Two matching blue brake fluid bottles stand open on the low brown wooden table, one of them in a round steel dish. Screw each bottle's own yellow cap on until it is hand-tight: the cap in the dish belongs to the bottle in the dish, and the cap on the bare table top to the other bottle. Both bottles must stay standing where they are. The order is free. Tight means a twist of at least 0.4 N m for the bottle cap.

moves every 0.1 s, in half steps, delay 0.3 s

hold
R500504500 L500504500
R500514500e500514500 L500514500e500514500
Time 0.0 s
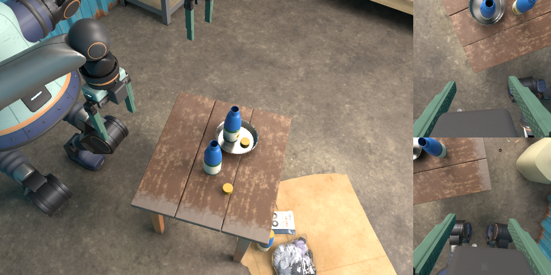C557 R449657360500600500447500415080e388609325 L494657441500600501447501415080e445603494

R500522500e500522500 L500522500e500522500
R500518500e500520500 L500518500e500520500
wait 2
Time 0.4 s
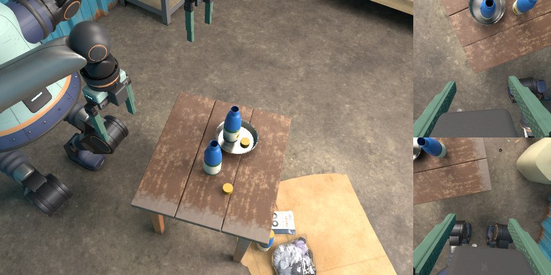C557 R449659360500600500447500415080e388610325 L494659441500600501447501415080e445604494

hold
hold
hold
L503498505498498500500
L507496512499496498500
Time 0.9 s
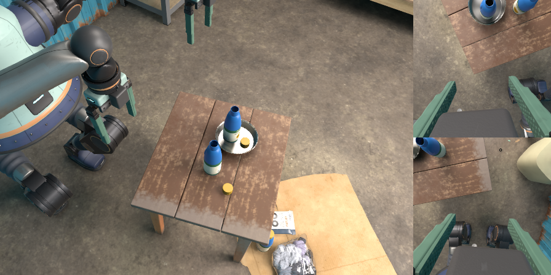C557 R449660360500600500447500415080e388613325 L494660441500600501447501415080e445607494

L511494523497494497500
L515492531493492496500
L519492540491488496500
L521492549489484493500
L521494557487484493500
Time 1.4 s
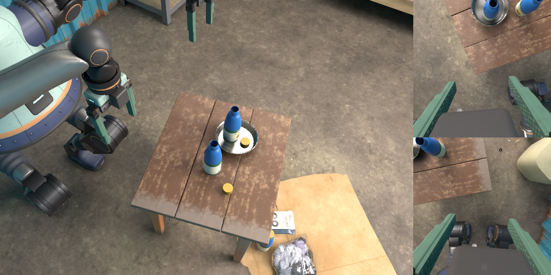C557 R449660360500600500448500415080e388613325 L495659444502600499449500414080e445608496

L522498561487482495500
L525504566484480496500e481540543
L524512570483480496500e481548543
L521522565480482497500e483560541
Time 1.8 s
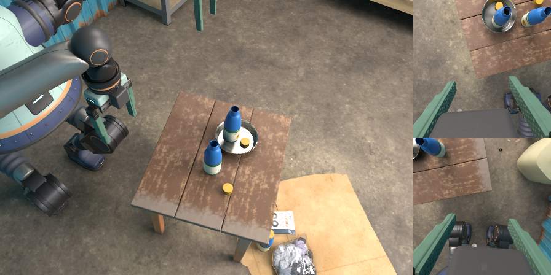C557 R449660360500600500447500415080e388613325 L499658452506600492457496410080e442613504

L520532561480480499500e488574538
L520542550479482501500e495582530
L519554540477484502500e501586521
L519564523477488502500e505590514
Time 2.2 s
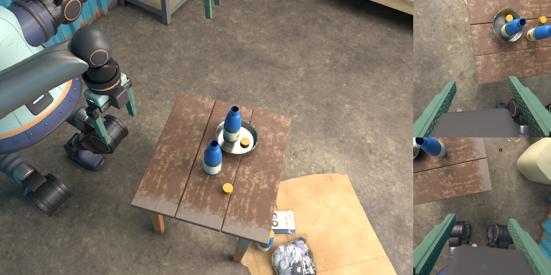C557 R449660360500600500447500415080e388613325 L505660469512597479472483406080e438625513

L520568501476490504500e513594497
L522572477476494506500e521594483
L524570454476500506500e529590468
L524566428478504507500e536584453
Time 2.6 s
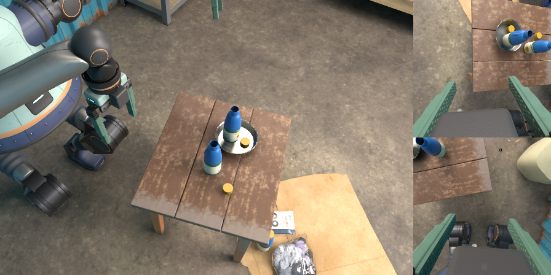C557 R449660360500600500448500415080e388613325 L509669477514593466483468407080e438643518

L524556405480508505500e542578438
L524546380483514504500e549568421
L523534368487516503500e551552412
L524548378504502509500e550538407
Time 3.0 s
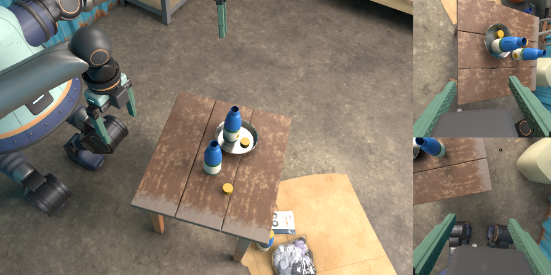C557 R450660360500600500447500415080e388613325 L514686469510585448487449415080e444663512

L529566408528484513500e543524410
L532568423543474511500e539510409
L533550428547472503500e537498408
L535528428547472493500e534490407
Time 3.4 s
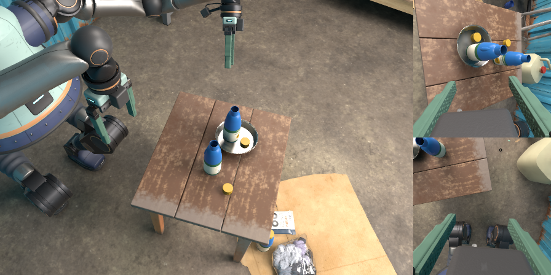C557 R449660360500600500447500415080e388613325 L519696443501581442484443420080e454675493

L537510421544476482500
L535496404541482469500
L531480392535486457500
L523464390528490455500
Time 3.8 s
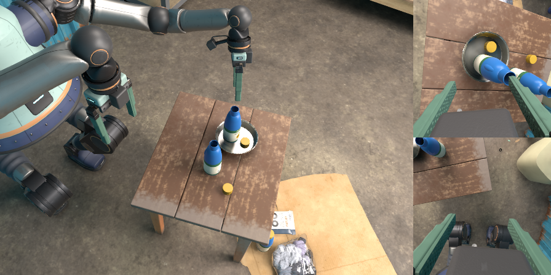C557 R450660360500600500447500415080e388613325 L526708427507596472503471404080e462675473

L501466383518496461500e501480422
L477476385511502472500e496482433
R500500500 L467480393508504477500e493484436
L467480403505502479500e490484442
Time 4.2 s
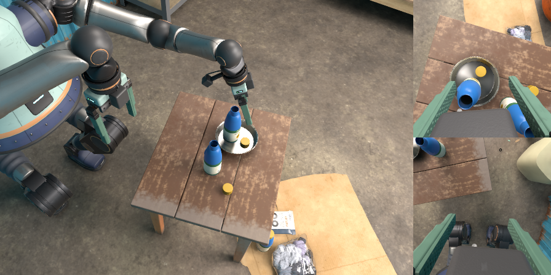C557 R449660360500600500448500415080e388613325 L532704404534594499510495401080e465671452

L468478414503502480500e488484450
L471478429501504482500e490488458
L474482440500504484500e491488469
L479484453499504487500
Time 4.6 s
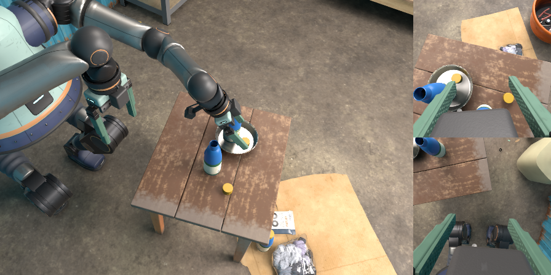C557 R449660360500600500447500415080e388613325 L527700383550587504508500400080e463667438

L484486465501502490500
L489492477
L495496488500500498500
hold
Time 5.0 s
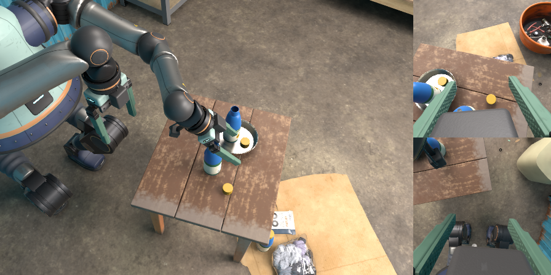C557 R449660360500600500447500415080e388613325 L520695367562579504506500400080e461664430

hold
hold
L501522502500500500496
L502548500498500500487
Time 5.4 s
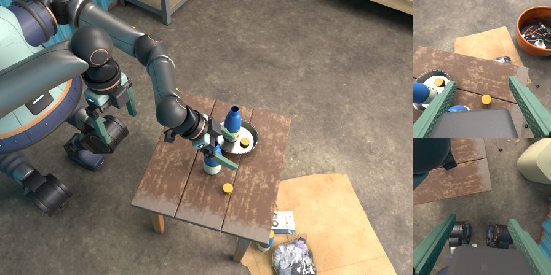C557 R449660360500600500447500415080e388613325 L519694364564577504506500400080e460664427

L502580500
L500600500500502500488e492540508
L502612500
L502616499500500500491
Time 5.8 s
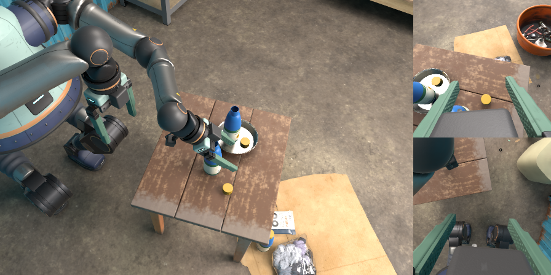C557 R449660360500600500447500415080e388613325 L519701364564577503506500400067e460667428

L500614498
L500604498499500498496
L500582500
L500556500
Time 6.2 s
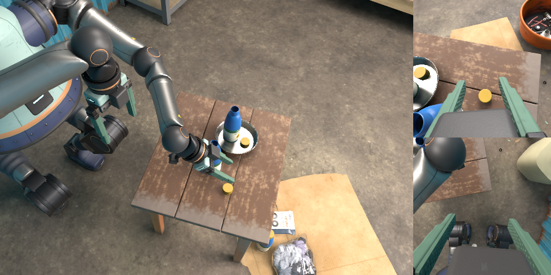C557 R449660360500600500447500415080e388613325 L519725364564577504505500400050e457676429

L500528500
hold
hold
hold
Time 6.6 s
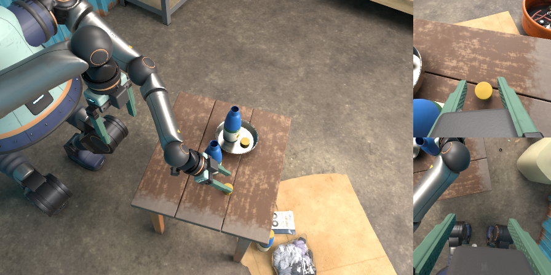C557 R449660360500600500447500415080e388613325 L519741364565576503505500400046e452682426

L502514499
L504528499
L504538501
L504538501
L500538498
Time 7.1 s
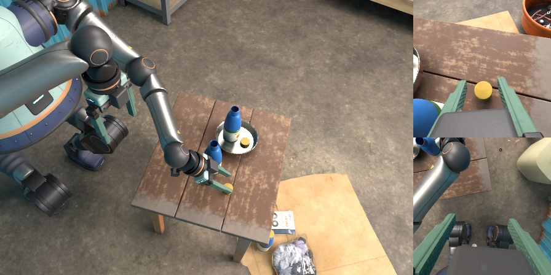C557 R449660360500600500447500415080e388613325 L520742364565576503505500400046e451683425

L500530500
L500516500
hold
hold
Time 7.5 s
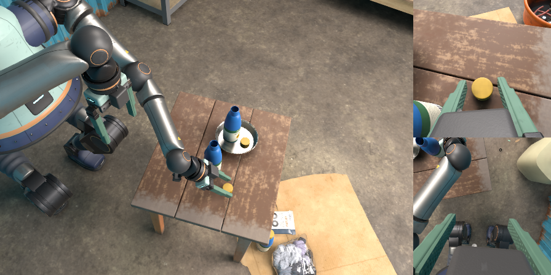C557 R449660360500600500447500415080e388613325 L520751364565576503505500400046e448684422

L500500500500500500460
L500500500500500500460
L500500500500500500460
L500500500500500500465
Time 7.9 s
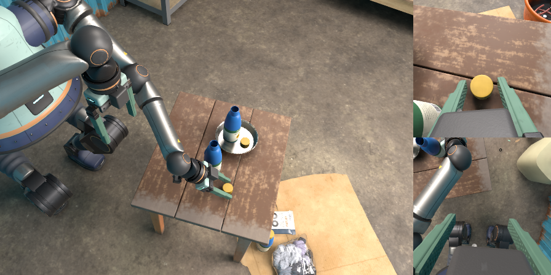C557 R449660360500600500447500415080e388613325 L520753364565576503505500400046e447685421

hold
hold
L500476498
L501446496e524484520
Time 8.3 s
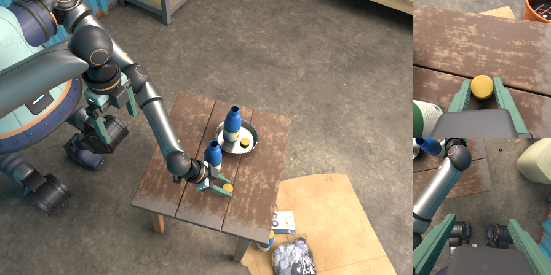C557 R449660360500600500447500415080e388613325 L520753364565576503505500400033e447685421

L503418497e533474525
L503400497
L503386495
L503378495
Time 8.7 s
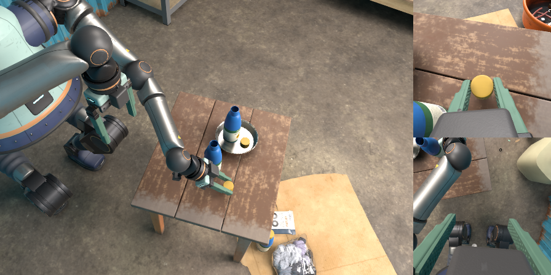C557 R449660360500600500447500415080e388613325 L520745364565576503505500400033e449683423

L503372497502498500500
L497378503502488500500
L479412534500452502500e501452471
L457452565498418500500e488468458
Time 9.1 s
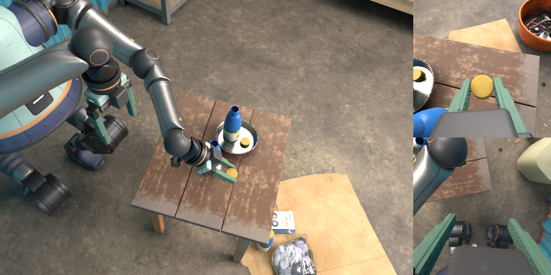C557 R449660360500600500447500415080e388613325 L521720363565576503505499400033e456676427

L447480581500402500500e479478453
L445496581500400500500
L457502565500422500500
L468504544502448500500e496476484
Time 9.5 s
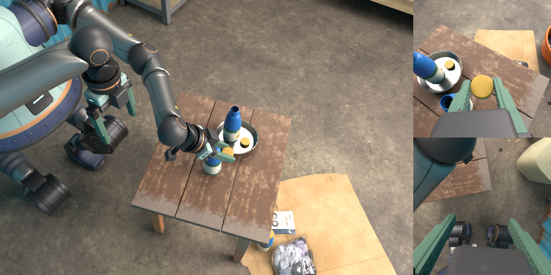C557 R449660360500600500447500415080e388613325 L515704371558577528544499410033e456667422

L483502527500468500500e505472495
L493500511500486500500e504480499
hold
hold
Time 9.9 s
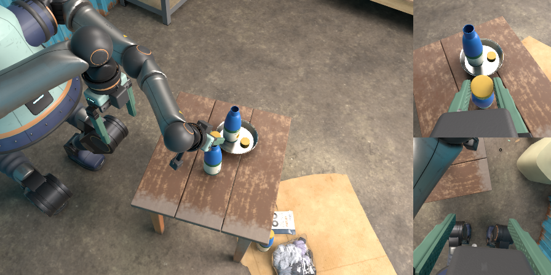C557 R449660360500600500447500415080e388613325 L507704384536576554583500444033e453663415

R508514502496492491500
R518530502490484481500
R530548503485474471500
R539560508481468460500
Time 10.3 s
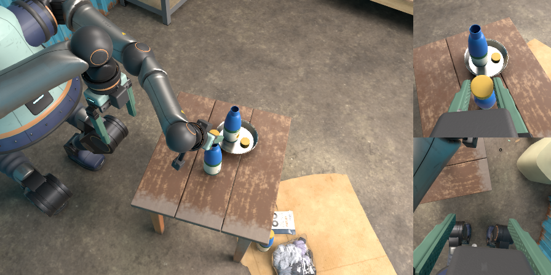C557 R450661360501600500448500415080e388613325 L506704384534576555585500447033e454660415

R545568509483464452500
R547568512487462451500
R546570514490460450500
R545568518492460449500
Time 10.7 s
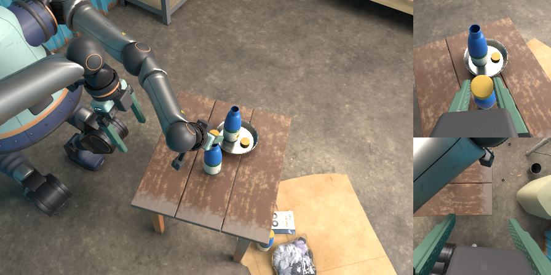C557 R457672361526596491466500406080e387614321 L506704384534577554585500447033e454660415

R547568520497460448500
R550572523501460449500
R555582526504462451500
R557588529505466456500
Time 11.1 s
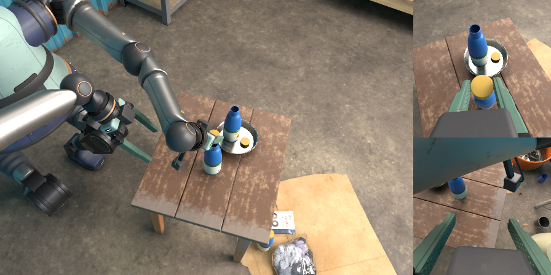C557 R465685364557582495492500400080e385622313 L506704384535577554585500447033e454660415

R546578522504476468500
R535556515505486481500e498602501
R531544516504490484500e481626503
R528546511503490486500e463658515
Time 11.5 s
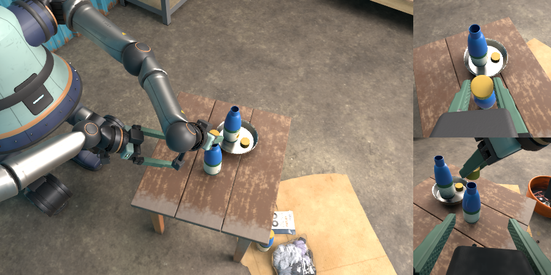C557 R477705371581555519523500403080e386643307 L506704384535577554585500447033e454660415

R534558511503490486500e457666539
R544572513504488484500e467642564
R545576519504488484500e486598571
R537564518505490487500e499556560
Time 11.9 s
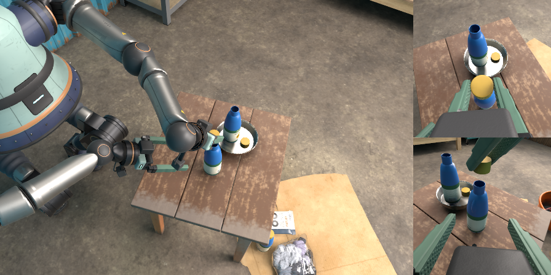C557 R484714374585545528531500405080e382671309 L506704384535577554585500447033e454660415

R526540513504494491500e507526539
R513520505
hold
hold
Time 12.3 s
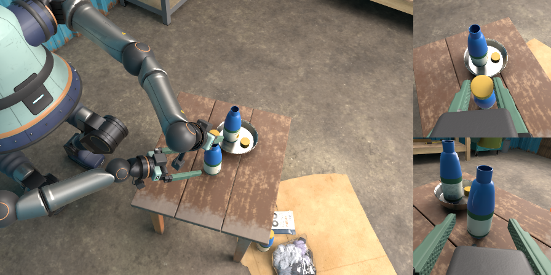C557 R492729378586535536538500408080e378692322 L506704384535577554585500447033e454660415

R500500500500500500500
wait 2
R514508510500504500500
R530516520500510500500
R539520526500512500500
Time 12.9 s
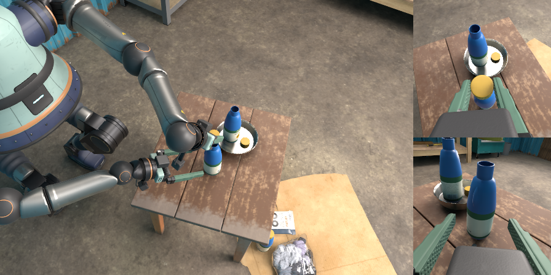C557 R493730378587534537539500408080e379694324 L506704384535577554585500447033e454660415

R540522522500510500500
R544522521500506500500
R545522518
R544518515
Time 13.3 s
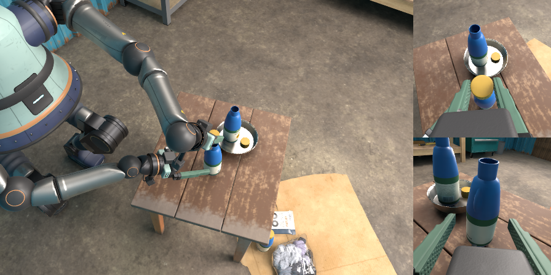C557 R500733382589534531533500406080e381698334 L506704384535577554585500447033e454660415

R536512511
R524504504
R509502498
hold
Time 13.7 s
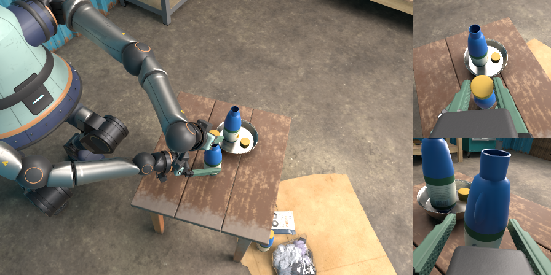C557 R509738386589534530532500405080e390694347 L506704384535577554585500447033e454660415

R500500500500502500462
R500500500
hold
hold
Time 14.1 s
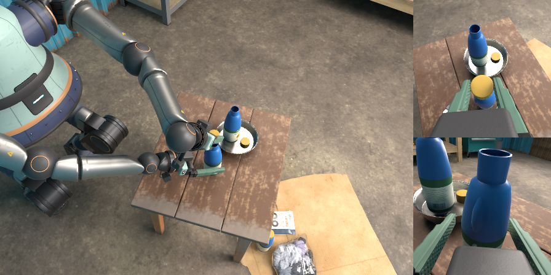C557 R511738386589534530531500405080e394690352 L506704384535577554585500447033e454660415

hold
hold
hold
hold
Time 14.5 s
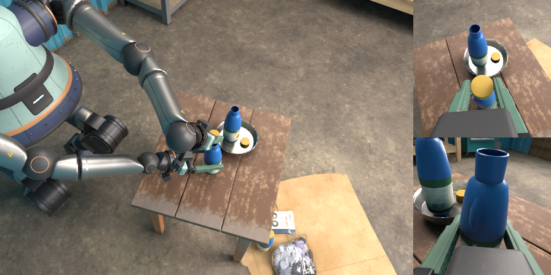C557 R511738386590534529531500405056e394690352 L506704384535577554585500447033e454660415

L503520505
L504538507
L504542507
L501536502
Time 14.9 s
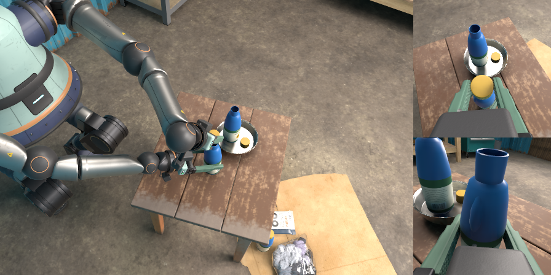C557 R511738386590534529531500405055e394690352 L506704384535577554585500447033e454660415

L500528500
L500524500
L500520500
L498518500
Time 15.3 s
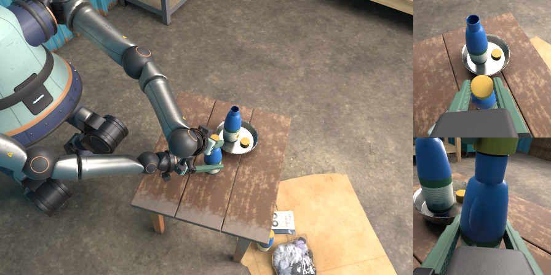C557 R511738386590534529531500405055e394690352 L507712386534576554585500447033e453664416

L500512500
L500512500498500501500
hold
hold
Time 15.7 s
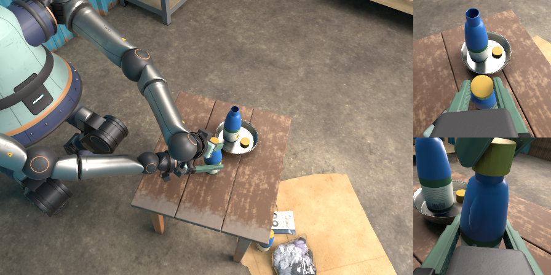C557 R511738386590534529531500405055e394690352 L507715386535576555585500447033e452666415

L502512499498520501500
L502512499498542501500
L502514500500560502500
L502514499500570502500
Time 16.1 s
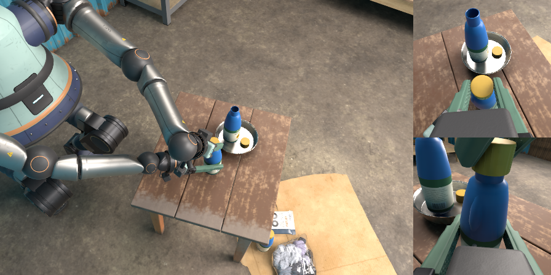C557 R511738386589534529531500405055e394690352 L507715386535576555585500447033e452666415

L500516498500580502500e533522607
R500500502500498500500 L500516500501584502500e529508613
L500518500501586504500e521502615
L498518500501588504500e512498616
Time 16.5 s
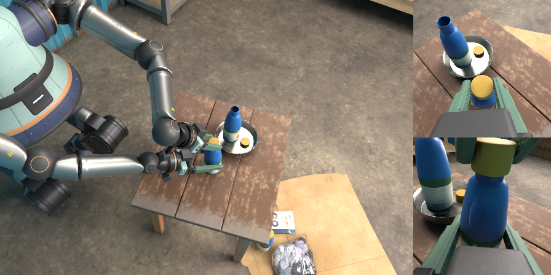C557 R511738386590534529530500405055e394690352 L507715385553576537557500418033e459672432

L498520500503588503500e505492613
L496520501503586503500e498484607
L496520501503588503500
L495520503503588503500
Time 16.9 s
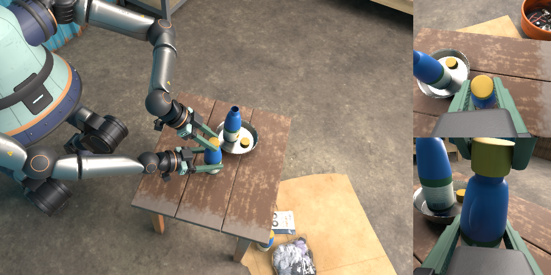C557 R511738387589534529531500405055e394689352 L508715384565576493490499400033e465672456

L495520503505584503500
L495520503506576501500e497468538
L495520505506570501500
L495518505506568501500
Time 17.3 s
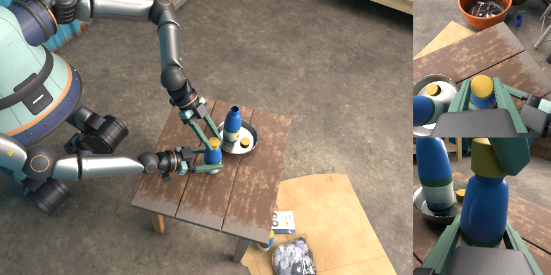C557 R511738387589534529531499405055e394690352 L507715383548576455432499426033e463668477

L497518505504564499500
L497516503504568499500
L497516503506570500500
L497514503505572497500
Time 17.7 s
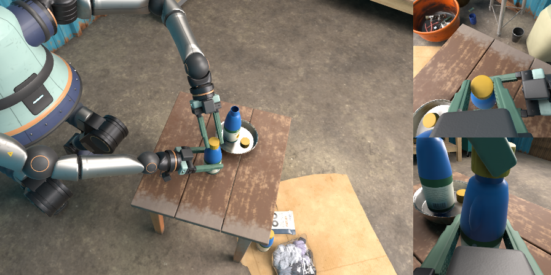C557 R511738387589534529531500405055e394690352 L507715383520576438405500469033e463663483

L497512503503570497500
L499510504503568497500
L501508504503560497500
L501506504501548496500
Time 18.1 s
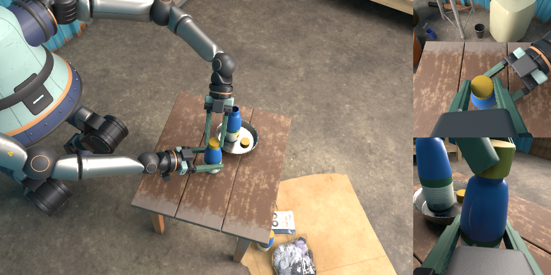C557 R511738387589534529531500405055e394690352 L506715383487576436402500520033e465665474

L503504503501540496513
L501502502501526496500
hold
L502498500500504498500
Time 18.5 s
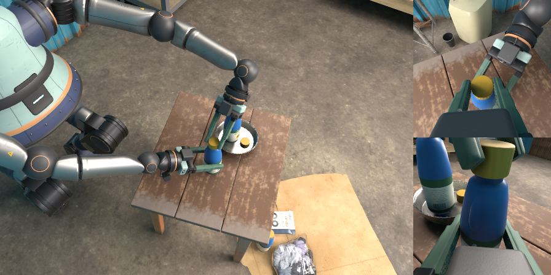C557 R511738387589534529531500405055e394690352 L505716383463576447418500557034e467664454

hold
L500500498502492499500
L500504500502478499500
L502502500503470497500
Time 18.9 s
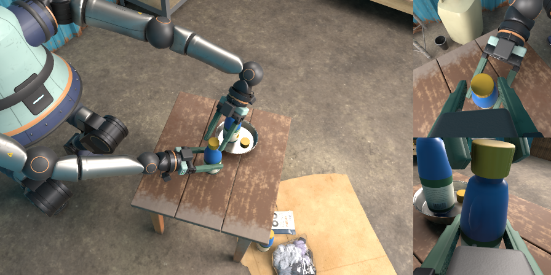C557 R511738387589534530531500405055e394690352 L506716383459577450423500564046e466661444

L502500500505468497500e500504574
L500502500507456498500
L502504500511438499500
L502502500511426499500
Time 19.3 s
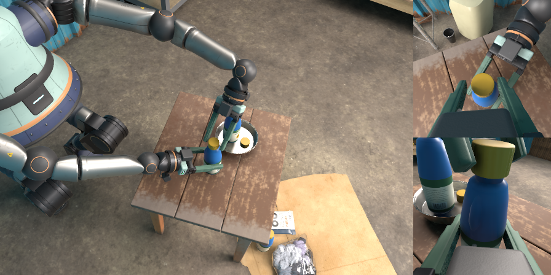C557 R511738387589534530531500405055e394690352 L506716383469579447414501551046e467664455

L500500498513420499500
L500502500514420501500
L500500500514420503500e502476509
L501500502511418505500
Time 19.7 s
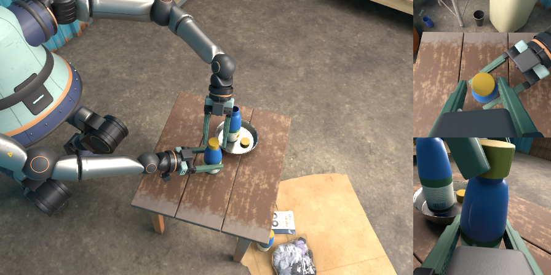C557 R511738387589534529531500405055e394690352 L507716384497583445400501506046e466663471

L502500500511418507500
L503502503512410511500
L503502503511400513500
L503500503509396515500
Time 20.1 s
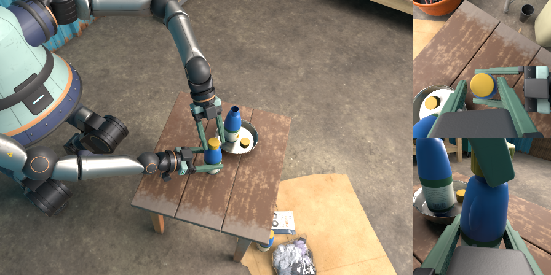C557 R511738387589534529531500405055e394690352 L507716384521588457410501456046e466659474

L500500502506396518500
L500500502501396519500
L498500501499396518500
L498502501496396517500e493494436
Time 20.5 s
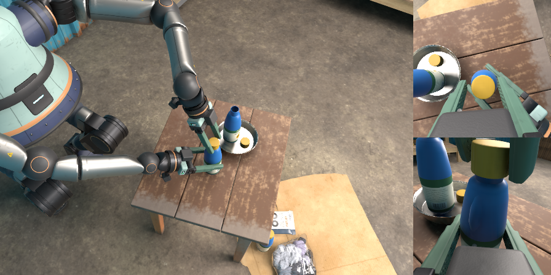C557 R511738387589534529531500405055e394690352 L507717384533594489468500405046e468658461

L498502501492398516500
L500500502488398514500
L498502500486398513500
L498502500483396510500
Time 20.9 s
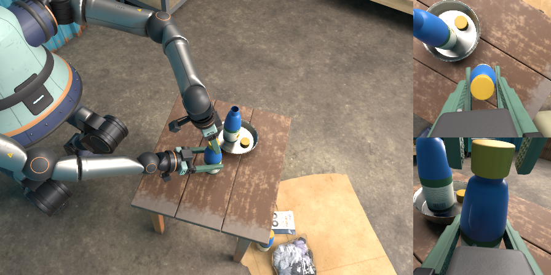C557 R511738387589534529531500405055e394690352 L507717384522597508535500406046e467658445

L499502498482400508500
L500502500484412504500
L500500500487430501500e503506521
L500500500492458500500
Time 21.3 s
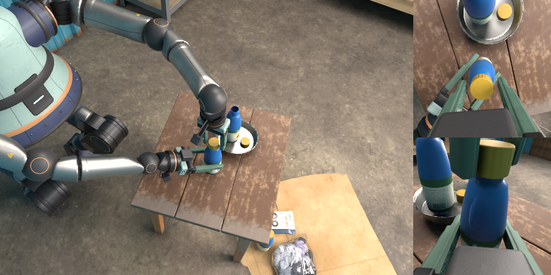C557 R511738387589534529531500405055e394690351 L506717385503600507594499466046e466659439

L500500498496484499500
hold
hold
L500500500500502500460
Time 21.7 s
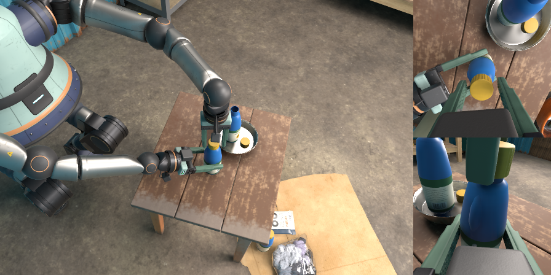C557 R511738387589534529531500405055e394690352 L506718385500600500600500509046e466661443

L500500500500500500460
L500500500500500500460
L500500500500500500463
R500500500 L502500500500502500500
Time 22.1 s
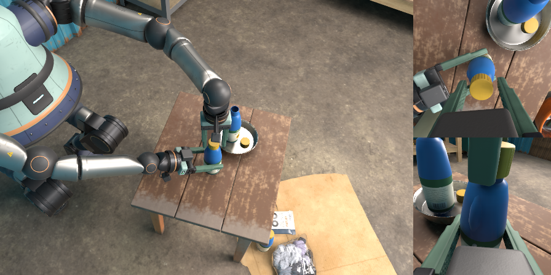C557 R511738387589534529531500405055e394690352 L506718384501600500600500509046e466661443

L502500500500520500500
L502500500500542498500
L500500500500570498500
L500500500502592499500
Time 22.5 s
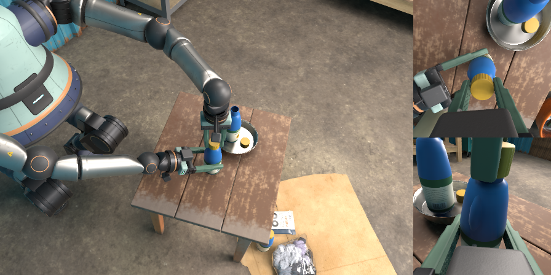C557 R511738387589534529531500405055e394690352 L506717384500600500600500507034e466661443

L500500500502600499500e502490500
L500500502502602500500
L501500502502604500500
L500500502502602499500
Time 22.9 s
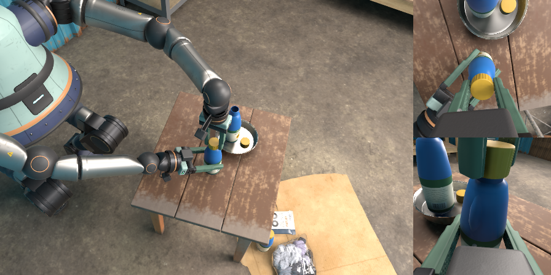C557 R511738387589534529531500405055e394690352 L506718384500600500588499453034e466661443

L500500502502604499500
L500500502502604499500e501492502
L501500502502604499500
L501500502502604499500
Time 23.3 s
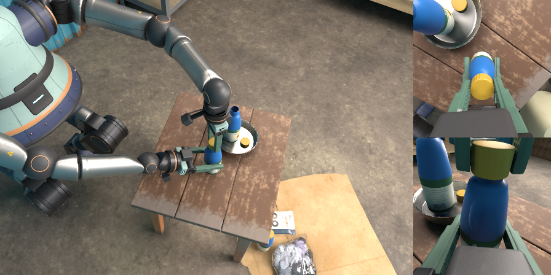C557 R511738387589534529531500405055e394690352 L506718384500600499532499405034e466660443

L501500502502604499500
L501500502502604499500
L501500502502602499500e502488499
L501500502503604497500
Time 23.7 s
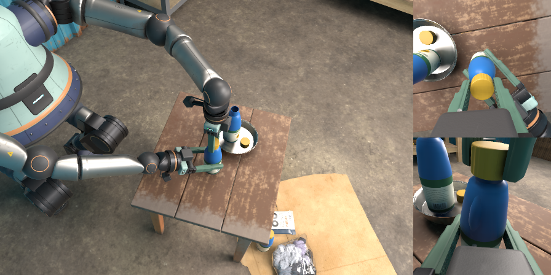C557 R511738387589534529531500405055e394690352 L506718384500600499456499410034e467659444

L501500502503604497500
L501500502502604499500
L503500503502602499500
L503500503500604498500
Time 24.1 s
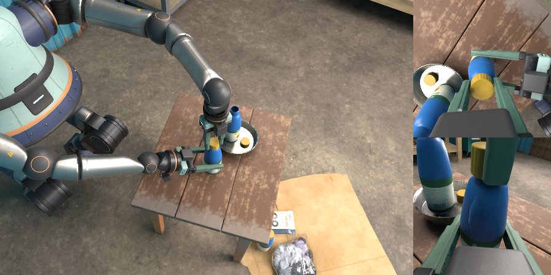C557 R511738387589534529531500405055e394690352 L506718384500600499406500466034e467657444

L504500501500604498500e502490500
L502500500500604498500
L502500500501592496500
L502500500500578498500
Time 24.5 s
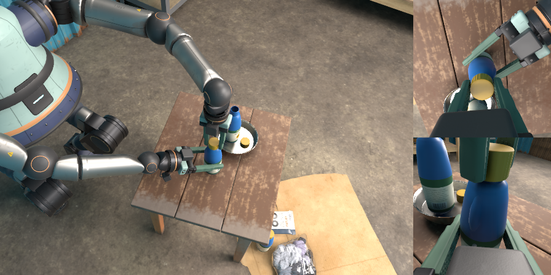C557 R511738387589534529531500405055e394690352 L506718385499600499408500540034e467657444

L504500501500568498500
L504500501500562498500
L501500502500554498500
L500500500500550498500
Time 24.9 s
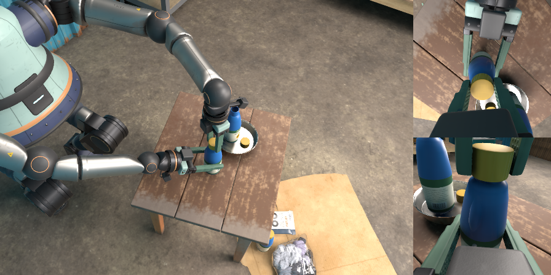C557 R511738387589534529531500405055e394690352 L506718384500600500451500587034e467656444

L500500500500544500500
L498500501502538500500
L496500501501524502500
L496500501501512502500
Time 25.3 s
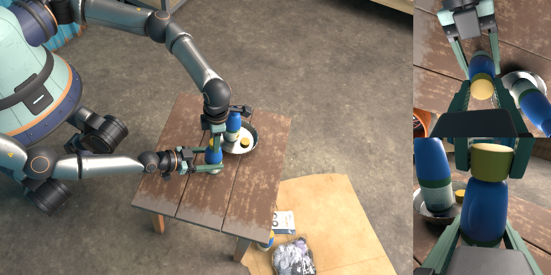C557 R511738386590534528530500405055e394690353 L507718384501600499486501599034e467656444

hold
hold
R498500501500498500525 L496500501501504502513
hold
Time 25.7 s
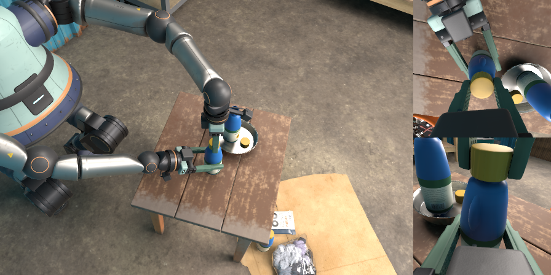C557 R511738386590534528530500405055e393691353 L507718384501600499498501600033e467657444

R497500503
L498500500
hold
hold
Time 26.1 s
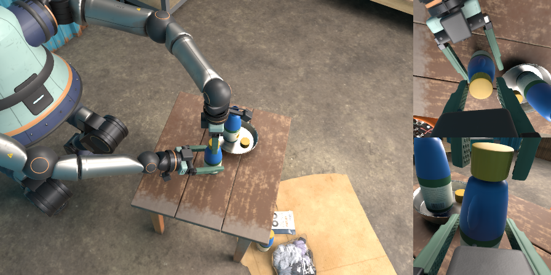C557 R511738386590534528530500405073e393691353 L507718385501600500500500600046e467657444

R492498500 L500490500
R475492494502498500500 L500468500
R454486484 L498442501500498500500e502470507
R437476478e429556439 L490424506500490500500e505460514
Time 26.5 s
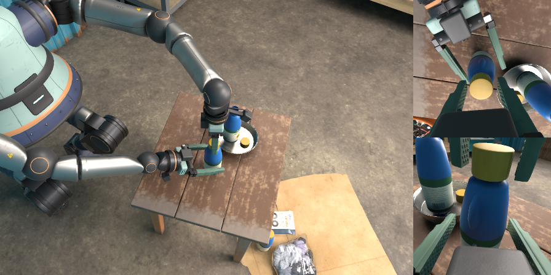C557 R511738387590534529531500405080e393691352 L506718385500600500500500600046e467657444

R425470477e417560446 L477424511496474501496e507466531
R421464478e417552454 L453456521491442504500e507492564
R420456482e418542465 L436488531486414505492e504512590
R415448487e420538476 L433508535483400504500e498520597
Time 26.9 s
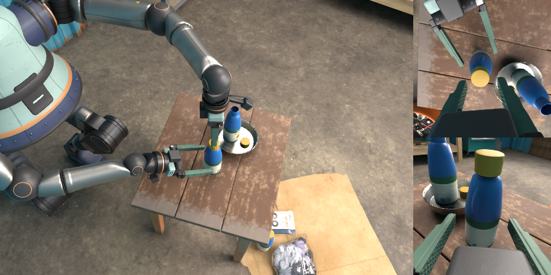C557 R500734383589534529531501405080e383699341 L505705385501600499495501600046e468651445

R412444490e420532482 L444520533482396499488
R416444491e427524486 L471540532482396498500
R422446491e435518488 L498562531484396496496
R438458493e453512490 L530584528485400492500
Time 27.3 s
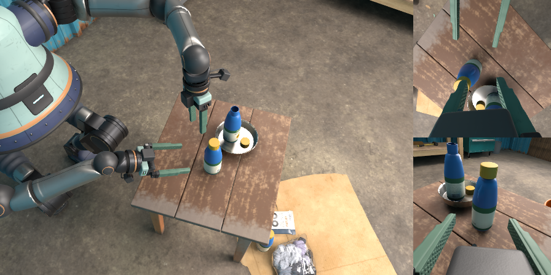C557 R482724379589534529531500405080e365709333 L493702392503599489437511577039e469652462

R455470497500500500500e469506492 L553598526488400489497
R481486501e486502497 L566600523490408489500
R496494501e496500499 L565598520493418488500
L551576519497436489500
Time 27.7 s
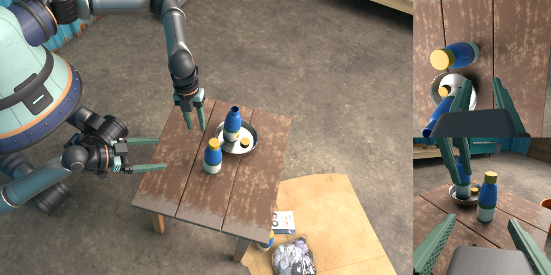C557 R466715376589534529531500405080e351713331 L495717398519597485403520511028e466658475

L534550513498456493500
L517524506499478496500
hold
hold
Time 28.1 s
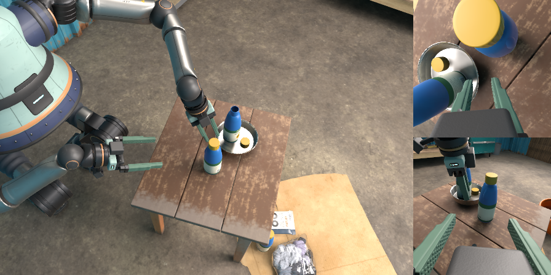C557 R465713376589534529531500405080e349714330 L507735403532595496413527458028e465666472

L502502499
L509520498
L515540498
L516548500
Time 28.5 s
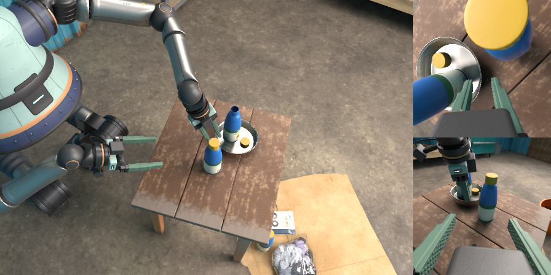C557 R465713376589534529531500405080e349714330 L508737403533594498416528453028e465668470

L516546500
L511528499
hold
hold
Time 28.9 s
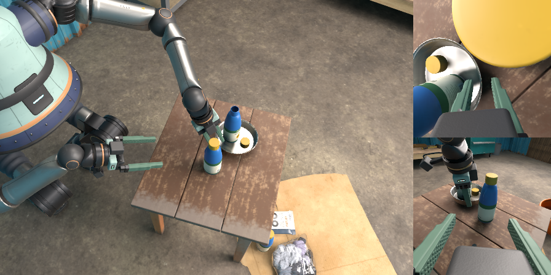C557 R465713376589534529531500405080e349714330 L511745403533594498416528453028e464671468

L500500500500500500472
hold
hold
hold
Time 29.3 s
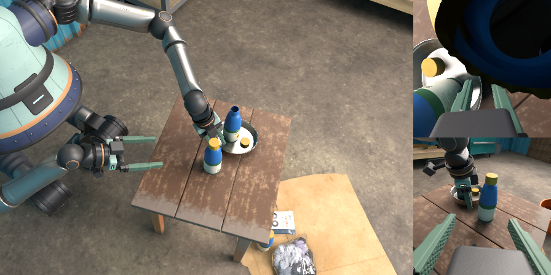C557 R465713376589534529531500405080e349714330 L512748403533594498416528453028e464673467

hold
hold
L494502499
L491502502497506503500
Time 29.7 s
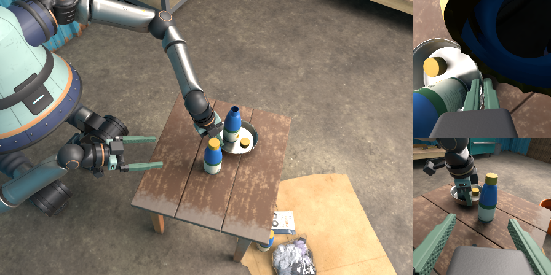C557 R465713376589534529531500405080e349714330 L513747403534594498416529453005e464673467

L486502505497512503500
L483502508499518504500
L481504512499524504500
L480504514497526503500
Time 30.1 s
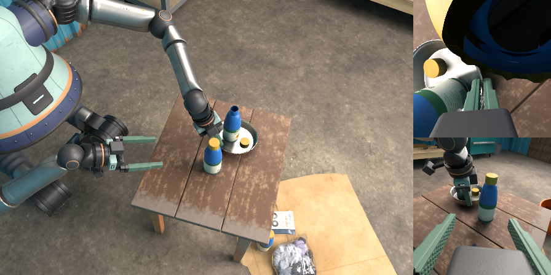C557 R465713376589534529531500405080e349714330 L512747404534594497415529457004e464672467

L482504514499528504500
L482504514499528504500
L484504515499526504500
L487504511497522503500
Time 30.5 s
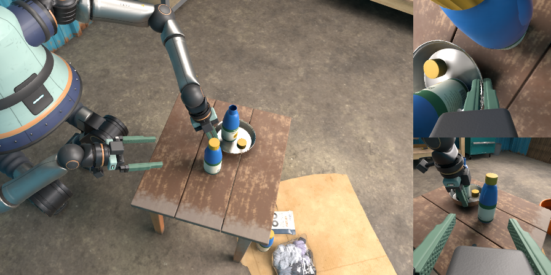C557 R465713376589534529531500405080e349714330 L509747406533594491408529473004e463672474

L490504508497518503500
L493502504499510504500
hold
hold
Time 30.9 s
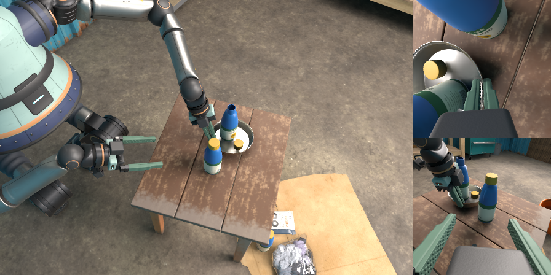C557 R465713376589534529531500405080e349714330 L507747409531594485405530490004e462670480

L496502499499500504522
hold
hold
hold
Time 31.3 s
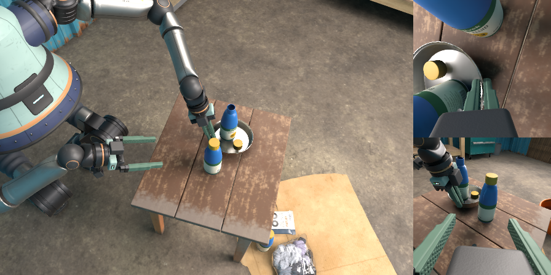C557 R465713376589534529531500405080e349714330 L506747410530594485405529493004e462670481

hold
hold
L500496502
L493478504
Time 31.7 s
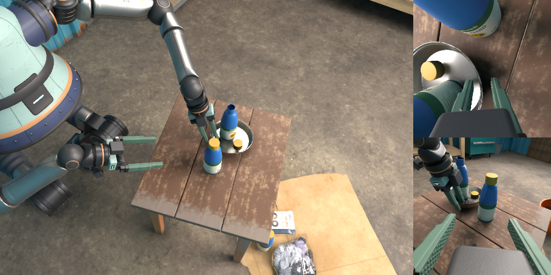C557 R465713376589534529531500405080e349714330 L506748409529594484404528493026e462670481

L486456507
L480430507502494500500
L474412506501486502505e505462514
L470394497503476505500
L471390493504468507510
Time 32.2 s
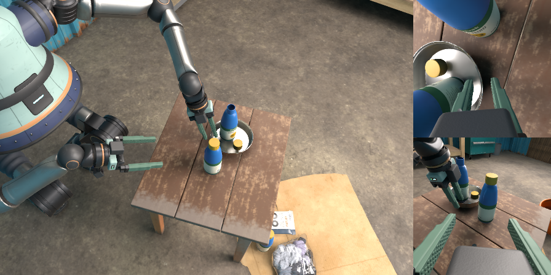C557 R465713376589534529531500405080e349714330 L504743410529594484404528492026e462668483

L489388487504460507500
L517396484506454510505
L558424482504454509500
L591456484502458509503
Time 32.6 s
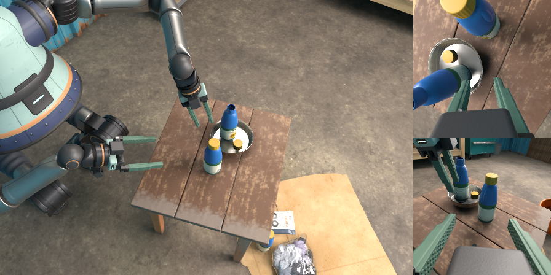C557 R465713376589534529531500405080e349714330 L499721410528595490406526477037e463660484

L602482487502464509500
L600494486502468507500e507480413
L583500490501476502500
L565500494500484500500
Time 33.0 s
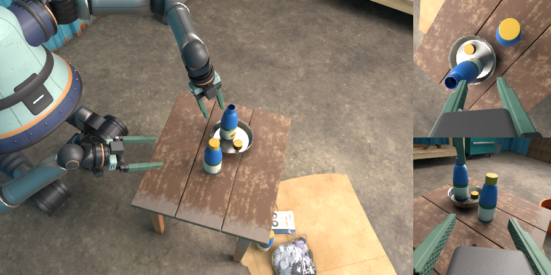C557 R465713376589534529531500405080e349714330 L509705406523597502417520448045e468655470

L538502497500492500500
hold
hold
hold
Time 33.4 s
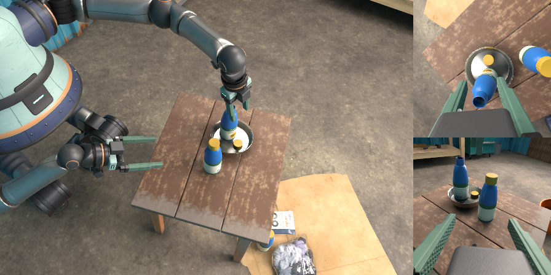C557 R465713376589534529531500405080e349714330 L527704404517598506427517434045e469651452

hold
hold
L502524500
L502552500
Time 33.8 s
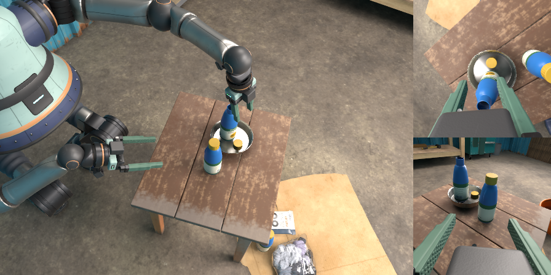C557 R465713376589534529531500405080e349714330 L528704404517598507428517433045e468651450

L502582500
L502604500
L502616500
L502620500
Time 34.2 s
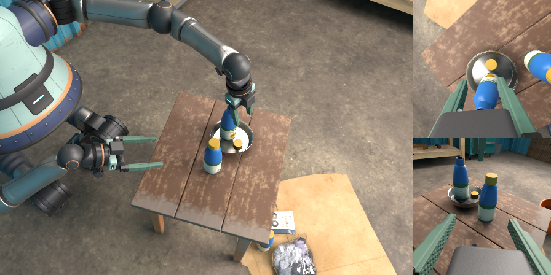C557 R465713376589534529531500405080e349714330 L529710404517598507428517433045e468654450

L502606500
L502586500
L502564500499500498500
L500548500499500498460
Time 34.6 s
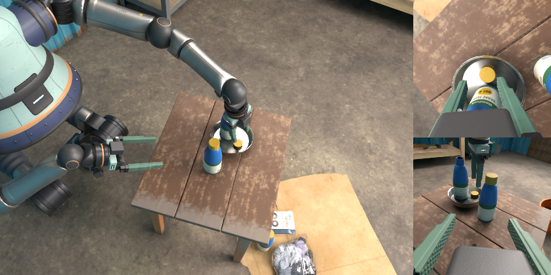C557 R465713376589534529531500405080e349714330 L529736405517598507428517433045e466664447

L500526498500500500460
L500508498500500500460
L500498500500500500463
L501500502
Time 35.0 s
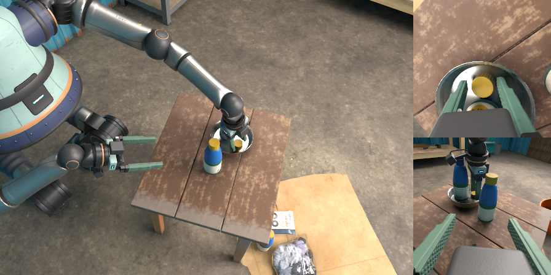C557 R465713376589534529531500405080e349714330 L529749405518598507428518433040e463671443

hold
hold
hold
hold
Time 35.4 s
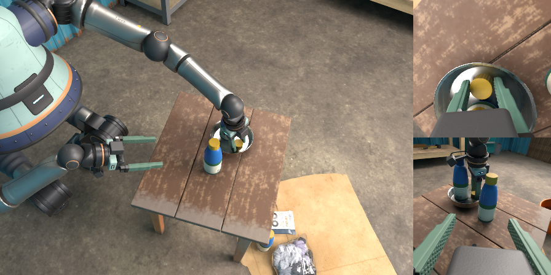C557 R465713376589534529531500405080e349714330 L529750405518598507428518433036e463672441

hold
L500476498
L500452498500498500500e513474524
L503426497500494500500e515460522
L503410497500486500500
L501394496500466500500
L499386498500446500500
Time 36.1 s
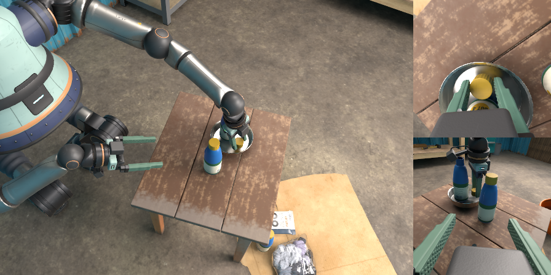C557 R465713376589534529531500405080e349714330 L529744404518598507428518433036e464669443

L492382500500430502500
L486382505500418502500
L477398511500408500500
L473418518500402500500
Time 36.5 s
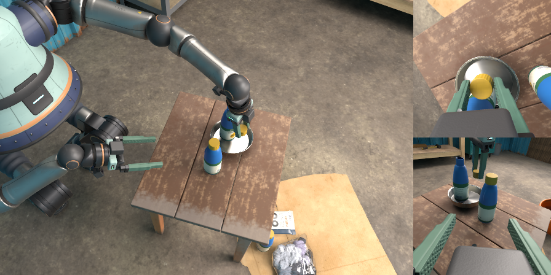C557 R465713376589534529531500405080e349714330 L530723403516598510446518418036e467659444

L471450526500398500500
Re500500500 L472474528500396500500e501484511
L476488529500400500500
L479486526498400501500
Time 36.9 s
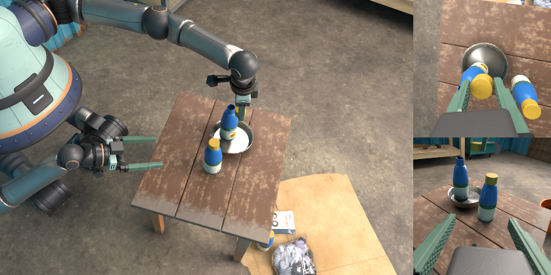C557 R465713376589534529531500405080e349714330 L526701406506598518508517402036e466648439

L484488521498398501500
L493490519500398500500
L498488516500400500500
L500488515500410500500
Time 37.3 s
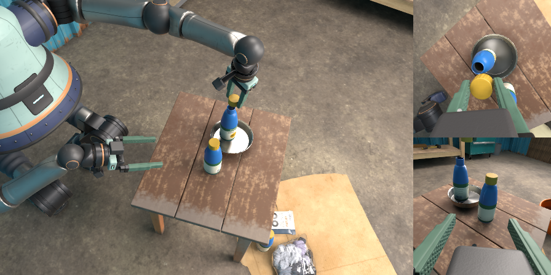C557 R465713376589534529531500405080e349714330 L521696411494598518567517428036e467646442

L501492513500430500500
L502494509500452500500
L503498505500474500500
hold
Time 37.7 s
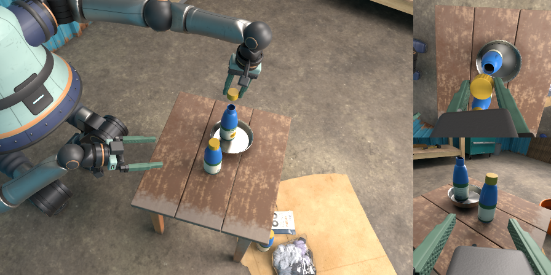C557 R465713376589534529531500405080e349714330 L519694415483598507598517500036e467645444

L500500498
hold
hold
hold
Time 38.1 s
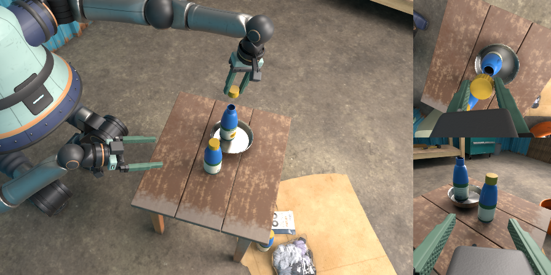C557 R465713376589534529531500405080e349714330 L520693416481598503596517523036e468645445

L500522500
L500544500
L500558502
L500560502e500530515
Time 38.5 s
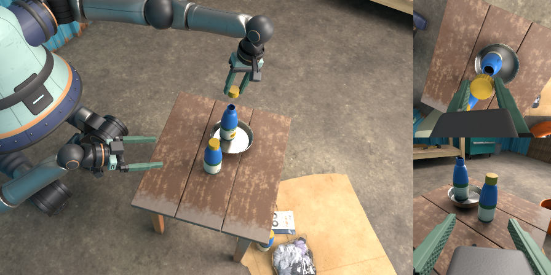C557 R465713376589534529531500405080e349714330 L520693416482598503596517522036e468645445

L502554500e499520512
Re500500500 L500540498e500516506
L500526500
L500520500
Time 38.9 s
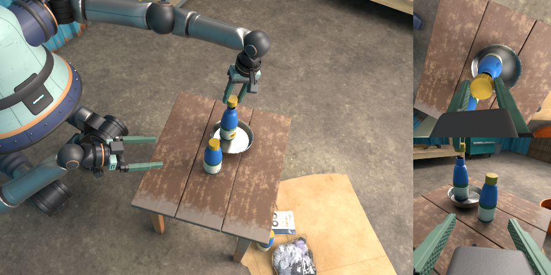C557 R465713376589534529531500405080e349714330 L520705416482598503596517522036e468652448

L502524500
L502520500
L500512500
hold
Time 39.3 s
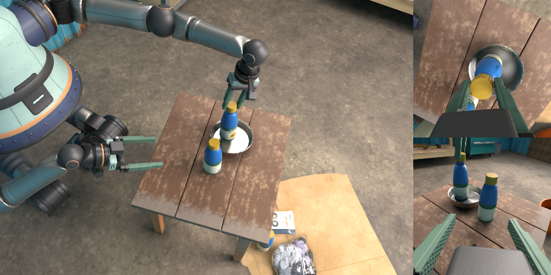C557 R465713376589534529531500405080e349714330 L520712416482598503596517522036e468654448

hold
L500512502500518502500
L500512502500542502500
L500512502502564500500
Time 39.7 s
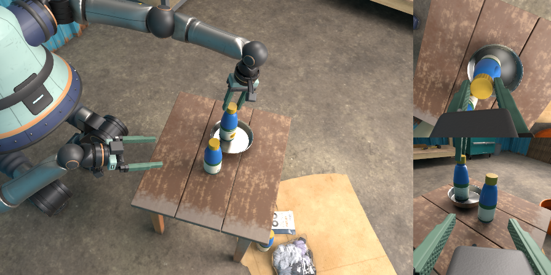C557 R465713376589534529531500405080e349714330 L520712416482598503596516522035e468655448

L499512504502580500500
L499512504501588502500
L501512504501590502500
L501514504501588502500
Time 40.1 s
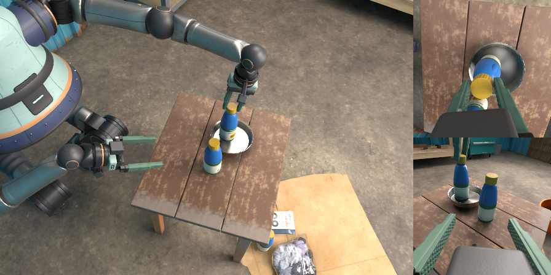C557 R465713376589534529531500405080e349714330 L520712416485598509598516488035e468655446

L501514504502588500500
L499514504504588501500e502504532
L499514504504588501500
L499514504503588503500
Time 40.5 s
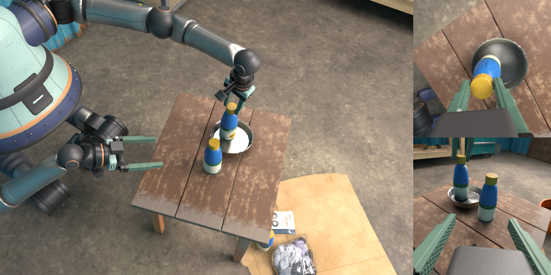C557 R465713376589534529531500405080e349714330 L520712416493598516571516432035e468656448

L499514504503590503500
L499516504504590501500
L499516504504588501500
L499516504504590501500e499500537
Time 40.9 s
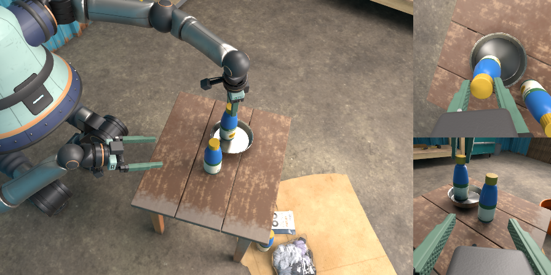C557 R465713376589534529531500405080e349714330 L520712416503598517523516404035e468656455

L499516504504588501500
L499516506504588501500
L499518504504588499500
L499518504504588499500
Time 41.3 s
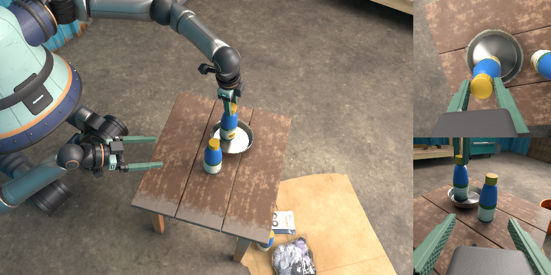C557 R465713376589534529531500405080e349714330 L520712416514598511460516410035e468657464

L499518504504588499500
L499518504504588499500e493498529
L499518504504588499500
L499518504504588499500
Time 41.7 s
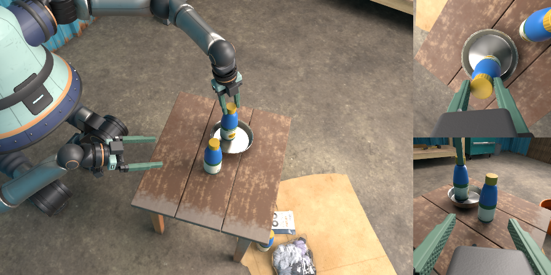C557 R465713376589534529531500405080e349714330 L520712415518598499410516459035e467657472

L499518504502588499500
L499518504500590498500
L499518504500590498500
L500518502500590498500
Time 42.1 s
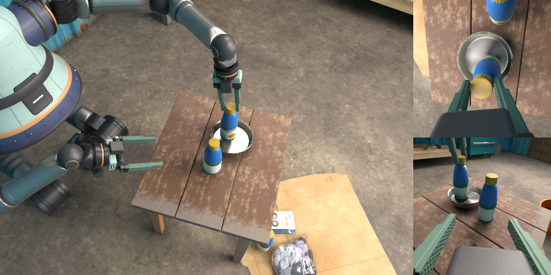C557 R465713376589534529531500405080e349713330 L520712415515598490402516513035e466656476

L500518502500588498500
L500518502500588498500e504502484
L498518500500588500500e503500478
L498516500500590500500e505496472
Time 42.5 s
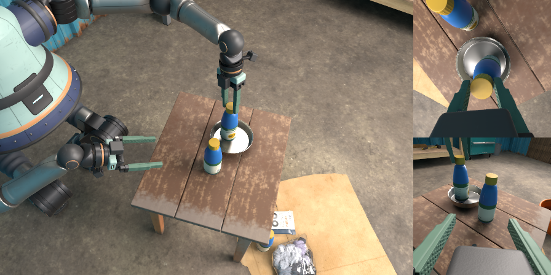C557 R465713376589534529531500405080e349713330 L520713416505598483437516576035e466657476

L498516501498588500500
L498516501498576501500
L498514500498558501500
L499510498498534501500
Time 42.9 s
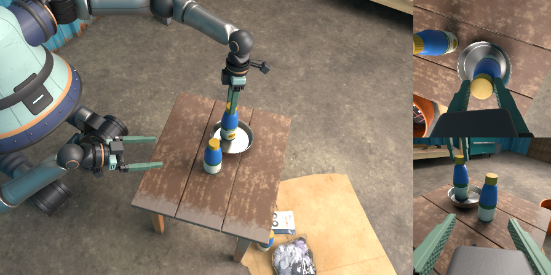C557 R465713376589534529531500405080e349714330 L520713416496599483486516598035e467655471

L499506498498512501519
L499504498
hold
hold
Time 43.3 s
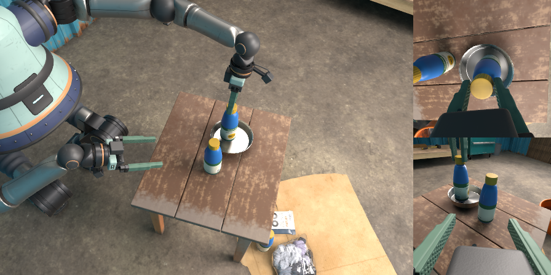C557 R465713376589534529531500405080e349714330 L520713416489599487528516595035e468655465

L500500500498496500500
L500498500500472500500
L500496500502444499500
L500496500502418499500
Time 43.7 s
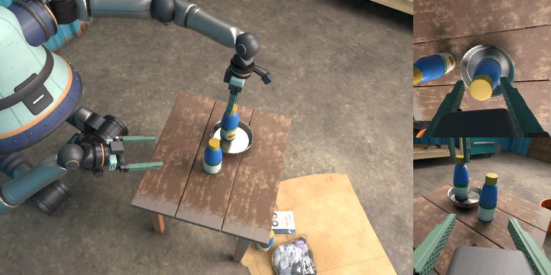C557 R465713376589534529531500405080e349714330 L520713416489598486528517594054e468655465

L500496500504400499497
L500494500504396499500e496496526
L500494500506392501500
L500496500503392503500
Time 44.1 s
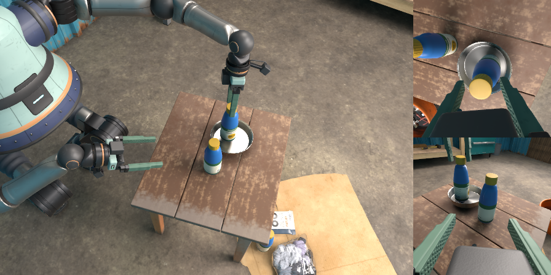C557 R465713376589534529531500405080e349714330 L520713416497599484483515597053e467656470

L500496500503392503500
L501496502503392503500e505490489
L500494500503394505500
L500494500502392507500
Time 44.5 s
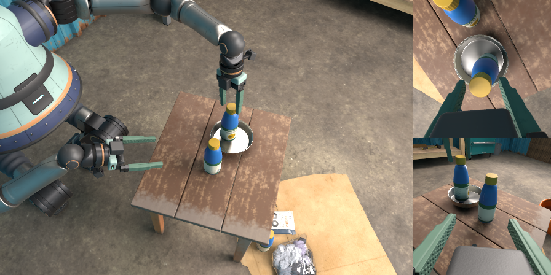C557 R465713376589534529531500405080e349713330 L520711416507599489418512557051e467655474

L500496498500394506497
L500496500499392506500
L500496500499394506500
L500496500499392506500e503494478
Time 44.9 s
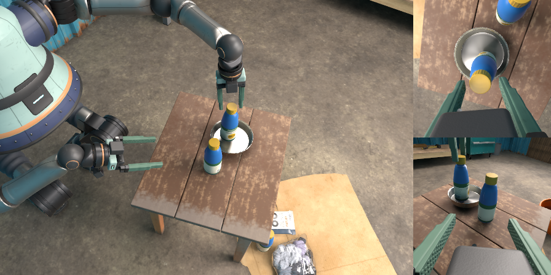C557 R465713376589534529531500405080e349714330 L520710416509600497401508491051e468654471

L500496500497394505500
L500494500495394503500
L500496500495394503497
L502496500495412503500
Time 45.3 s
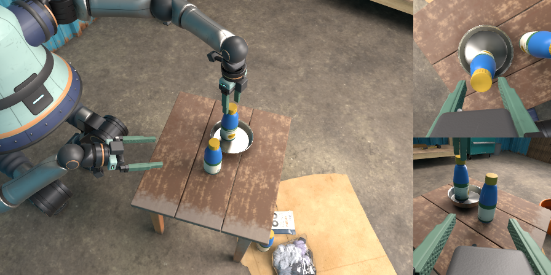C557 R465713376589534529531500405080e349714330 L520710416504600502437504423048e468654466

L502496500496432501500
L500498500498460500500
hold
hold
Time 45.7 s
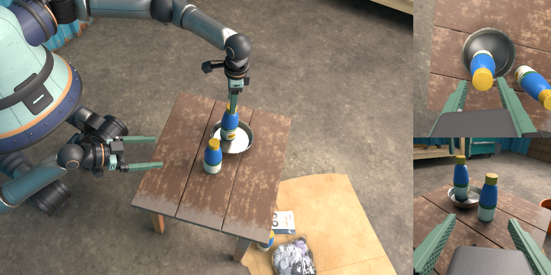C557 R465713376589534529531500405080e349714330 L520708416501600500511500401045e468655464

hold
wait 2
L502502500500500500490
L502502499500500500479
L502504499
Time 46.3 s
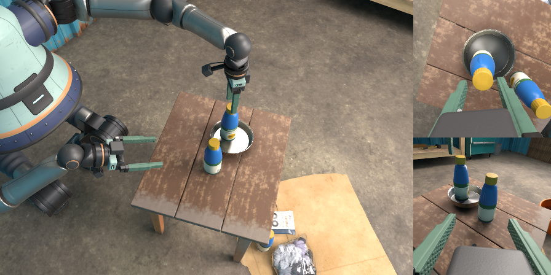C557 R465713376589534529531500405080e349714330 L520708416501600500522500402045e468655465

L502504499
L500508500
L500514502
L500518502501500502500
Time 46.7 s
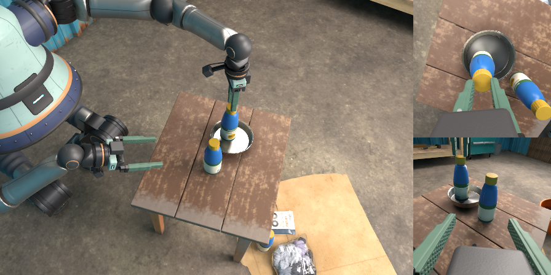C557 R465713376589534529531500405080e349714330 L520709416501600500522500403024e468655464

L499524504501504502500
L499530504501522502500
L499536506503544503500e500504500
L499538506503570503500
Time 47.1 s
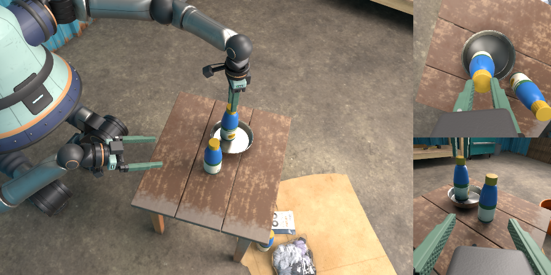C557 R465713376589534529531500405080e349713330 L521709416501600500522500402024e468656464

L499538506503588503500
L498540508503598503500
L498542508503598503500
L498542508503600503500
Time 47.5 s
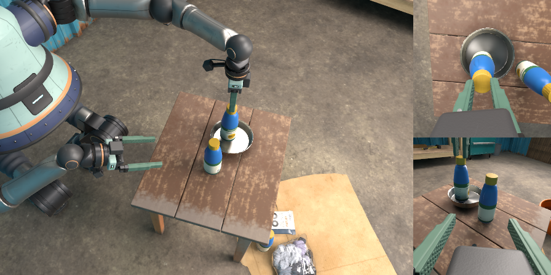C557 R465713376589534529531500405080e349714330 L521709416501600500483500401024e468655463

L498544508503600503500
L498544508503600503500e500508502
L498546510505600503500e500506500
L499548510505598503500e498510500
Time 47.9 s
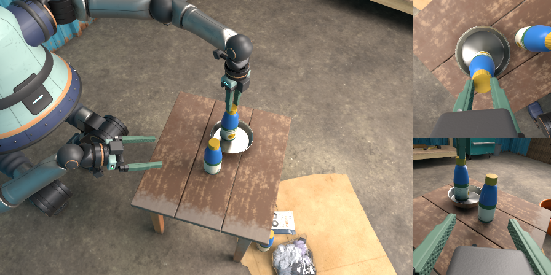C557 R465713376589534529531500405080e349714330 L521709416501600499428500430024e468655464

L499548510503600503500
L499550510503600503500
L499552510503596503500
L499552510505580503500
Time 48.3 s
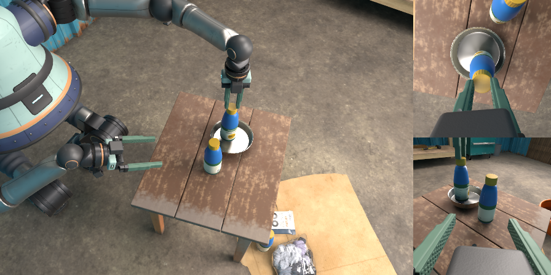C557 R465713376590534529531500405080e349714330 L521710416500600500400500505024e468654463

L499554510505564503500
L499554510503538503500
hold
hold
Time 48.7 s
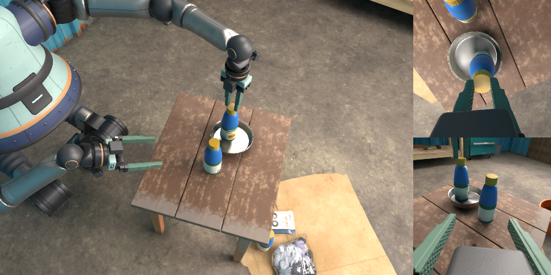C557 R464713376590534529531500405080e349713330 L521710416500600500423500564024e469654463

hold
L497558512
L497562514
L497568514505500503500
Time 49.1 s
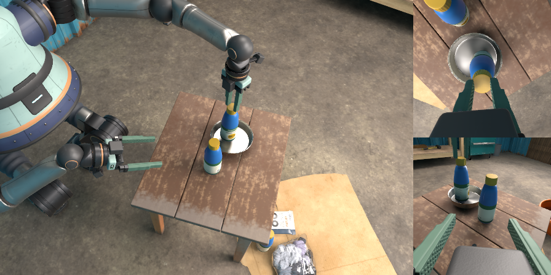C557 R464713376590534529531500405080e349713330 L521710416500600499430500572024e469654463

L497572514507504504500
L496572516507518504500
L496572516505534505500
L498572516505542505500
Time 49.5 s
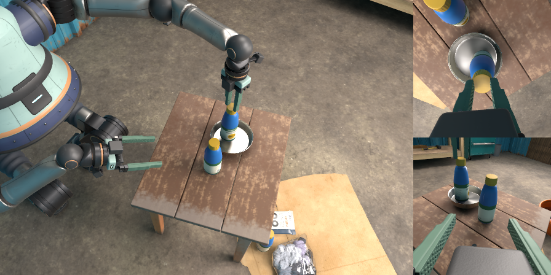C557 R464713376590534529531500405080e349713330 L520710416500600499431501572024e468654464

L497572514507544506500e499518498
L497572514507544504500e500516498
L504510499500492502500e498504501
hold
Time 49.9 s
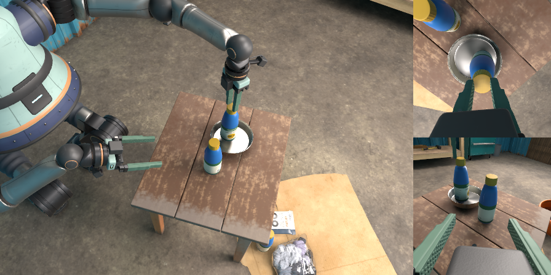C557 R464713376590534529531500405080e349713330 L520710416500600500449500586024e468654464

hold
hold
L500510502
L497516503
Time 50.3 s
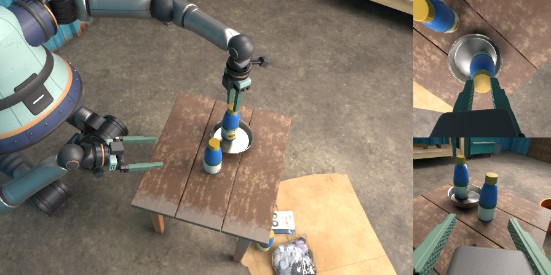C557 R465713376589534529531500405080e349714330 L521710416499600499449500586024e469653463

R500504500 L495524505502500500500
L494534507504500501500
L494544509505500503500
L493550511
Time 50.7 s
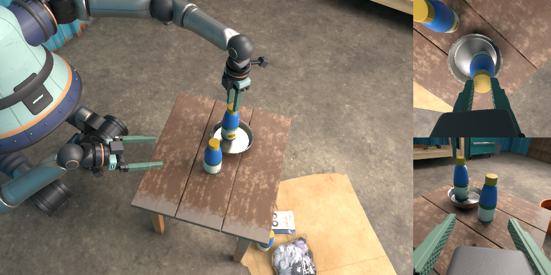C557 R465713376589534529531500405080e349713330 L521710416500600499449500586024e469653464

L493554511505500505500
L493560511
L493566513506500508500
L493570513506506508500
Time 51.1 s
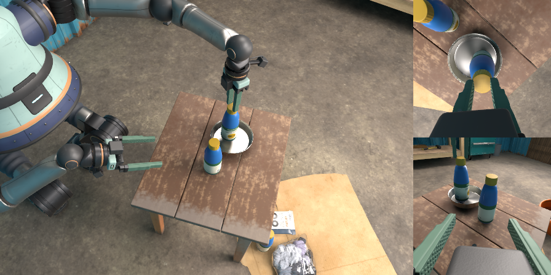C557 R464713376590534529531500405080e349713330 L521710416501600500449501586024e468654464

L493570513506520508500
L493570513505530505500
L493570513505534505500
L493570513506534508500
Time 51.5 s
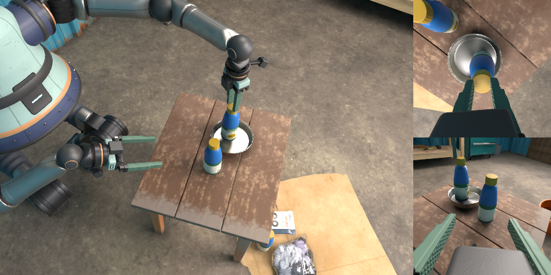C557 R464713376590534529531500405080e349713330 L521710416500600500452500588024e468654463

L493570513506534508500
L493570513505536505500
L493570513505536505500
L493570513507530506500
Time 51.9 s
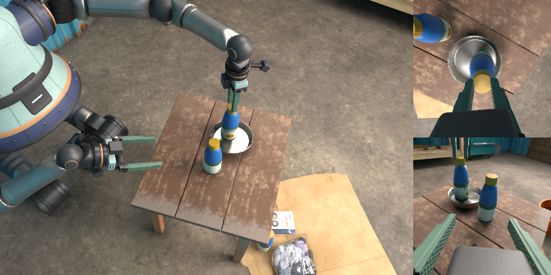C557 R464713376590534529531500405080e349713330 L521710416500600500472500596024e468654463

hold
hold
hold
L495560511505504505500
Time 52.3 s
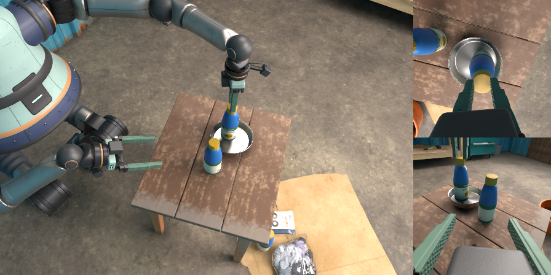C557 R464713376590534529531500405080e349713330 L521710416500600500492500600024e468654463

L496550509503504505500
L497538505
L497526503503504503500
L498514501502504500500
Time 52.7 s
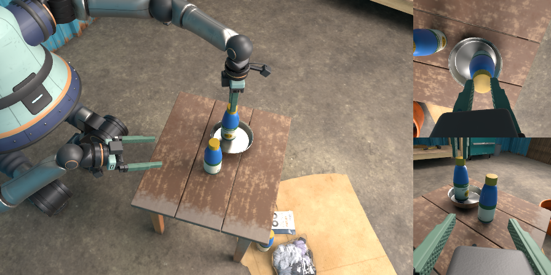C557 R464713376590534529531500405080e349713330 L521710416500600500492500600024e468654463

L498502500500502500500
L498490500
L498478500
L500462500e502476499
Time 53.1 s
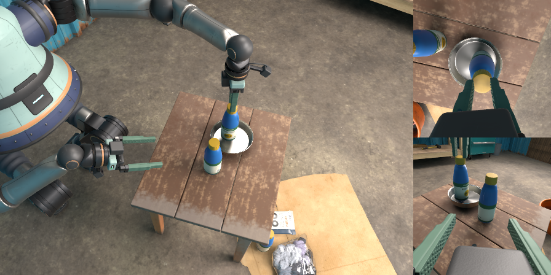C557 R465713376589534529531500405080e349714330 L521710416500600500493500600024e468654464

L498454500500500500512
L491452504
L482460506500500500524
L477472509
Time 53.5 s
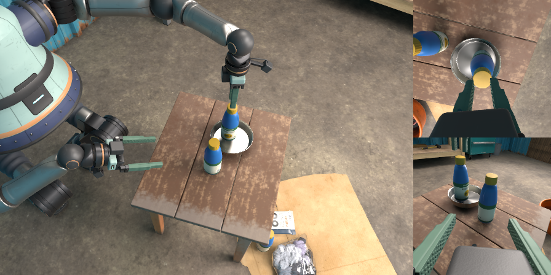C557 R465713376589534529531500405080e349713330 L520704416500600500494500600024e469651464

L475484508500500500519
L475490508
L473490508500502502517
L473488510
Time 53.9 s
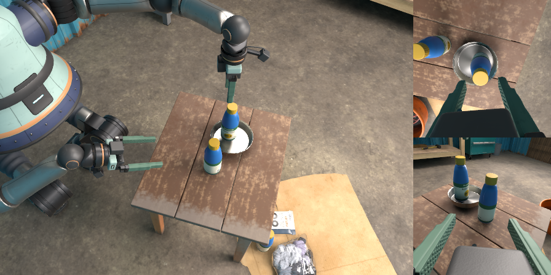C557 R465713376589534529531500405080e349713330 L516696417500600500493500600053e468648467

L475490508500500500510
L482492506
L486494505
hold
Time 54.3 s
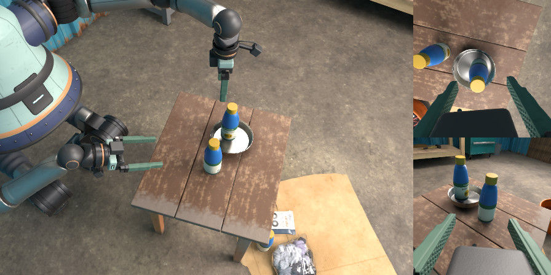C557 R465713376589534529531500405080e349713330 L511693419500600500494500600078e468648472

hold
hold
hold
hold
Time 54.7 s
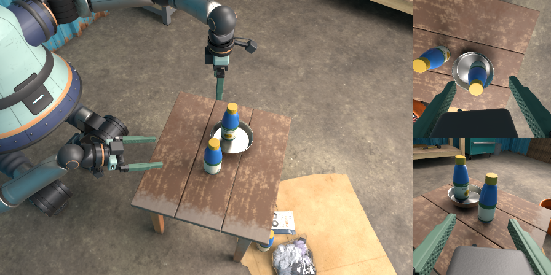C557 R465713376589534529531500405080e349713330 L509692420500600500494500600080e467648475

hold
hold
hold
hold
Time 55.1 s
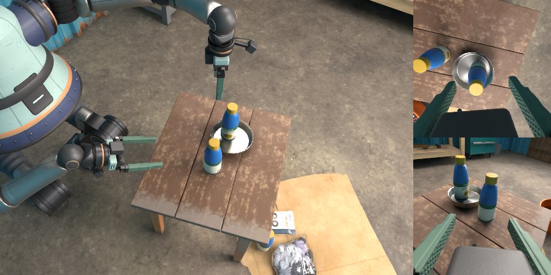C557 R465713376589534529531500405080e349713330 L509692420500600500494500600080e467648475

hold
hold
hold
hold
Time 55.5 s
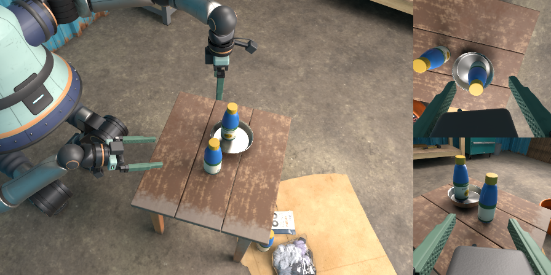C557 R465713376589534529531500405080e349713330 L509692420500600500494500600080e467648475

done
